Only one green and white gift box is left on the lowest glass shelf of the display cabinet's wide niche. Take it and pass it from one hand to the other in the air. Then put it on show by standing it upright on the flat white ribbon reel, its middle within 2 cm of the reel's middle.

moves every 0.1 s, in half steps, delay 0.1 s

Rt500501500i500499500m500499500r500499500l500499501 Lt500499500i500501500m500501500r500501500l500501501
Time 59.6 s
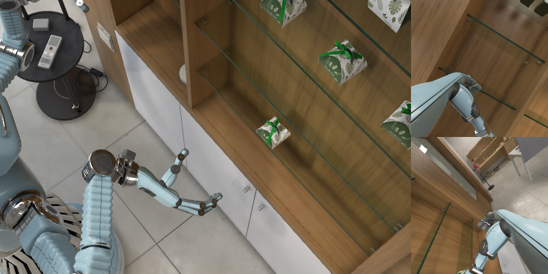C568 R493853368571519568558540429108t516523626i525655627m507655627r489656622l472656603e434831294 L425842497580532449443515419108t516477626i525345627m507345627r489344622l472344603e350908487

R504500502500498500500t500508502i500488500m500489500r500489500l500493503 L503502493t500492502i500512500m500511500r500511500l500507503
R511502505498496499500t500509502i500489500l500492503 L511506485502502501500t500491502i500511500l500508503
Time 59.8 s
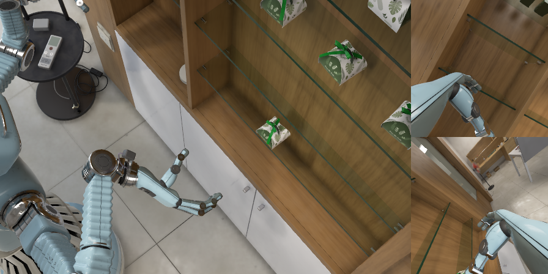C568 R493853369570519569558540429108t516525627i525651628m507652627r489652623l472653605e434832294 L425842497580532449443515419108t516475627i525349628m506348627r489348623l472347605e350908487

R524508510494490499500t500509500i500495500m500495500r500495500l500494501 L525514467t500491500i500505500m500505500r500505500
R539514515491482501500t500505500i500497500m500497500r500498500 L539522449504504502500t500496500i500503500m500503500r500502500
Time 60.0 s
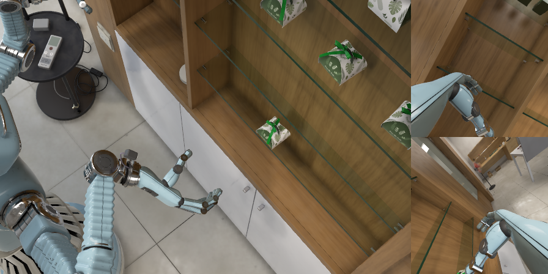C568 R495854370568521571561538430097t516532628i525645627m506645627r489646622l472647606e435833294 L427844494580533449442515420097t516468628i525355627m506355627r489354622l472353607e352909486

R553518518491478501500t500502501i500496501m500497500e532552487 L551528432506506502500t500498501i500504501m500503500
R561524524489474500500t500499501i500499500m500499500e504516491 L558530425506508502500t500501500i500501500m500501500
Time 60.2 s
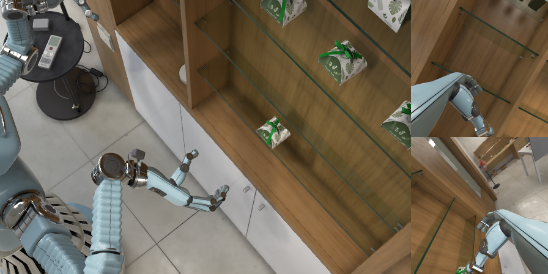C568 R501856372561524575566536434094t516533629i525643628m506644627r489645622l472647606e439840292 L433847487578535448441516421094t516467628i525357628m506356627r489355622l472353606e354911484

R559524525486472498500t500501500i500501500m500499500e485488496 L557530422506508502500t500498500i500499500m500501500
R560524523486472498500t500501499m500501500e486484498 L557532422506508502500t500499499m500499500
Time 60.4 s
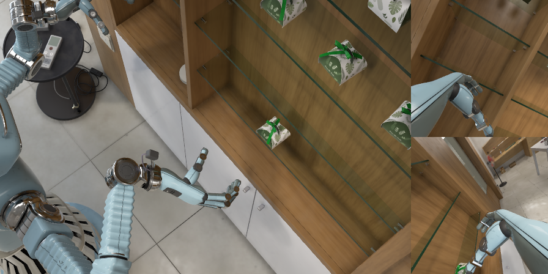C568 R507859376553528580574532440094t516532629i525643628m506643627r489645622l472647606e438839291 L440851478576536447438517423094t516468628i525357628m506357627r489355622l472353606e358913481

R561528520486472496500t500502498 L557534422505508504500t500498499
R561530520487472494500 L560532421505508504500
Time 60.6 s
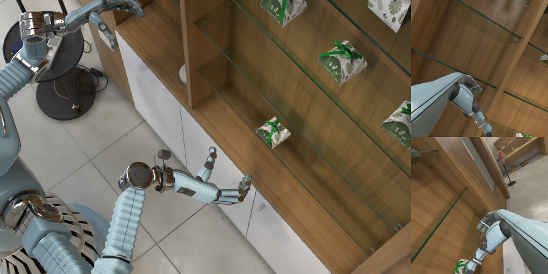C568 R514862378544531584580528447094t516533628i525644628m506644627r489645622l472647606e438839292 L446855469574539445436518426094t516467628i525356628m506356627r489355622l472353606e362915478

R559530519487472494500 L559532423506508502500t500499499
R558532516487474494500 L561532424506508502500
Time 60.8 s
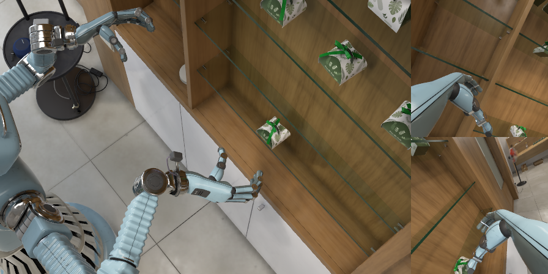C568 R520866381536535587586524455093t516534627i525644628m506644627r489645622l472647606e440841292 L453858461572541444433519428093t516466627i525356628m506356627r489355622l472353606e367917475

R556534515488474493500 L564532427505506504500
R556536515486472492500 L566532428505506504500
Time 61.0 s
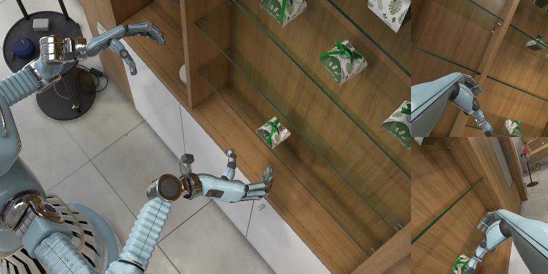C568 R526870383527538588591520463093t516534627i525644628m506644627r489645622l472647606e442844292 L460862452570543443431519430093t516466627i525356628m506356627r489355622l472353606e372918471

R554536517487474490500 L567532431506506502500
R552536516489474491500 L571534437506506502500
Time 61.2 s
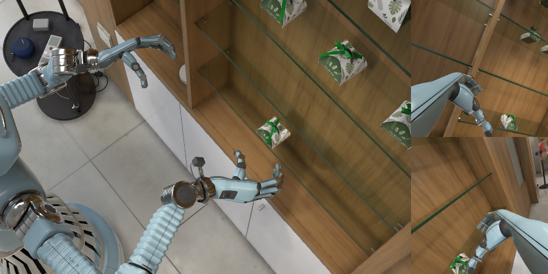C568 R532874385519542589595515472093t516534627i525644628m506644627r489645622l472647606e446850293 L468866445568545442430520432093t516466627i525356628m506356627r489355622l472353606e376918467

R552536516489474489500 L577536446505504504500
R550538515488474486500 L584536456505504504500
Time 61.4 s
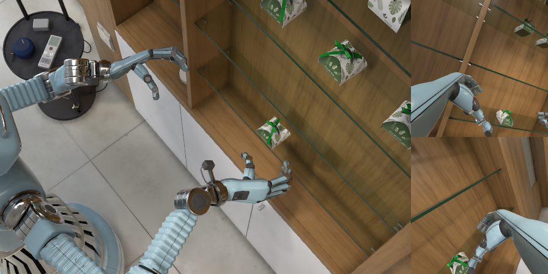C568 R537879387511545588598510482093t516534627i525644628m506644627r489645622l472647606e449855294 L476870438566547442428520433093t516466627i525356628m506356627r489355622l472353606e380919462

R548538516488476486500 L590536469506504502500e528480490
R545536517488476486500 L592536487506502502500e524468506
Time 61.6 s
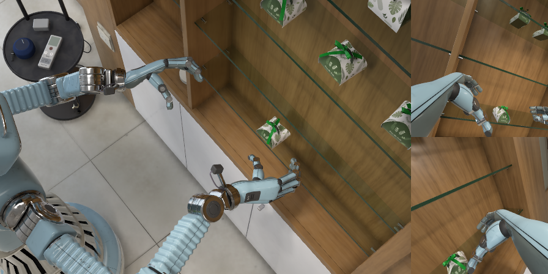C568 R542883388505549587600505492093t516534627i525644628m506644627r489645622l472647606e452861295 L486874434565550442426520435093t516466627i525356628m506356627r489355622l472353606e384917461

R541534520489476485500 L593536507506500502500e525468502
R539534521491476485500 L592536518504500502500e524460506
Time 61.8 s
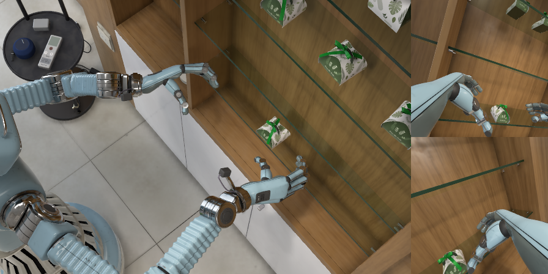C568 R547887391499553585600499502093t516534627i525644628m506644627r489645622l472647606e455865298 L497878434564552443426521436093t516466627i525356628m506356627r489355622l472353606e387913461

R537528520491478485500 L590534530504500502500e523460501
R533518520492480483500 L583532540e526464496
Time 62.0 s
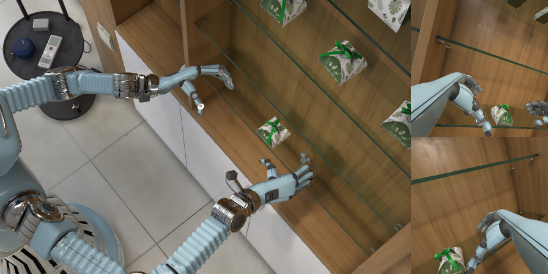C568 R551891393494556583599494511093t516534627i525644628m506644627r489645622l472647606e458869302 L507882437563553443425521437093t516466627i525356628m506356627r489355622l472353606e390908461

R526514520493482486500 L570530539503498499500e523460501
R519510517494486489500 L558524538e522462501
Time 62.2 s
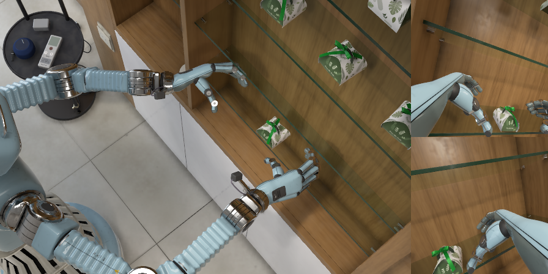C568 R553893396491558581598489519093t516534627i525644628m506644627r489645622l472647606e461874306 L515886440563554444425522438093t516466627i525356628m506356627r489355622l472353606e392903461

R511504511496490489500 L539514532
R506502507499494493500 L522508520500496500500
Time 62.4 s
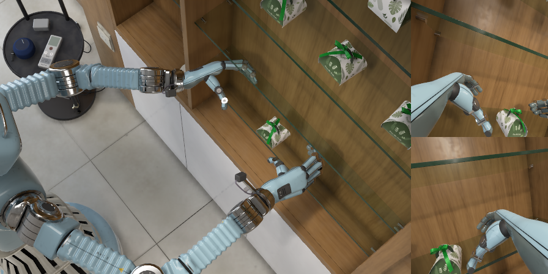C568 R555894397490560579596485523093t516534627i525644628m506644627r489645622l472647606e462877308 L520888444563554444425522438093t516466627i525356628m506356627r489355622l472353606e394901461

R503500503499498497500 L512502514
hold
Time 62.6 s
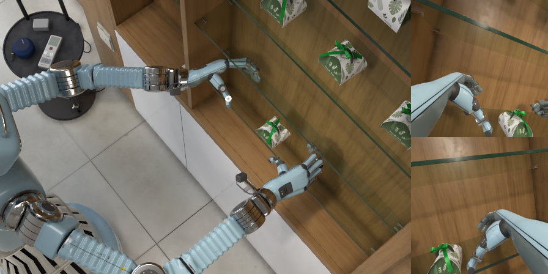C568 R555894398490561579596485524093t516534627i525644628m506644627r489645622l472647606e463879309 L522889445563555445426522437093t516466627i525356628m506356627r489355622l472353606e395900460

hold
hold
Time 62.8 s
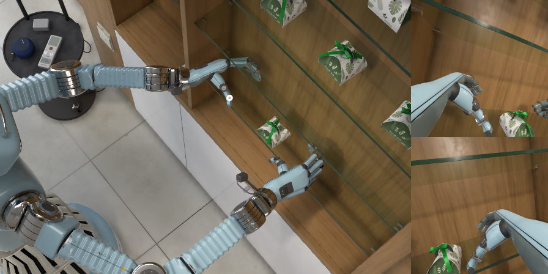C568 R555894398490561579596485524093t516534627i525644628m506644627r489645622l472647606e463879309 L522889445564554445426523437093t516466627i525356628m506356627r489355622l472353606e395900460

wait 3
R497498501
hold
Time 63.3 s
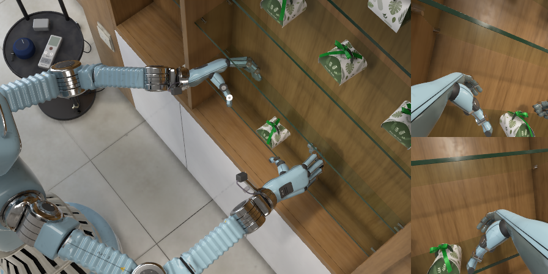C568 R555894398490561579596485524093t516534627i525644628m506644627r489645622l472647606e463878309 L522889445564554445426523436093t516466627i525356628m506356627r489355622l472353606e395900460

hold
hold
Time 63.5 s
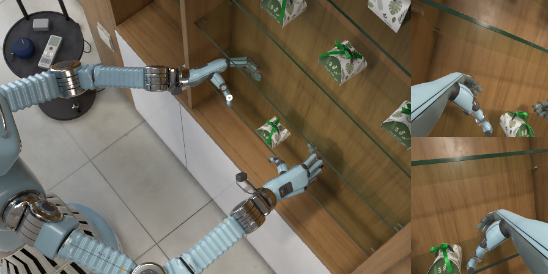C568 R555894398490561579596485524093t516534627i525644628m506644627r489645622l472647606e463878309 L522889445564554445426522436093t516466627i525356628m506356627r489355622l472353606e395900460

R497502507500498500500
R496510520500494500500
R493520536500490500500 L500500500
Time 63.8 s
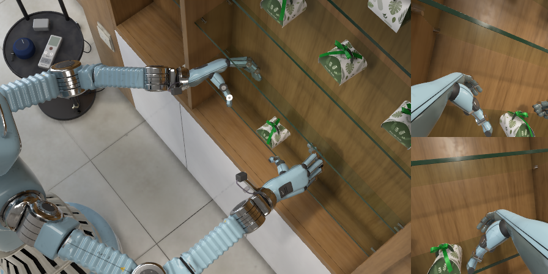C568 R555895399489561579595485525093t516534627i525644628m506644627r489645622l472647606e463880310 L522889445564554445426522436093t516466627i525356628m506356627r489355622l472353606e395900460

R490528548501488498500
R483526549501490498500
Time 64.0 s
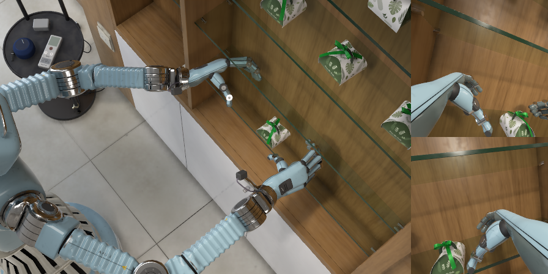C568 R554897403485561578594485530093t516534627i525644628m506644627r489645622l472647606e464884314 L522889445564554445426522436093t516466627i525356628m506356627r489355622l472353606e395900460

R477518544500492500500r500498500l500499500
R472514540500494500500t500502500i500499500m500499500
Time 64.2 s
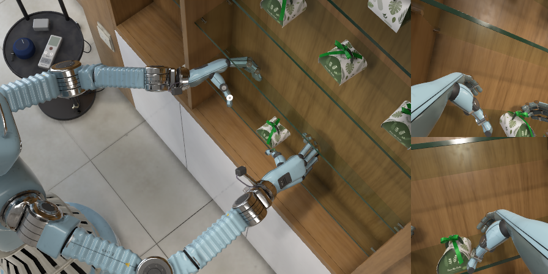C568 R552900409483561578593484533093t516534627i525644628m506644627r489645622l472647606e465885316 L522889446564554445426522436093t516466627i525356628m506356627r489355622l472353606e395900460

R474512535500496500500t500503500i500497500m500497500r500497500l500498500
R480508526i500498500m500498500l500498500
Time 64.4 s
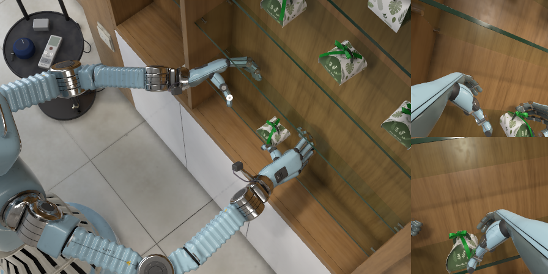C568 R549902413481561577592484535091t516536627i525643628m506643627r489643622l472646606e465886316 L522889445564554445426522436093t516466627i525356628m506356627r489355622l472353606e395900460

R485504515500498500500i500498500m500498500
R492500508
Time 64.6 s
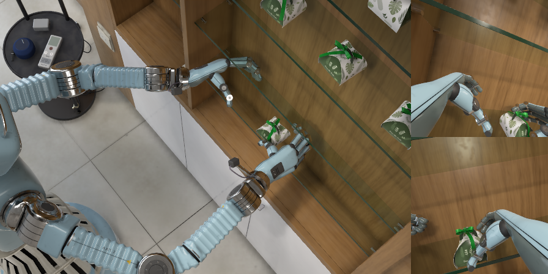C568 R547903415481561577592484536087t516538627i525641628m506642627r489642622l472644606e465885316 L522889445564554445426522436093t516466627i525356628m506356627r489355622l472353606e395900460

hold
hold
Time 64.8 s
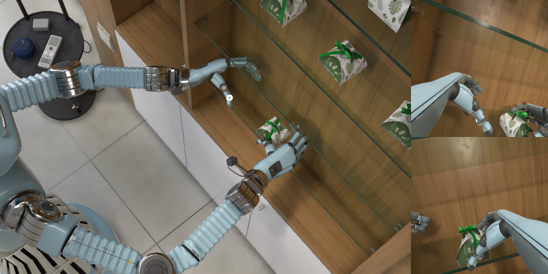C568 R546903416480561577592484536086t516538627i525641628m506641627r489642622l472644606e465885316 L522889445564554445426522436093t516466627i525356628m506356627r489355622l472353606e395900460

R498500499t500505501i500495500m500495500r500495500l500495500
hold
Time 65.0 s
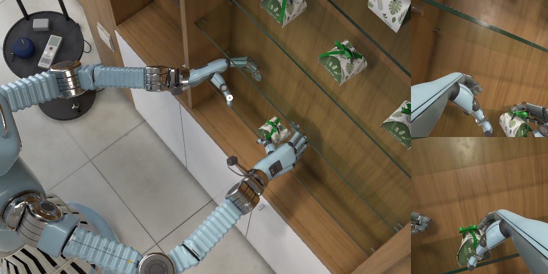C568 R546903416480561577592484536084t516539627i525639628m506640627r489640622l472642607e465885316 L522889445564554445426522436093t516466627i525356628m506356627r489355622l472353606e395900460

Rt500505500i500495500m500495500r500495500l500496500
Rt500504500i500495500m500495500r500495500l500496500
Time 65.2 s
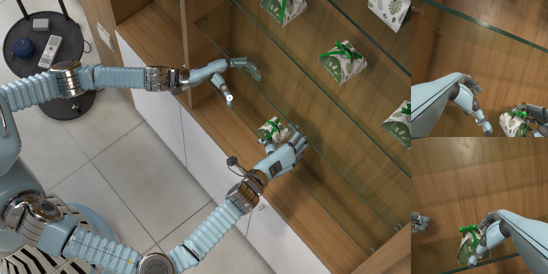C568 R546903416480561577592484536077t516543628i525636627m506636627r489637622l473639606e465885316 L522889445564554445426522436093t516466627i525356628m506356627r489355622l472353606e395900460

Rt500504500i500495500m500495500r500495500l500496500
Rt499500500i500495500m500501500r500495500l500496500
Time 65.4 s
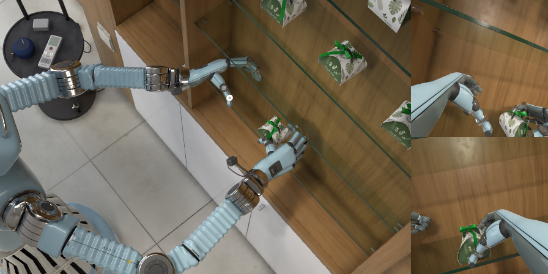C568 R546903416480561577592484536073t517544628i525632627m506635627r489633622l473636607e465885316 L522889445564554445426522436093t516466627i525356628m506356627r489355622l472353606e395900460

Ri500495500m500501500r500495500l500496500
Rt500499500i500499500r500495500l500496500
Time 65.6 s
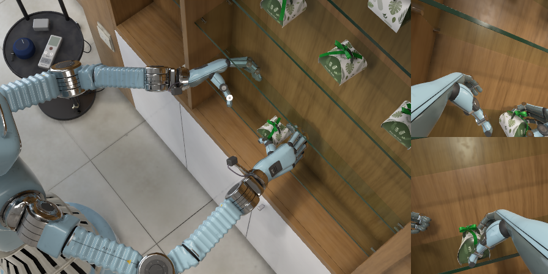C568 R546903416480561577592484536073t516543628i525630627m506636627r489629622l473632607e465885316 L522889445564554445426522436093t516466627i525356628m506356627r489355622l472353606e395900460

Rt500504500i500498500m500498500r500498500
Rt500508501i500496500m500496500r500499500
R498498499t500511501i500494500m500495500r500498500
R500490500t500510501i500493500m500495500l500499500
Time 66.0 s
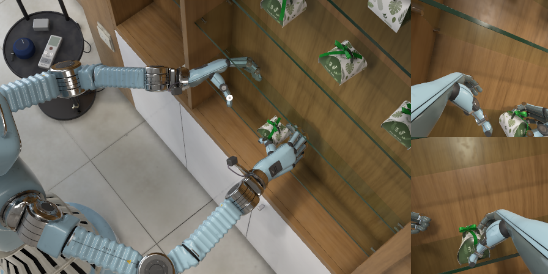C568 R546903416480561577592484536070t516546628i525630627m506635627r489629622l473631607e465885316 L522889445564554445426522436093t516466627i525356628m506356627r489355622l472353606e395900460

R499480502t500509500r500498500 L497500501
R496462505t500508500i499493500m500495500l500499500 L496500500
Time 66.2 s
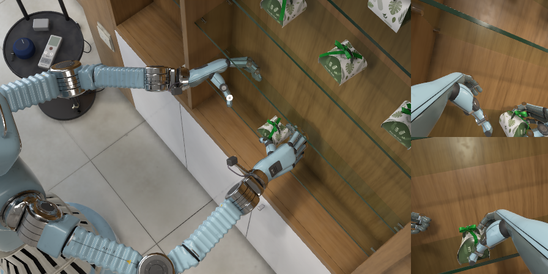C568 R546902416480561577592484536066t516549629i525628627m506634627r489629622l473630607e465884316 L522889445564554445426522436093t516466627i525356628m506356627r489355622l472353606e395900460

R489448511t500508500m500495500l500498500e503460497 L496500500500502500500
R477450523t500508500i499493500 L494498499
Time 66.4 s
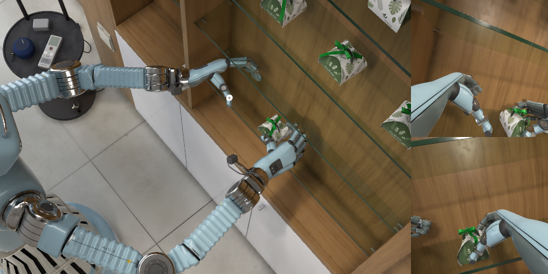C568 R546897417480561577592484536064t516550628i525628627m506634627r489629622l473630607e466880316 L522889445564554445426522437093t516466627i525356628m506356627r489355622l472353606e395900460

R466460538
R467470540t500508500 L496500500
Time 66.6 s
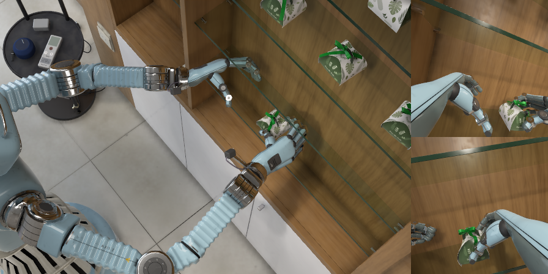C568 R543892420480561577592484536064t516550628i525628627m506633627r488629622l473628607e466876316 L521889445563554445426522437093t516466627i525356628m506356627r489355622l472353606e394900461

R473478532m500494500l500499500
R481486520
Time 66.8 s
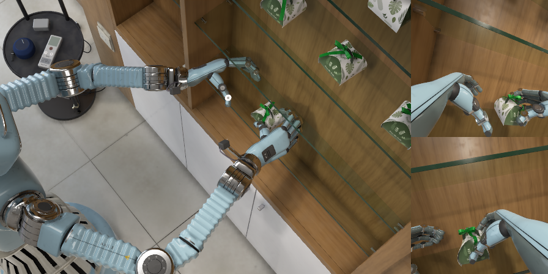C568 R540889424480561577592484536064t516550628i525628627m506633627r488629622l473628607e466874317 L521889445563554445426522437093t516466627i525356628m506356627r489355622l472353606e394901461

R486492512 L498500499
R493496506
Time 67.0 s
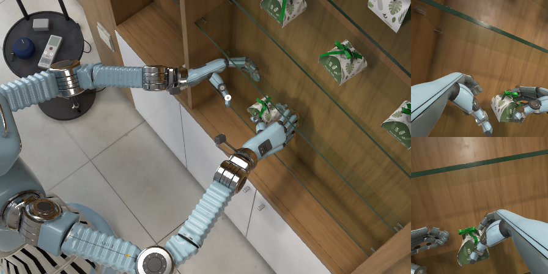C568 R538888426480561577592484536064t516550628i525628627m506633627r488629622l473627606e467873317 L521889445563554445426522437093t516466627i525356628m506356627r489355622l472353606e394901461

hold
hold
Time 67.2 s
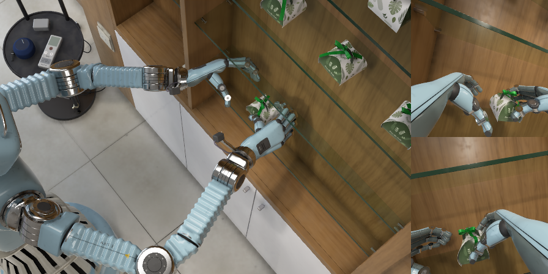C568 R538888426480561577592484536064t516550628i525628627m506633627r488629622l473627606e467873317 L521889445563554445426522437093t516466627i525356628m506356627r489355622l472353606e394901461

hold
hold
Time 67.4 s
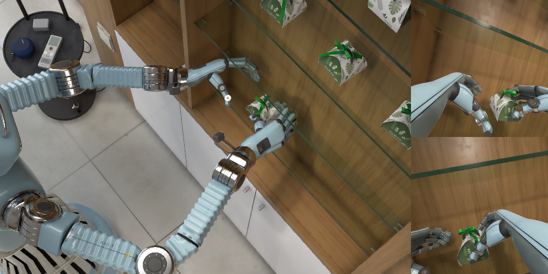C568 R538888426480561577592484536064t516550628i525628627m506633627r488629622l473627606e467873317 L521889445563554445426522437093t516466627i525356628m506356627r489355622l472353606e394901461

L497498501
hold
hold
L498498499
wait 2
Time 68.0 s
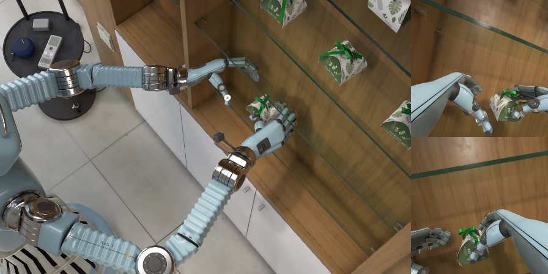C568 R538888426480561577592484536064t516550628i525628627m506633627r488629622l473627606e467873317 L521889445563554445426522437093t516466627i525356628m506356627r489355622l472353606e394901461

L507500494500504500500
L517502486502506501500
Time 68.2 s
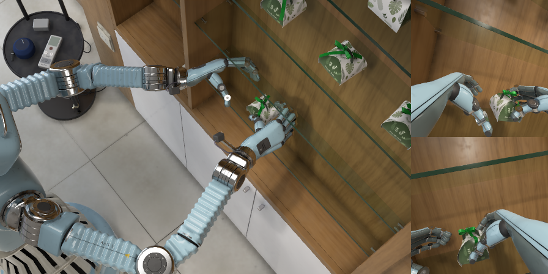C568 R538888426480561577592484536064t516550628i525628627m506633627r488629622l473627606e467873317 L521889445562555444425522438093t516466627i525356628m506356627r489355622l472353606e394900461

L527502472500506500500
R498498499 L535502465500506500500
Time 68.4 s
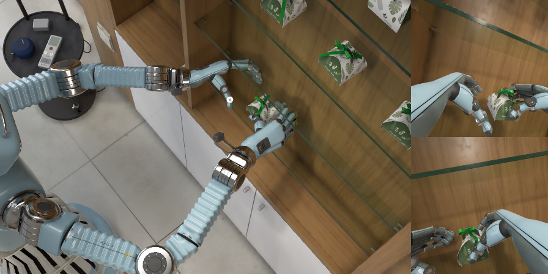C568 R538888426480561577592484536064t516550628i525628627m506633627r488629622l473627606e467873318 L524889442561555443423522440093t516466627i525356628m506356627r489355622l472353606e397898459

L532502461
L527500463501502498500t500501500r500502500l500502500
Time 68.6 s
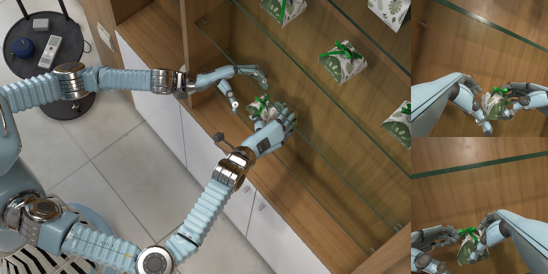C568 R538888426480561577592484536064t516550628i525628627m506633627r488629622l473627606e467873317 L528890438560555441422522441093t516466627i525356628m506356627r489355622l472353606e400896455

L519500471t500499500i500501500m500501500
L512500481m500502500
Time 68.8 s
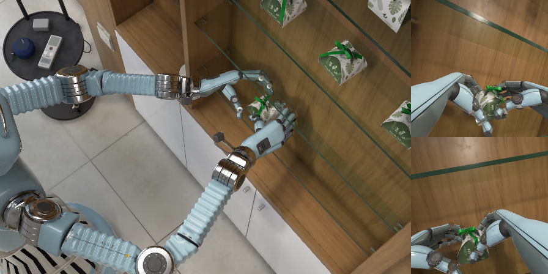C568 R538888426480561577592484536064t516550628i525628627m506633627r488629622l473627606e467873317 L531890434560555441422523442093t516466627i525357628m506356627r489357622l472354606e402895452

L506500492i500501500m500501500
Lt500501500i500499500
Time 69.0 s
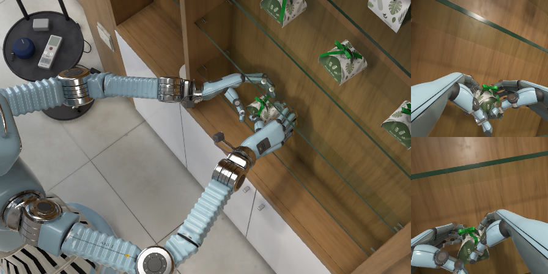C568 R538888426480561577592484536064t516550628i525628627m506633627r488629622l473627606e467873317 L532890433560555441422523442091t516465627i525357628m506357627r489357622l472355606e402895450

Lt500499500i500501500
Lt500496501i500505500m500505500r500505500l500505500
Lt500496500i500504500
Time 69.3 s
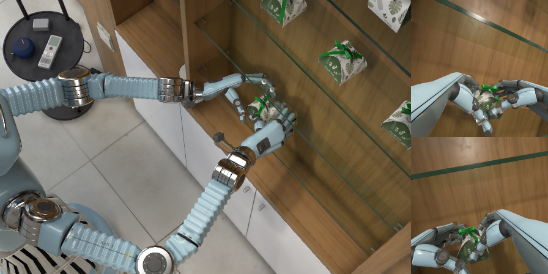C568 R537888426480561577592484536064t516550628i525628627m506633627r488629622l473627606e467873317 L532890433560555441422523442089t516464627i525359628m506358627r489358622l472356607e402895450

Lt500496500i500505500m500505500r500505500l500504500
Lt500496500i500505500m500505500r500505500l500504500
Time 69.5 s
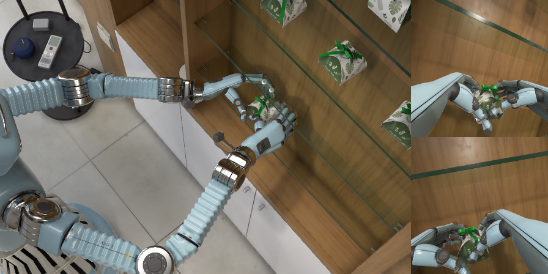C568 R537888426480561577592484536064t516550628i525628627m506633627r488629622l473627606e467873317 L532890433560555441422523442082t516461627i525362628m506362627r489362622l472360607e402895450

Lt500495500m500505500r500505500l500504500
Rt500508500i500493500 L498498499t500495500i500505500m500499500r500505500l500504499
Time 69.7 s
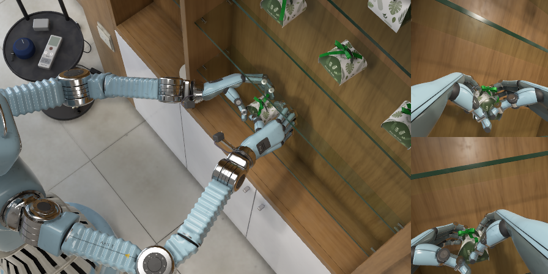C568 R537888426480561577592484536062t516551628i525626627m506632628r488629622l473627606e467873317 L532890434560555441422523442076t517458628i525365627m506364627r489365622l472363607e402895450

Rt500509500l500499500 Lt499495500i500505500m500498500r500499500l500504499
Lt499495500i500499500l500505500
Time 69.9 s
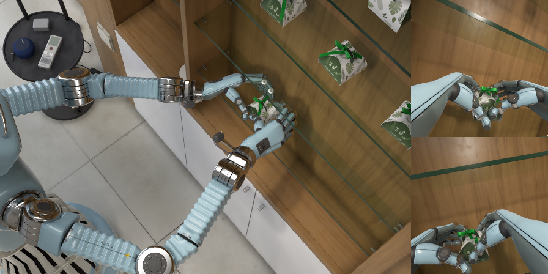C568 R537888426480561577592484536062t516551628i525626628m506632628r489629622l473627606e467873317 L532890434560555441422523442072t516454628i525367627m506363627r489366622l472366606e402895450

Lt500495500i500499500l500505500
Lt500495500l500505500
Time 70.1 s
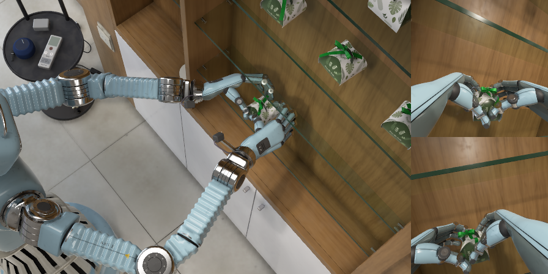C568 R537888426480561577592484536061t516551628i525625628m506632628r488629622l473627606e467873317 L531890433560555441422523442070t516451628i525365627m506362627r489364622l472369606e402895450

Lt500495500l500505500
Lt500499500i500501500m500501500l500496500
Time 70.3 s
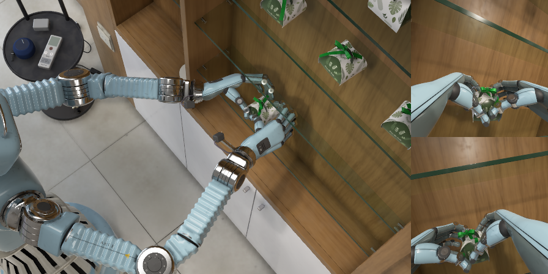C568 R537888426480561577592484536061t516551628i525626628m506632628r488629622l473627606e467873317 L531890433560555441422523442068t516448628i525365627m506362627r489363622l472373606e402895450

Lt500497500i500503500m500502500r500501500
Lt500495500i500505500m500503500
hold
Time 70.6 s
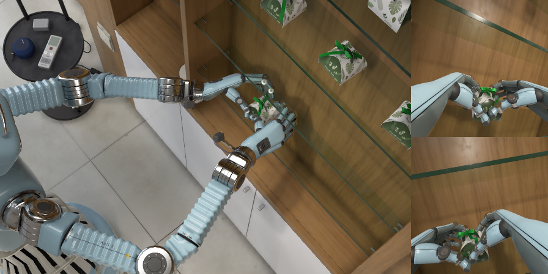C568 R537888426480561577592484536061t516551628i525626628m506632628r488629622l473627606e467873317 L531890433560555441422523442066t516447628i525366627m506363627r489363622l472367606e402895450

Lt500493500i500507501m500504500r500502500l500501500
hold
Lm500505500
Ri499494500m500494500 Ll500501500
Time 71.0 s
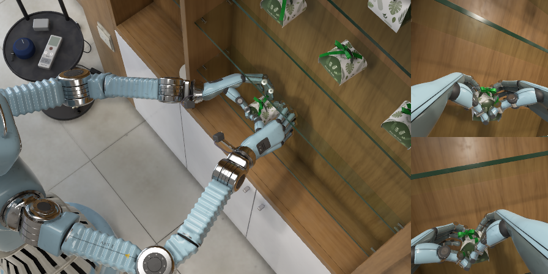C568 R537888426480561577592484536060t516552628i525625628m506632628r488629622l473627606e467873317 L532890433560555441422523442064t516446628i525367627m506364627r489364622l472368606e402895450

Lm500504500
Rt500503500i500498500m500497500r500501500l500503500
Rt500494500i500507501m500503500r500506500l500510500
Rt500488499i500512500m500506500r500508499l500513500
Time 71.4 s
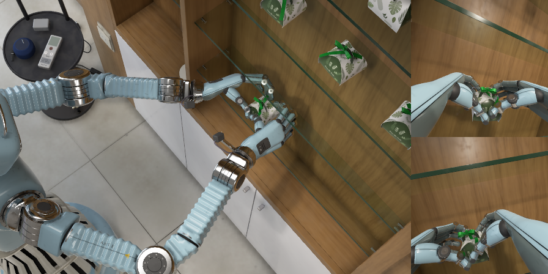C568 R537888426480561577592484536061t516551628i525626628m506632628r488629622l473629607e467873317 L532890433560555441422523442064t516446628i525367627m506364627r489364622l472369606e402895450

Rt500488498i500512499m500507499r500509500l500508500
Rt500492499l500504500 Lt500495500i499504500m500504500l500502500
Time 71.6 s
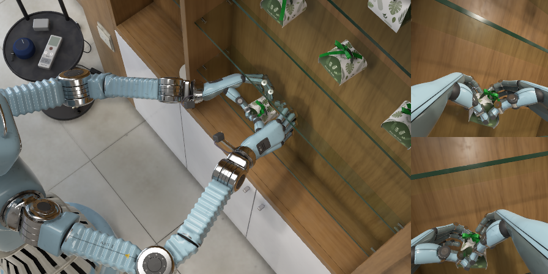C568 R537888426480561577592484536075t516544628i525635628m506636628r488635622l472639607e467873317 L531890433560555441422523442056t516442628i525372628m506367627r489365622l472369606e402895450

Rt500497500l500503500 Lt500495500i500504500m500504500r500502500l500504500
Lt500498499i500503499m500505500r500505500l500505500
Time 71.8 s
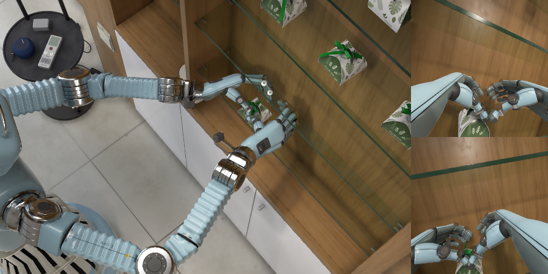C568 R537888426480561577592484536082t516540627i525638627m506639627r488639622l472640607e467873317 L531890433560555441422523442052t516440628i524374628m506369627r489365622l472370606e402895450

Lt500499499i500504499m500505500r500505500l500505500
Lt500494500i500505500m500505500r500505500l500505500
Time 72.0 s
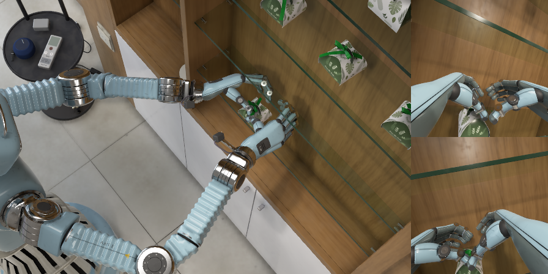C568 R537888426480561577592484536084t516539627i525639627m506639627r488639622l472642606e467873317 L531890433560555441422523442047t516438627i525376627m506372627r489369622l472373606e402895450

Rm500499500 Lt500496499i500505500m500505500r500505500l500505500
Lt500497499i500505500m500505500r500505500l500505500
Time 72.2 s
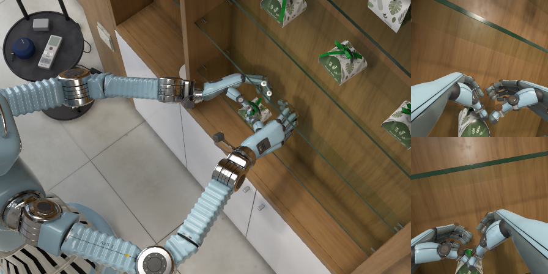C568 R537888426480561577592484536084t516539627i525639627m506639627r488639622l472642606e467873317 L531890433560555441422523442041t516435627i525379627m506375627r489371622l472377606e402895450

Lt500495501i500505500m500505500r500505500l500505500
Lt500495500i500505500m500505500r500505500l500505500
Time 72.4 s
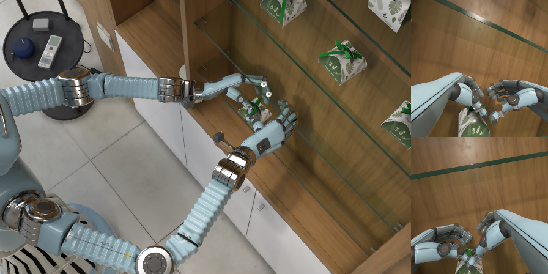C568 R537888426480561577592484536083t516539627i525639627m506639627r488639622l472642606e467873317 L531890433560555441422523442037t516434627i525382627m506378627r489375622l472380606e402895450

Lt500494499i500505500m500505500r500505500l500505500
Li500505500m500505500r500505500l500505500
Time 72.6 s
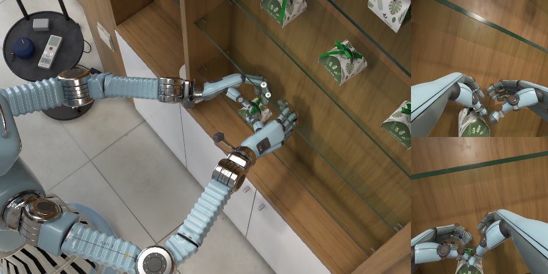C568 R537888426480561577592484536083t516539627i525639627m506639627r488639622l472642606e467873317 L531890433560555441422523442029t516430627i525386627m506381627r489378622l472383606e402895450

Li500505500m500505500r500505500l500505500
Li500505500m500505500r500505500l500505500
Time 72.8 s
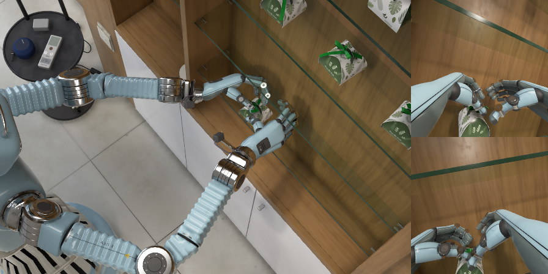C568 R537888426480561577592484536083t516539627i525639627m506639627r488639622l472642606e467873317 L531890433560555441422523442024t516427626i525389627m506385627r489381622l472386606e402895450

Li500505500m500505500r500505500l500505500
Li500505500m500505500r500505500l500505500
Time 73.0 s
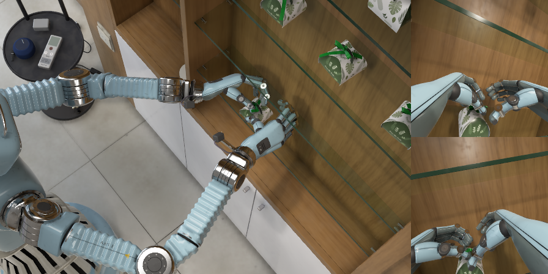C568 R537888426480561577592484536083t516539627i525639627m506639627r488639622l472642606e467873317 L531890433560555441422523442020t516427626i525392627m506388627r489384622l472390606e402895450

Lt500503502i500505500m500505500r500505500l500505500
Lt500504502i500505500m500505500r500505500l500505500
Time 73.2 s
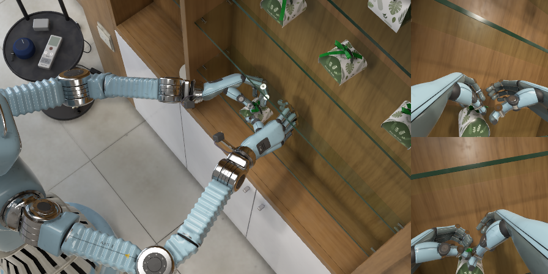C568 R537888426480561577592484536083t516539627i525639627m506639627r488639622l472642606e467873317 L531890433560555441422523442017t516426626i525395627m506391627r489388622l472393606e402895450

Li500505500m500505500r500505500l501505500
Li500505500m500505500r500505500l501505500
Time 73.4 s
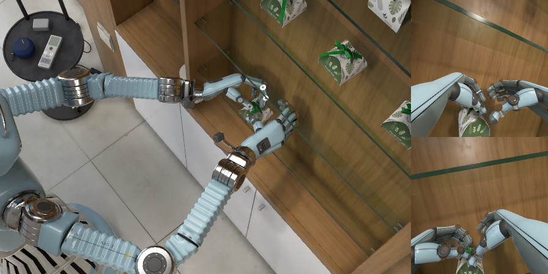C568 R537888426480561577592484536083t516539627i525639627m506639627r488639622l472642606e467873317 L531890433560555441422523442015t517428628i525398627m506394627r489391622l472396606e402895450

Li500505500m500505500r500505500l500505500
Li500505500m500505500r500505500l500505500
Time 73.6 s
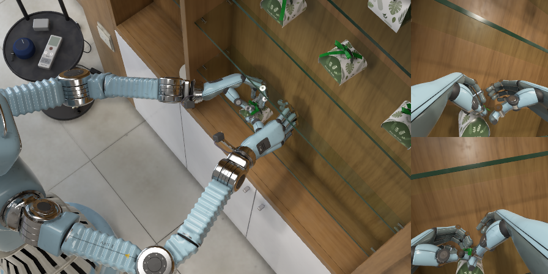C568 R537888426480561577592484536083t516539627i525639627m506639627r488639622l472642606e467873317 L531890433560555441422523442014t516430628i525402627m506397627r489394622l473399606e402895450

Li500505500m500505500r500505500l500505500
Li500505500m500501500r500505500l500505500
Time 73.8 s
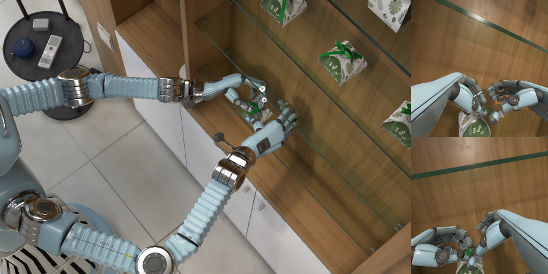C568 R537888426480561577592484536083t516539627i525639627m506639627r488639622l472642606e467873317 L531890433560555441422523442011t516431628i525405627m506400627r489397622l472403606e402895450

Li500505500m500499500r500505500l500504500
Lt500495499i500503500m500504500r500511500
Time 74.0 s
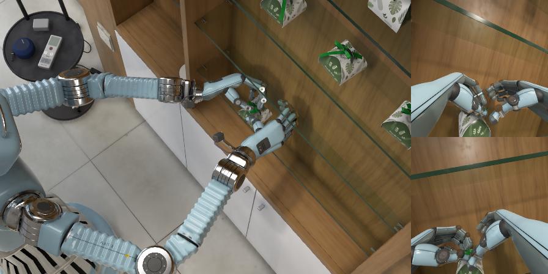C568 R537888426480561577592484536083t516539627i525639627m506639627r488639622l472642606e467873317 L531890433560555441422523442010t516431628i525408627m506401628r489399622l472406606e402895450

Lt500491496i499503499m500506499
Lt500488496i499505499m500507499
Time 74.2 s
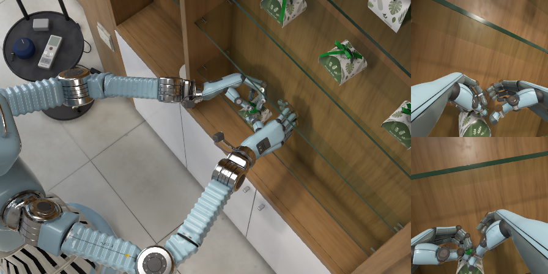C568 R537888426480561577592484536083t516539627i525639627m506639627r488639622l472642606e467873317 L531890433560555441422523442007t516429628i525410627m506402628r489405622l472407606e402895450

Lr500501500
Lr500501500
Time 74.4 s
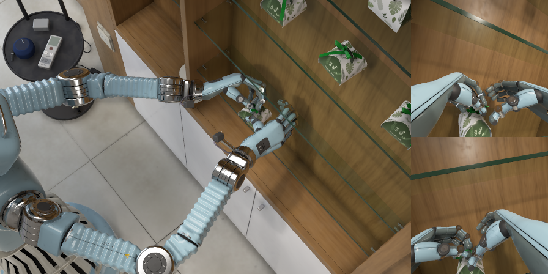C568 R537888426480561577592484536083t516539627i525639627m506639627r488639622l472642606e467873317 L531889433560555441422523442000t516425626i524412627m506404628r489408622l472407606e402895450

hold
Li499502499
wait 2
L500500500
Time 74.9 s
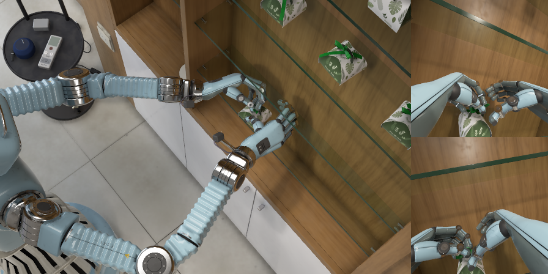C568 R537888426480561577592484536083t516539627i525639627m506639627r488639622l472642606e467873317 L531889433560554441422523442000t516424626i524412627m506403628r489407622l472407606e402895450

hold
hold
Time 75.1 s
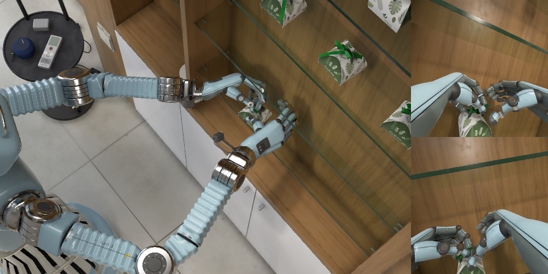C568 R537888426480561577592484536083t516539627i525639627m506639627r488639622l472642606e467873317 L531889433560555441422523442000t516424626i524412627m506404628r489408622l472407606e402894450

hold
Rt500495499i500505500m500505500r500505500l501502501 Lt500496499
Lt500502502i501493501m500496500r500495501l499491502
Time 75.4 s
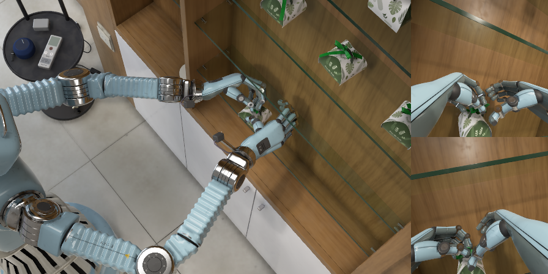C568 R537888426480561577592484536084t516539627i525639627m506639627r488639622l472643607e467873317 L531889433560555441422523442000t516424626i524412627m506404628r489408622l472407606e403894450

Rl500503500 Lt500516504i503478503m500480501r500478501l499477503
Rl499503499 Lt500522502i503465501m500473500r500472501l499474502
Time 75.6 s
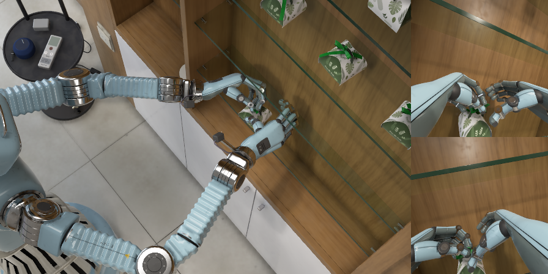C568 R537888426480561577592484536092t516535627i525643627m506643627r488644622l473645607e467873317 L531889433560555441422523442003t516425627i525408628m506401628r489405623l472402608e402895450

Lt500523500i500474500r500471499l501474498
Lt500513499i498481498m500486498l501482497
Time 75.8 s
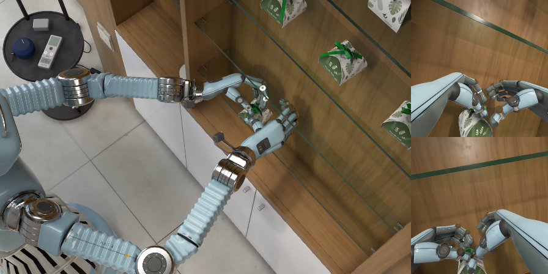C568 R538888426480561577592484536093t516534627i525643627m506643627r488644622l472647606e467873317 L531890433560555441422523442042t516441629i527384629m506381629r489384624l471382609e403895450

hold
hold
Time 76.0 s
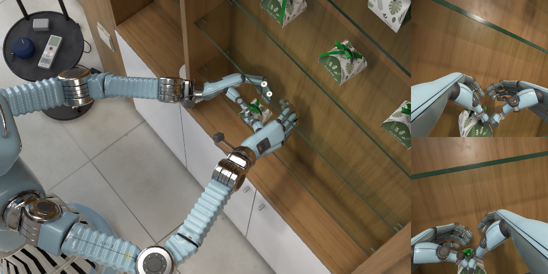C568 R537888426480561577592484536093t516534627i525643627m506643627r488644622l472647606e467873317 L531890433560555441422523442059t516449628i525374628m506374628r489372623l472370607e403895450

R500500500 L497498501t500506500i500494500m500494500r500494500l500494499
R501506498 L489498506t500516499i500484500m500484500r500486499l501487501
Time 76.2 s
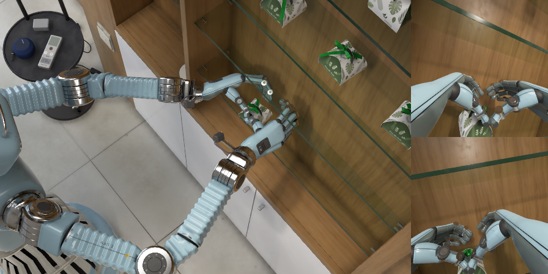C568 R538888426480561577592484536093t516534627i525643627m506643627r488644622l472647606e467873317 L531890433560555441422523442062t516450628i525372628m506372627r489371623l472368606e402895450

R504512495501498498500 L479496513r500487499
R508524491502496496500 L464496528500494500500r500491500
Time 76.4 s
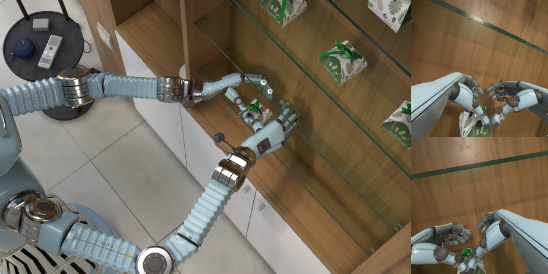C568 R538889426480561577592484536093t516534626i525643627m506643627r488644622l472647606e467874317 L530889434560555442422523442082t516460628i525361628m507361628r489361622l472358607e401896452

R512534488502496496500 L453496539500488500500l500497499
R512536488502498496500 L453500539500486500500
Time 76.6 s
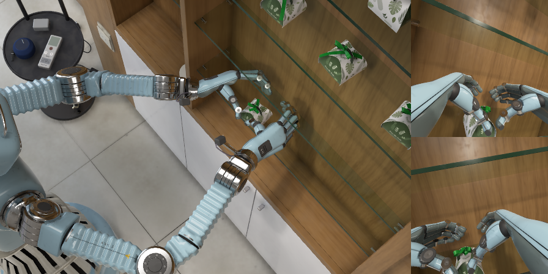C568 R539892425480561577591482538093t516534626i525643627m506643627r488644622l472647606e466877317 L526889438562555444424523439092t516465627i525356628m507356627r489356622l473355607e398900456

R510530487502498496500 L459504535497486501500
R508520491 L471504527499490502500e481512518
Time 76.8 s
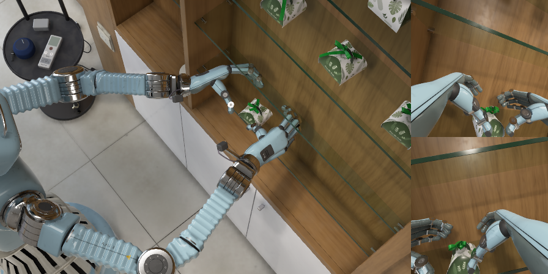C568 R540896424480560577590481538093t516534626i525643627m506643627r488644622l472647606e466880317 L521889442565555447428523435093t516466627i525356628m507356627r489356623l473354606e395904457

R504514495 L483502514500494500500e488500519
L492500508
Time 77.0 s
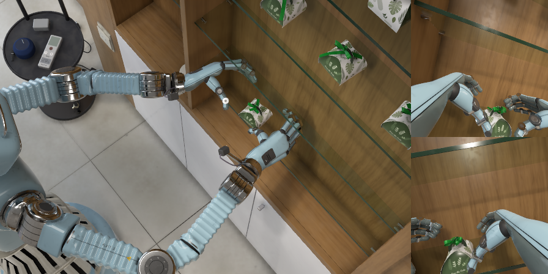C568 R541898423480560577590480539093t516534626i525643627m506643627r488644622l472647606e466881317 L518889445567555449430523432093t516466627i525356628m507356627r489356623l472353606e393904459

hold
hold
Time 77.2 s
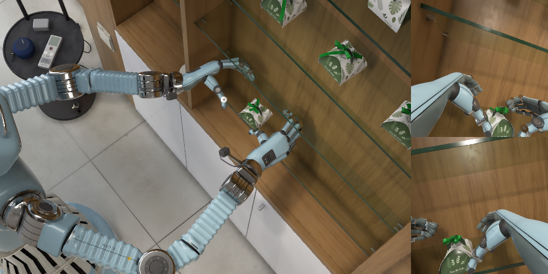C568 R541898423480560577590480539093t516534626i525643627m506643627r488644622l472647606e466881317 L518890445567554450431522432093t516466627i525356628m507356627r489356623l472353606e393904460

hold
R492504509501496498500
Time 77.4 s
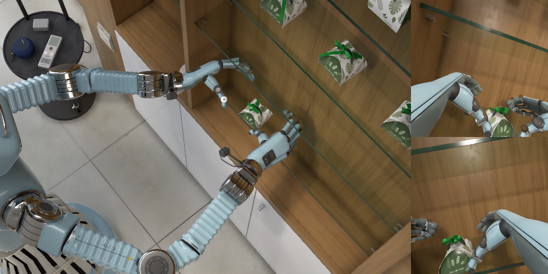C568 R541898423480560577590480539093t516534626i525643627m506643627r488644622l472647606e466881317 L518889445567554450430522432093t516466627i525356628m507356627r489356623l472353606e393904460

R483512519501492498500i500499500m500499500r500499500l500499500
R475518528500492500500t500502501i500498501
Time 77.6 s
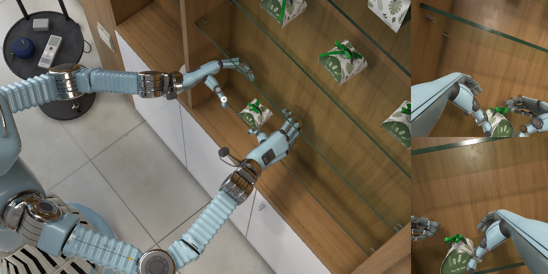C568 R540900424478560577589480541093t516534626i525643627m506643627r488644622l472647606e466883318 L518889445567554450430522432093t516466627i525356628m507356627r489356623l472353606e393904460

R471518531500490500500t500503500i500498500m500498500r500498500l500497500
R473516528500492500500t500502500i500498500
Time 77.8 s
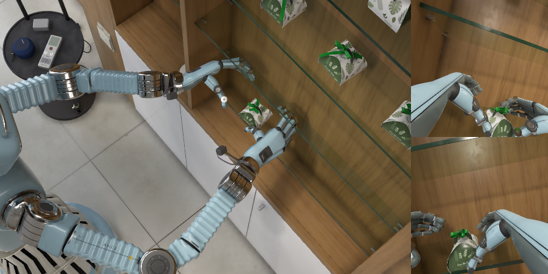C568 R536902428475560576587480545090t516535627i525642628m506642627r488643622l472645606e466885319 L518889445567554450430522432093t516466627i525356628m507356627r489356623l472353606e393904460

R484512517500494500500t500505501i500496501m500498501
R492504509t500501500i500499500m500499500
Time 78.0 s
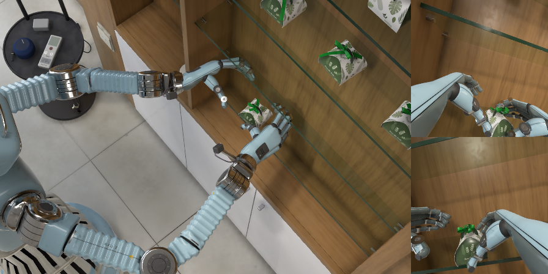C568 R535903430474560575586479547087t516537627i525640628m506641627r488642622l472644606e466886320 L518889445567554450430522432093t516466627i525356628m507356627r489356623l472353606e393904460

Ri500501500
R498498499
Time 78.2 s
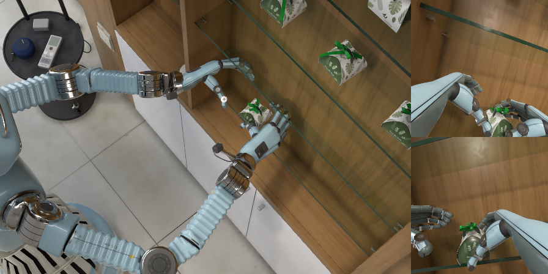C568 R534904431473560575586480547086t516538627i525640628m506641627r488642622l472644606e466887320 L518889445567554450430522432093t516466627i525356628m507356627r489356623l472353606e393904460

Rt500505500i500496499m500495500r500495500l500495500
hold
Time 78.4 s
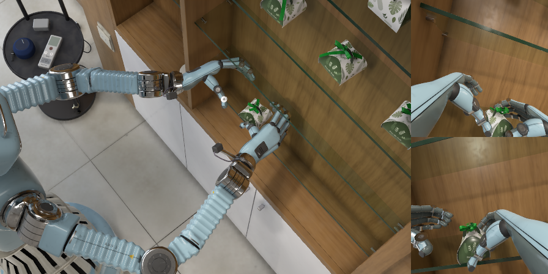C568 R534903430473560575586480547084t516539627i525639627m506639627r488641622l472642606e466887320 L518889445567554450430522432093t516466627i525356628m507356627r489356623l472353606e393904460

Rt500505500i500495500m500495500r500495500l500495500
Rt500505500i500494500m500495500r500495500l500496500
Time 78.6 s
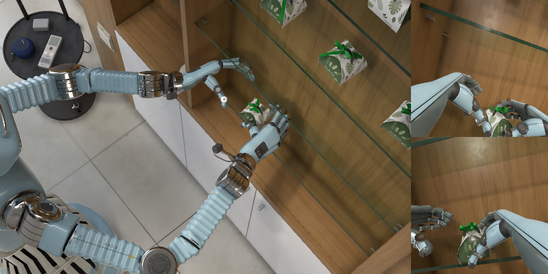C568 R534903430473560575586480547076t516544628i525636627m506636627r488637622l472638606e466887320 L518889445567554450430522432093t516466627i525356628m507356627r489356623l472353606e393904460

Rt500499500i500494500m500499500r500495500l500495500
Ri500494500r500495500l500496500
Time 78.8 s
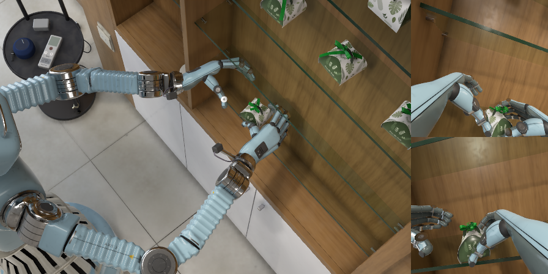C568 R534903430473560575586480547072t516545628i525632627m506636627r488634622l472635607e466887320 L518889445567554450430522432093t516466627i525356628m507356627r489356623l472353606e393904460

Rt500502500i500499500r500495500l500496500
Rt500508501i500498501m500498501r500496500
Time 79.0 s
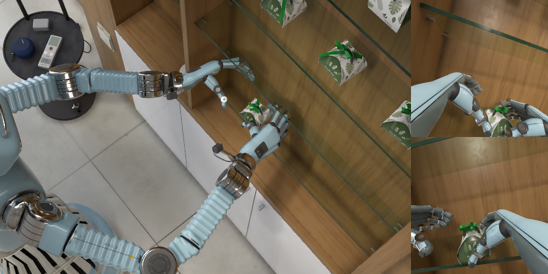C568 R534903430473560575586480547073t516543628i525630627m506636627r489631622l472633607e466887320 L518889445567554450430522432093t516466627i525356628m507356627r489356623l472353606e393904460

Rt500512501i500496501m500496500
Rt500511501i499493501m500495500
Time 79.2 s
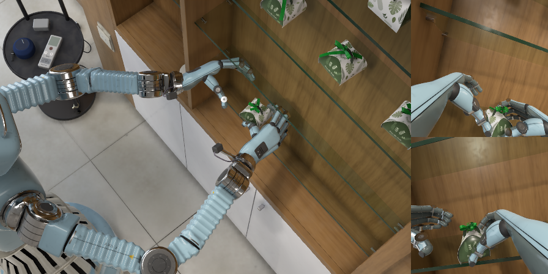C568 R534903430473560575586480547069t516548628i525631627m506636627r488629622l472631607e466887320 L518889445567554450430522432093t516466627i525356628m507356627r489356623l472353606e393904460

R500496500r500498500
R498490499i499493500m500495500
R498478499r500497500 L500500500
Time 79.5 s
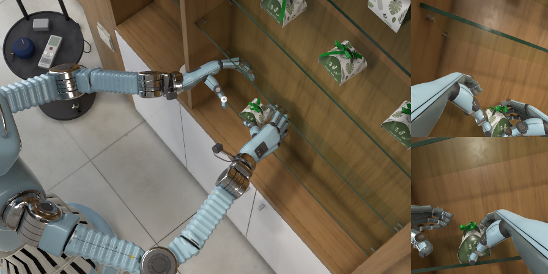C568 R534903430473560575586480547067t516549629i525631628m506635627r488629622l472631607e466886320 L518889445567554450430522432093t516466627i525356628m507356627r489356623l472353606e393904460

R501460498500502500500 L501500498
R502446496
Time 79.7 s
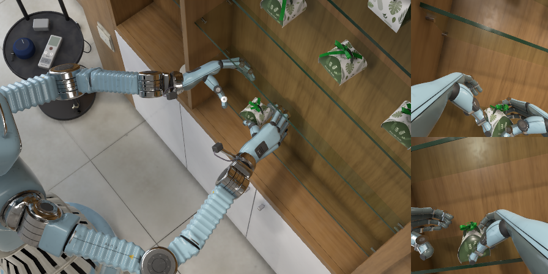C568 R534900430473560575586480547067t516549629i525630627m506635627r488629622l472631607e467884320 L518890445567554450430522432093t516466627i525356628m507356627r489356623l472353606e393904460

R505446489500504500500 L500498500
R508456486500506500500 L500498500502500501500
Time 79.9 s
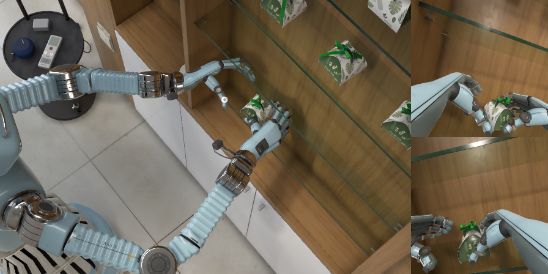C568 R535894430474560576587480546067t516549629i525630627m506635627r488629622l472631607e467880319 L518890445567554450430522432093t516466627i525356628m507356627r489356623l472353606e393904460

R508468486500506500500 L501500498
R504482491500504500500
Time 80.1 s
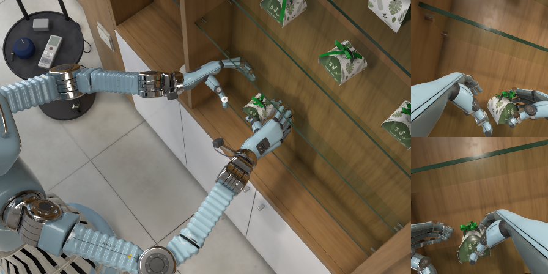C568 R536890428476560576588480544067t516549629i525630627m506635627r488629622l472631607e467877318 L518890445567555450430523432093t516466627i525356628m507356627r489356623l472353606e393904459

R502492496
L500498500
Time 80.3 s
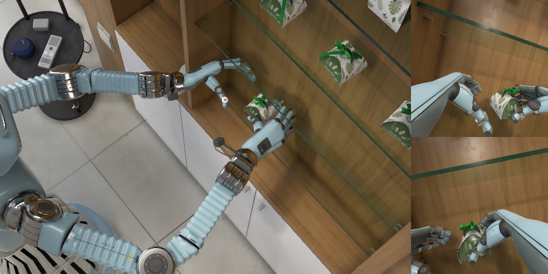C568 R536889427477560576588480542067t516549629i525630627m506635627r488629622l472631607e467877318 L518890445567555450430523432093t516466627i525356628m507356627r489356623l472353606e394904459

hold
hold
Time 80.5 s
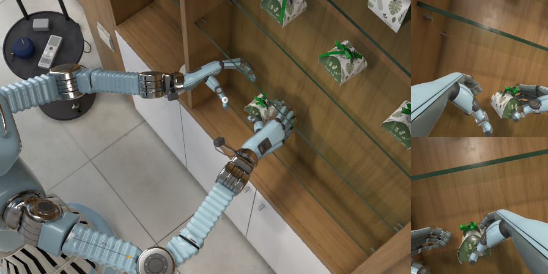C568 R537888427477560576588480542067t516549629i525630627m506635627r488629622l472631607e467877318 L519890445567555450430523432093t516466627i525356628m507356627r489356623l472353606e394904459

L506500492501500498500
L514502482502500496500
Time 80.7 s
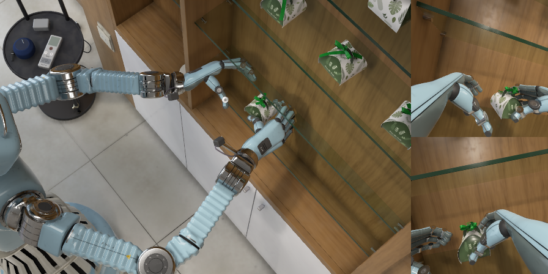C568 R537888427477560576588480542067t516549629i525630627m506635627r488629622l472631607e467877318 L519890445567555450430523432093t516466627i525356628m507356627r489356623l472353606e394904459

L523504473502498494500
L530504465502498494500
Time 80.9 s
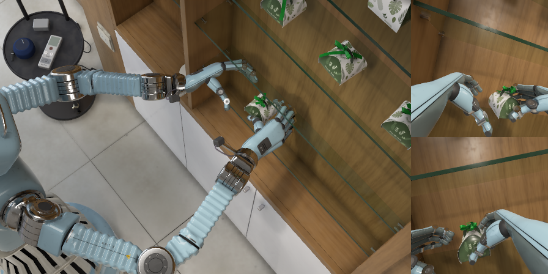C568 R537888427477560576588480542067t516549629i525630627m506635627r488629622l472631607e467877318 L521890443568554451431524432093t516466627i525356628m507356627r489356623l472353606e396904455

L534504462
L530502465t500501500i500499500r500501500l500501500
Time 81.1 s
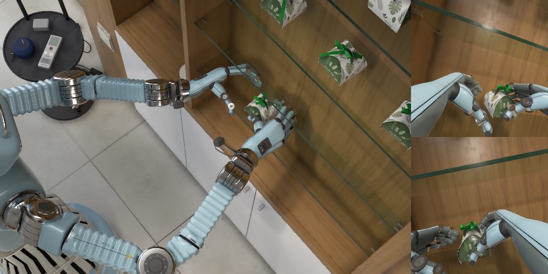C568 R537888427477560576588480542067t516549629i525630627m506635627r488629622l472631607e467877318 L525891438569554451431526432093t516466627i525356628m507356627r489356623l472353606e399903451

R497498501 L521500476t500499500i500501500m500501500
L513498486i500502500
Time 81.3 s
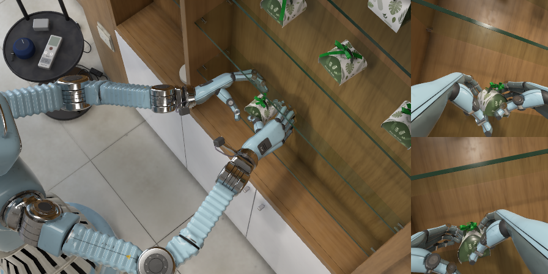C568 R537888427477560576588480542067t516549629i525630627m506635627r488629622l472631607e467877318 L528891435569554451431526432094t516466627i525356628m507356627r489356623l473354606e401902448

L505498493i500501500
Lt500496500i500502500m500502500
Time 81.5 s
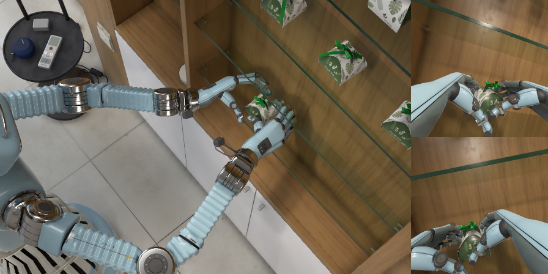C568 R536888427477560576588480542067t516549629i525630627m506635627r488629622l472631607e467876318 L529891433569553451432526432092t516465627i525357628m507357627r489356623l473354606e402901446

Lt500499500i500501500m500501500
Lt500499500i500502500m500502500r500507500l500506500
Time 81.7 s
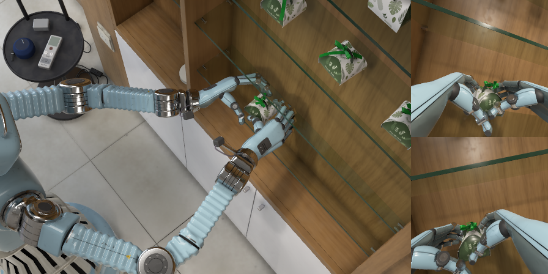C568 R536888427477560576588480542067t516549629i525630627m506635627r488629622l472631607e467876318 L529891433569553451432526432089t516463627i525358628m507358627r489356623l473354606e402901446

Lt500496500i500504499m500505500r500504500l500505500
Lm500505500r500505500l500504500
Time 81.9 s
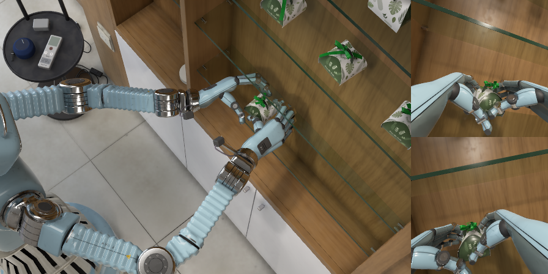C568 R536888427477560576588480542067t516549629i525630627m506635627r488629622l472631607e467877318 L529891434569553451432526432088t516463627i525359628m506359627r489360623l473358607e402901446

Lt500495500i500505500m500505500r500505500l500504500
Lt500495500i500500501m500505500l500504500
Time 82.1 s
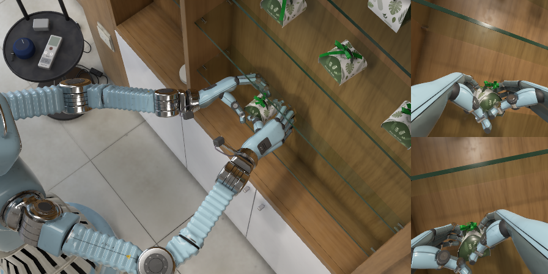C568 R536888427477560576588480543067t516549629i525630627m506635627r488629622l472631607e467877318 L529891434569553451432526432080t516459627i525361627m506363627r489362623l473360607e402901446

Lt500495500i500499500m500505500r500505500l500504500
Lt500495500i500499500m500500501r500505500l500504499
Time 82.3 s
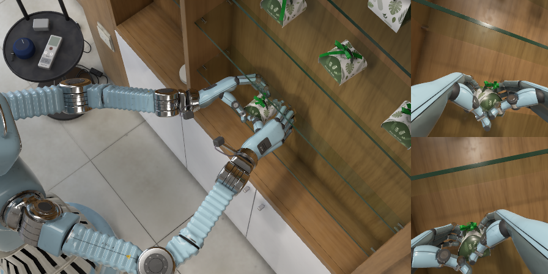C568 R536888427477560576588480543067t516549629i525630627m506635627r488629622l472631607e467877318 L529891434569553451432526432075t516455628i525362628m506365627r489366623l473364607e402901446

Lt500499500i500501500m500501500r500502500l500502500
Lt500498501i500504501m500503500
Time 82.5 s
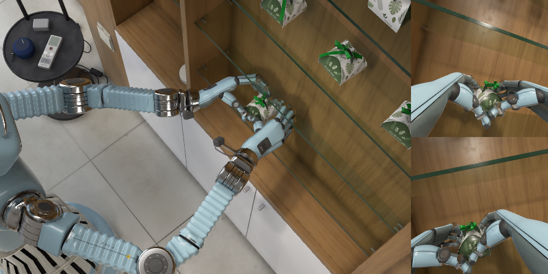C568 R536888427477560576588480543067t516549629i525630627m506635627r488629622l472631607e467876318 L529891434569553451432526432074t517453628i525361627m506364628r489369622l473366606e402901446

Lt500496501i499506501m500505500r500501500l500499500
Lt500495501
hold
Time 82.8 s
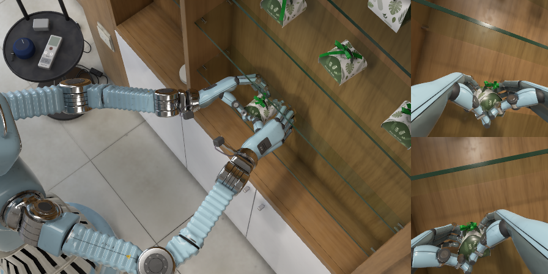C568 R536888427477560576588480543067t516549629i524630627m506635627r488628622l472631607e467876318 L529891434569553451432526432070t517451629i525363628m506365628r489369622l473366606e402901446

L498498499502500501500
Lm500504500
L498498499500500500500
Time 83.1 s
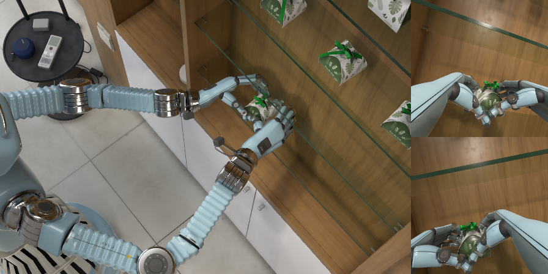C568 R536888427477560576588480542067t516549629i524630627m506635627r488628622l472631607e467876318 L529891434569554452432527432070t517451629i525363628m506365628r489369622l473366606e402901446

Rt500505500i500495500m500497500
Rt500502500i500498500m500499500r500499500
Rt500499500i500501500m500501500r500501500l500501500
Rt500497500i500503500m500503500r500504500l500504500
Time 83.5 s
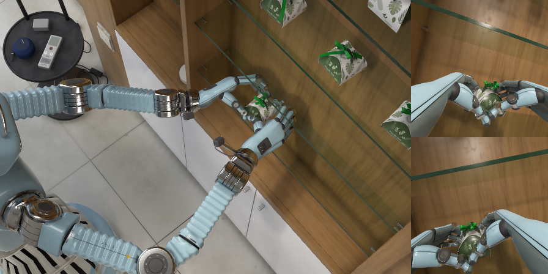C568 R536888427477560576588480542069t516547628i525631627m506635627r488628622l472631607e467876318 L529891434569554452432527432070t517451629i525363628m506365628r489369622l473366606e402901446

Rt500495500i500505500m500505500r500506500l500505500
Rt500489499i500512500m500509500r500512500l500511500
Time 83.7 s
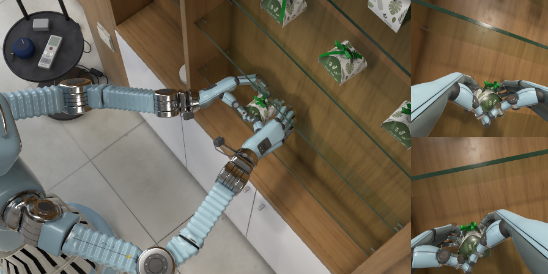C568 R536888427477560576588480542074t516545628i525633627m506638627r488632623l472635607e467876318 L529891434569554452432527432070t517451629i524363628m506365628r489369622l473366606e402901446

Rt500488498i500509500m500505500r500511500l500509500
Rt500489498m500501500
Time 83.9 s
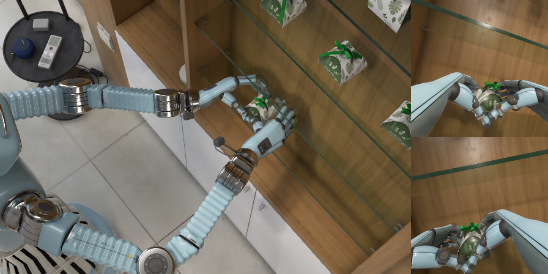C568 R537888427477560577588480542088t516538628i525642627m506643628r488640623l472643607e467876318 L529891433569554452432526432071t516452629i524363628m506365628r489369622l473366606e402901446

R498500499t501490498i500502500m500501500r500504500l500504500 L497498501
R507500490500502500500t501493498m500501500 L490496509e494500515
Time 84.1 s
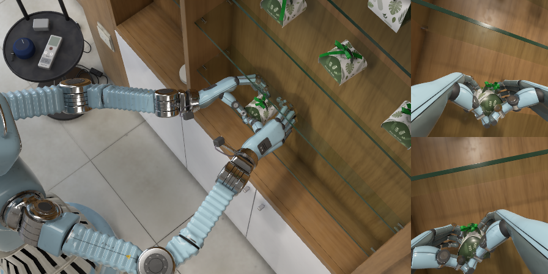C568 R536888427477560576588480543094t516532626i525643627m506643628r488643623l472645606e467877318 L529891434569554452432527432070t516452629i524363628m506365628r489369622l473366606e402901446

R518498477500504500500t500498499 L479496519e484508528
R527494457500506500500t500503501 L455498529502502494500e467530542
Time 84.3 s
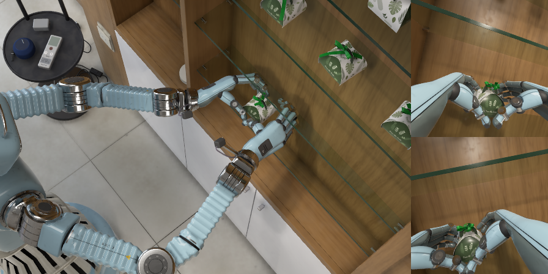C568 R539888425478560577589480541098t517529626i525643628m506644628r488644623l472647606e466877317 L527890435569554452432527432070t516452629i524363628m506365628r489369622l473366606e400902449

R527494437500510500500t500505501 L432500532504504491500
R507494423501514498500 L414512518505504489500
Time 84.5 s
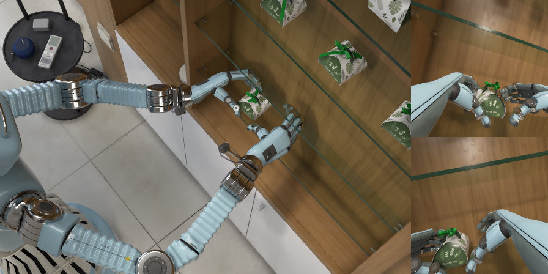C568 R542888418481560578590480538095t517532626i525643628m506644628r488644623l472647606e465876314 L520891439571552452432530433070t516452629i524363628m506365628r489369622l473366606e394907455

R485494418499514497500 L405526498505506489500e423568543
R479496421500514500500 L403536489504506491500e419566537
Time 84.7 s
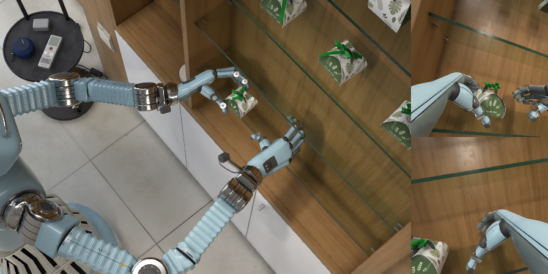C568 R541887409486560578592479533093t517534627i525643628m506644627r488644623l472647606e461871306 L510893439572550452433534434070t516452629i524363628m506365628r489369622l473366606e386915459

R482498436499512502500 L404540490501506492500e416564527
R486500457499508502500 L406544497501506494500
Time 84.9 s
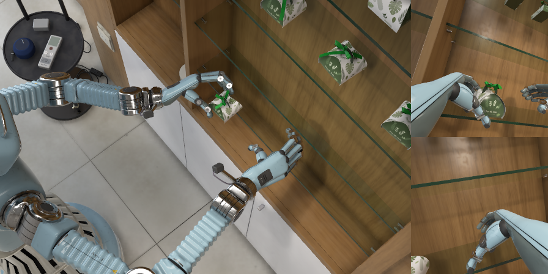C568 R540887401490560579594479528093t517534627i525643628m506644627r488644623l472647606e457865301 L499898438573548452433537436070t516452629i524363628m506365628r489369622l473366606e377922462

R489498476500504500500 L408546502502506496500
R493500491 L410550512502506496500
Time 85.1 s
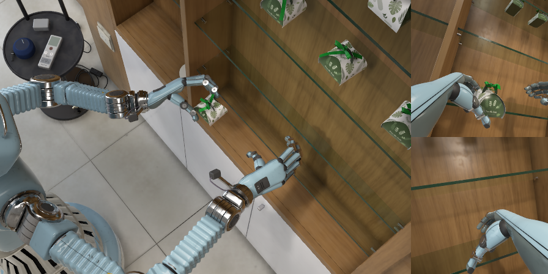C568 R539887398491560579594479526093t517534627i525643628m506644627r488644623l472647606e455863298 L489902438573548451432539437070t516452629i524363628m506365628r489369622l473366606e367929464

L414552524
L421552538500504500500e398520524
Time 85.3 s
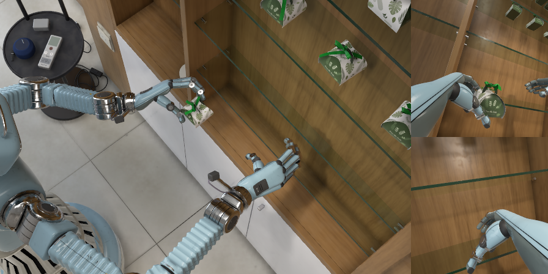C568 R539887398491560579594479526093t517534627i525643628m506644627r488644623l472647606e455863298 L480908441573547450432540438070t516452629i524363628m506365628r489369622l473366606e356933465

L429552550e401506527
L436554562499502502500e406498527
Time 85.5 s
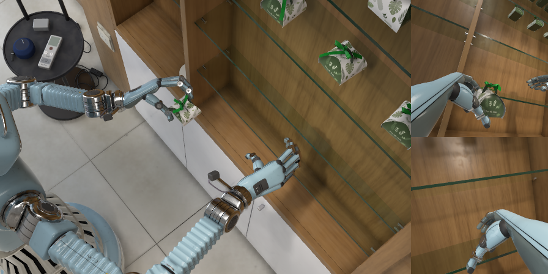C568 R538887398491560579594479526093t517534627i525643628m506644627r488644623l472647606e455863298 L472914446572547449431539439070t516452629i524363628m506365628r489369622l473366606e345934468

L444554570498502504500
L454554576498502504500
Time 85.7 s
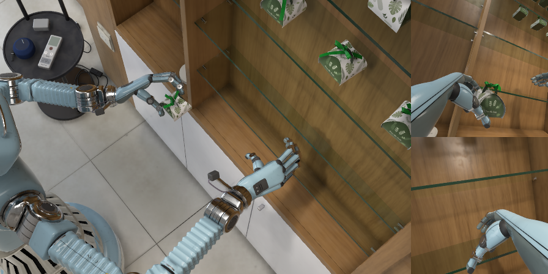C568 R538887398491560579594479526093t517534627i525643628m506644627r488644623l472647606e455863298 L465920453571548449430538439070t516452629i524363628m506365628r489369622l473366606e335933470

L463552582498502504500
L471552583498500504500
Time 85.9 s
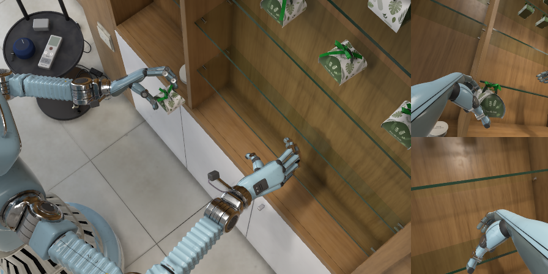C568 R538887398491560579594479526093t517534627i525643628m506644627r488644623l472647606e455863298 L461926462570548448429537440070t516452629i524363628m506365628r489369622l473366606e329931473

L481550585498500506500
L495552587498500506500
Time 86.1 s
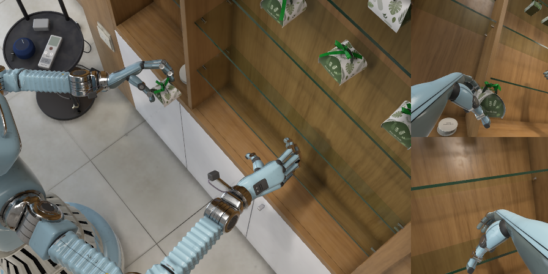C568 R538887398491560579594479526093t517534627i525643628m506644627r488644623l472647606e455863298 L459932472569549447429535440070t516452629i524363628m506365628r489369622l473366606e325929475

L511550587498498506500
L527550584498498506500
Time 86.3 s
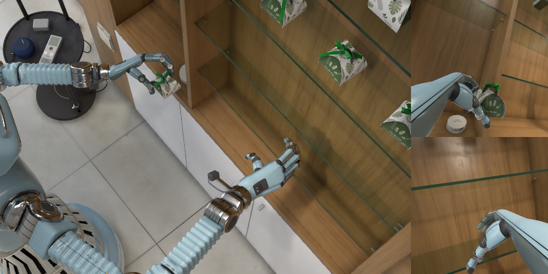C568 R538887398491560579594479526093t517534627i525643628m506644627r488644623l472647606e455863298 L460938481568550447428533439070t516452629i524363628m506365628r489369622l473366606e327926478

L539548582499498506500
L547544574499498508500
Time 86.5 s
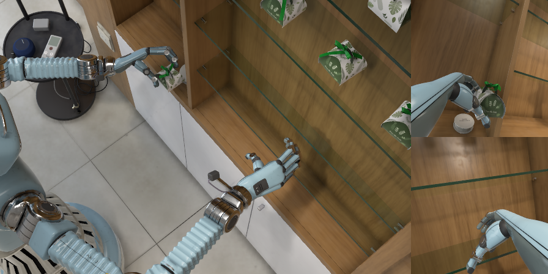C568 R539887398491560579594479526093t517534627i525643628m506644627r488644623l472647606e455863298 L464943490567551446427532439070t516452629i524363628m506365628r489369622l473366606e333923480

L550540567497498507500
L548534555499496506500
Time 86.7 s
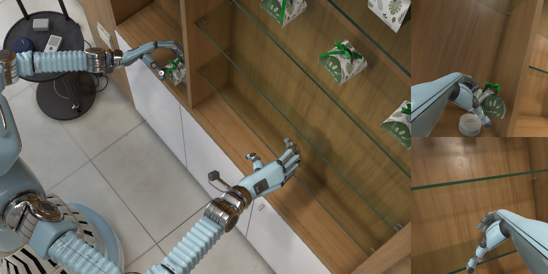C568 R539887398491560579594479526093t517534627i525643628m506644627r488644623l472647606e455863298 L469948498566552445426529439070t516452629i524363628m506365628r489369622l473366606e342920482

L540526543499496506500
L528518527t499496499i501503500
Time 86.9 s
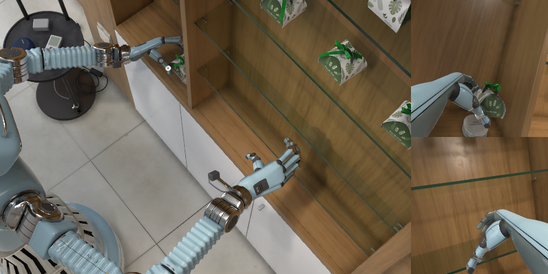C568 R539887398491560579594479526093t517534627i525643628m506644627r488644623l472647606e455863298 L474951503565553446426527438070t516452629i524363628m506365628r489369622l473366606e349918482

L515510515
L508504506
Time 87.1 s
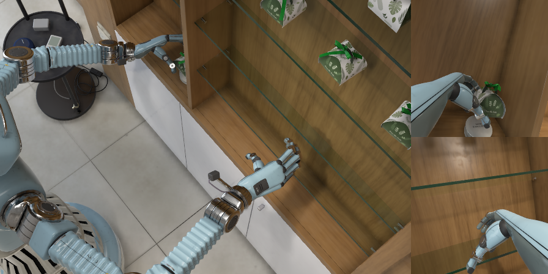C568 R539887398491560579594479526093t517534627i525643628m506644627r488644623l472647606e455863298 L475952505565553446426527438071t515452628i525363628m506365628r489369622l473366606e352917481

hold
R498500499
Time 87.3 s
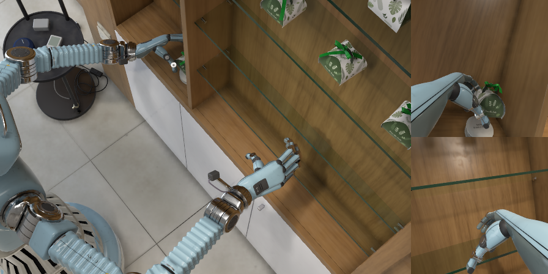C568 R539887398491560579594479526093t517534627i525643628m506644627r488644623l472647606e455863298 L476952505565553446427527438071t515452628i525363628m506365628r489369622l473366606e353917481

hold
hold
hold
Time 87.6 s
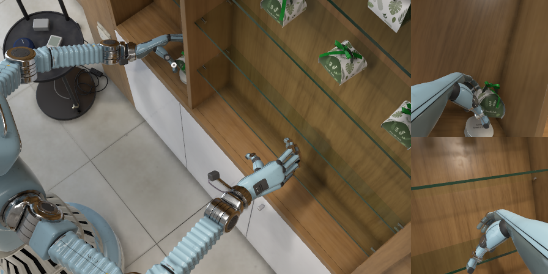C568 R538887398491560579594479526093t517534627i525643628m506644627r488644623l472647606e455863298 L476953505565554446427527437071t515452628i525363628m506365628r489369622l473366606e353917481

hold
L500500500t501495501
hold
L500500500
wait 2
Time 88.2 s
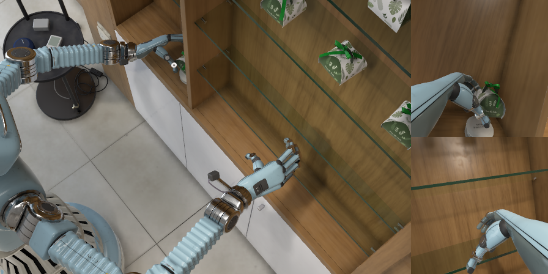C568 R538887398491560579594479526093t517534627i525643628m506644627r488644623l472647606e455863298 L476953505565554446427527437070t516451629i525363628m506365628r489369622l473366606e353917481

L499510502
L498522504
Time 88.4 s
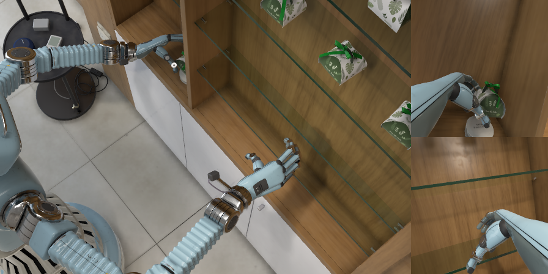C568 R538887398491560579594479526093t517534627i525643628m506644627r488644623l472647606e455863298 L476954506565554447427527437070t516451629i526363628m506365628r489369622l473366606e354918480

L498538504
L498548504502500501500
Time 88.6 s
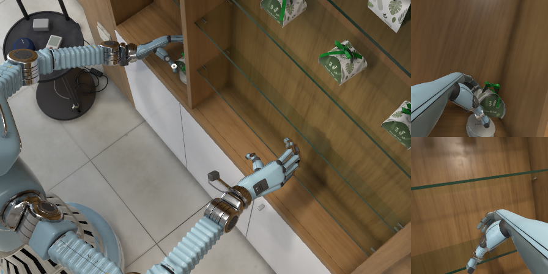C568 R538887398491560579594479526093t517534627i525643628m506644627r488644623l472647606e455863298 L476958506565553446427527438070t516451629i526363628m506365628r489369622l473366606e356919479

L498542504
L499530502
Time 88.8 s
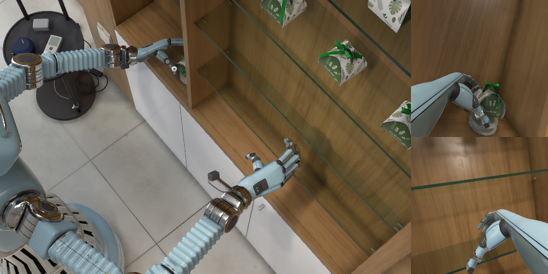C568 R539887398491560579594480526093t517534627i525643628m506644627r488644623l472647606e455863298 L476963506565554447426527438070t516451629i526363628m506365628r489369622l473366606e359921476

L500520500
L500514500
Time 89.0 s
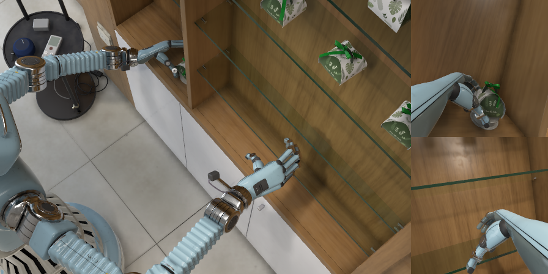C568 R539887398491560579594479526093t517534627i525643628m506644627r488644623l472647606e455863298 L476965506565554447427527438070t516451629i526363628m506365628r489369622l473366606e361921475

L500508500
hold
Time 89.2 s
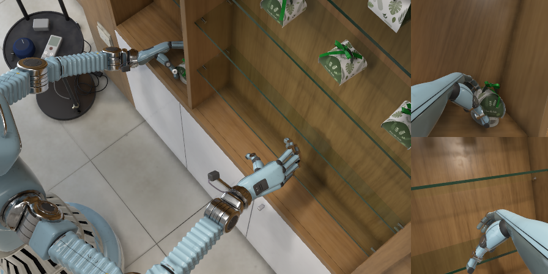C568 R539887398491560579594479526093t517534627i525643628m506644627r488644623l472647606e455863298 L476966506565554447427527438070t516451629i526363628m506365628r489369622l473366606e362922474

hold
hold
Lt501498500i500502500m500502500
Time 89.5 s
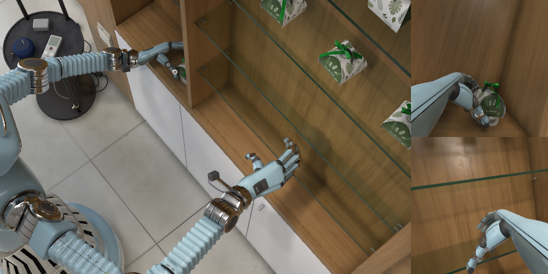C568 R538887398491560579594479526093t517534627i525643628m506644627r488644623l472647606e455863298 L476966506565554447427527438072t516452628i526362628m506364628r489369622l473366606e362922474

Lt500501500i500500501m500501500
Lt500502500i500498500m500498500r500498500l500498500
Lt500504500i500496500m500496500r500495500l500496500
Lt500512499i500491500m500491500r500488500l500488500
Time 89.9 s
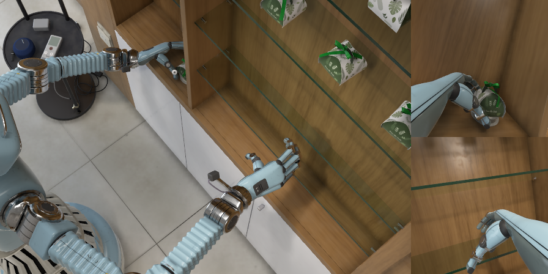C568 R538887398491560579594479526093t517534627i525643628m506644627r488644623l472647606e455863298 L476966506565554447427527438076t516454628i526360628m506362628r489367623l473363606e362922474

Lt500513498i499493500m500492500r500489500
Lt500509498i499499499m500496499
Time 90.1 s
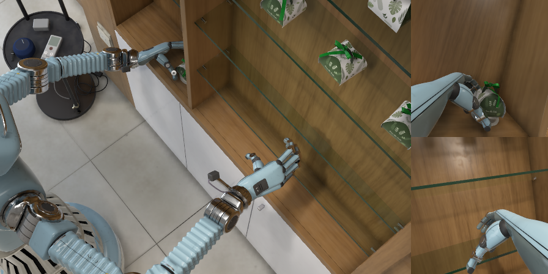C568 R538887398491560579594479526093t517534627i525643628m506644627r488644623l472647606e455863298 L476966506565554447427527438091t516463628i525354628m507356628r489358623l472354606e362922474

Lt500503499r500497500
L496496505i500502500m500501500
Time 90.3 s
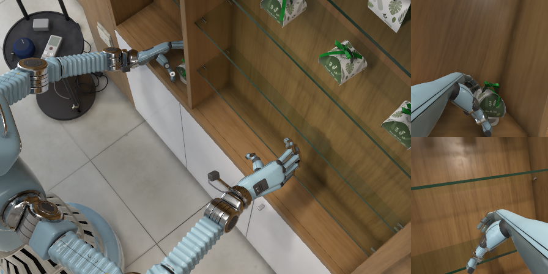C568 R538887398491560579594479526093t517534627i525643628m506644627r488644623l472647606e455863298 L476966506565554447427527438093t516466627i525356627m507356627r489356623l472353606e362922474

L491494516
L481488529
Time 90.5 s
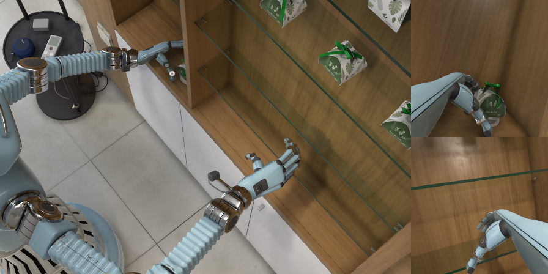C568 R538887398491560579594479526093t517534627i525643628m506644627r488644623l472647606e455863298 L475966508565554447427527438093t516466627i525356627m507356627r489355623l472353606e361921475

L469480543
L452476540
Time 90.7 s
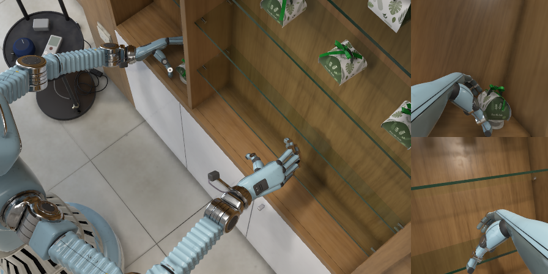C568 R539887398491560579594479526093t517534627i525643628m506644627r488644623l472647606e455863298 L472964513565554447427527438093t516466627i525356627m507356627r489355623l472353606e359919477

L439474520e419498531
L429474493e393506526
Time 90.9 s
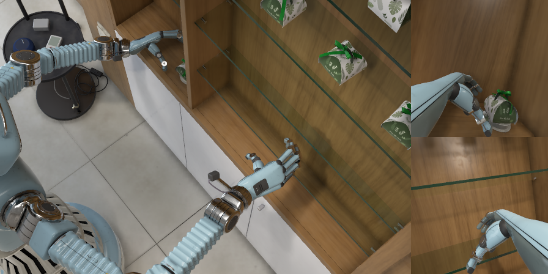C568 R539887398491560579594479526093t517534627i525643628m506644627r488644623l472647606e455863298 L465961515565554447427527438093t516466627i525356627m507356627r489355623l472353606e351919481

L424474470e382506517
Re499492502 L429476459e393504506
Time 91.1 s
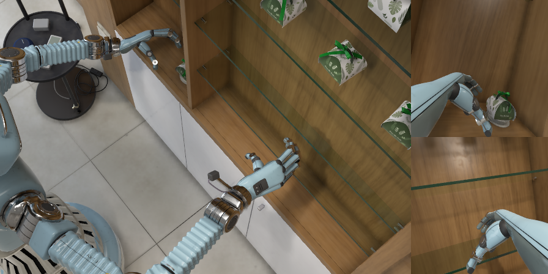C568 R538887398491560579594479527093t517534627i525643628m506644627r488644623l472647606e455863298 L457958512565555447427527437093t516466627i525356627m507356627r489355623l472353606e338920483

L440480461e416502499
L455486472e443498495
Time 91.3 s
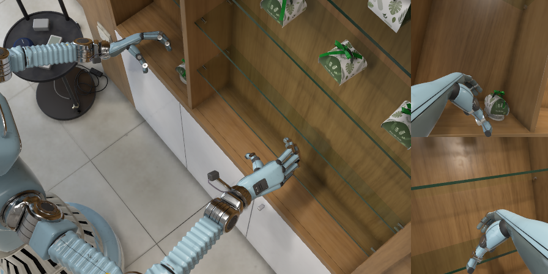C568 R538887398491560579594479527093t517534627i525643628m506644627r488644623l472647606e455862298 L450956508565555448427527437093t516466627i525356628m507356627r489355623l472353606e328920482

R500500500 L473492482498502499500e467498497
R500500500 L487496490
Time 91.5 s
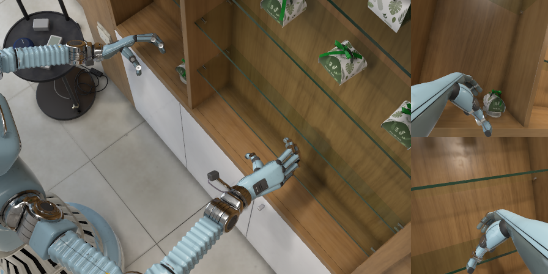C568 R538887398491560579594479526093t517534627i525643628m506644627r488644623l472647606e455862298 L447955506565555447427527437093t516466627i525356628m507356627r489355623l472353606e323920482

hold
L498500499
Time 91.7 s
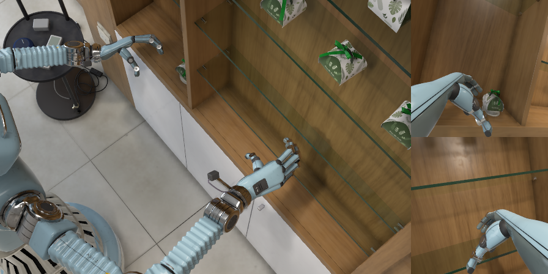C568 R538887398491560579594479526093t517534627i525643628m506644627r488644623l472647606e455862298 L446955505565554447427527438093t516466627i525356628m507356627r489355623l472353606e323920482

hold
hold
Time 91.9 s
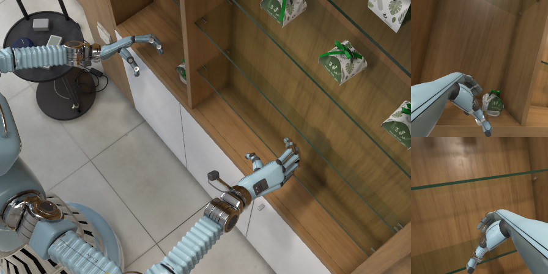C568 R538887398491560579594479526093t517534627i525643628m506644627r488644623l472647606e455862298 L446955505565554447427527438093t516466627i525356628m507356627r489355623l472353606e323920482

hold
hold
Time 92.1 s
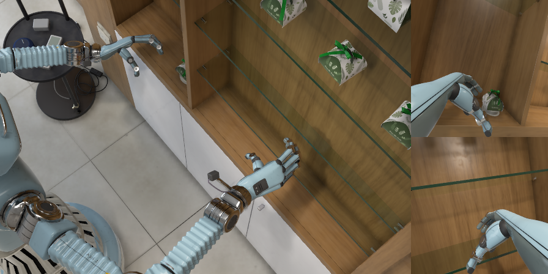C568 R538887398491560579594479526093t517534627i525643628m506644627r488644623l472647606e455862298 L446955505565554447426527438093t516466627i525356628m507356627r489355623l472353606e323920482

hold
hold
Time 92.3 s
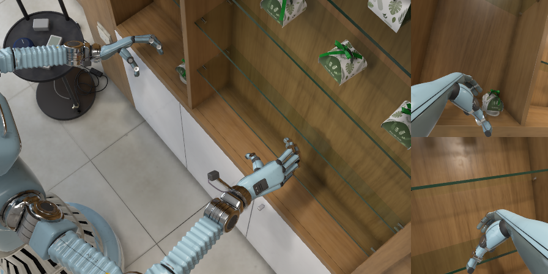C568 R538887398491560579594479526093t517534627i525643628m506644627r488644623l472647606e455862298 L446955505565554447426527438093t516466627i525356628m507356627r489355623l472353606e323920482

hold
hold
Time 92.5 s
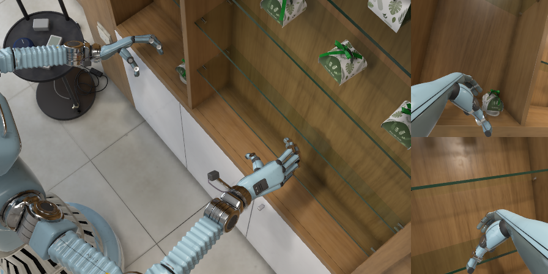C568 R538887398491560579594479526093t517534627i525643628m506644627r488644623l472647606e455862298 L446955505565554447426527438093t516466627i525356628m507356627r489355623l472353606e323920482

done
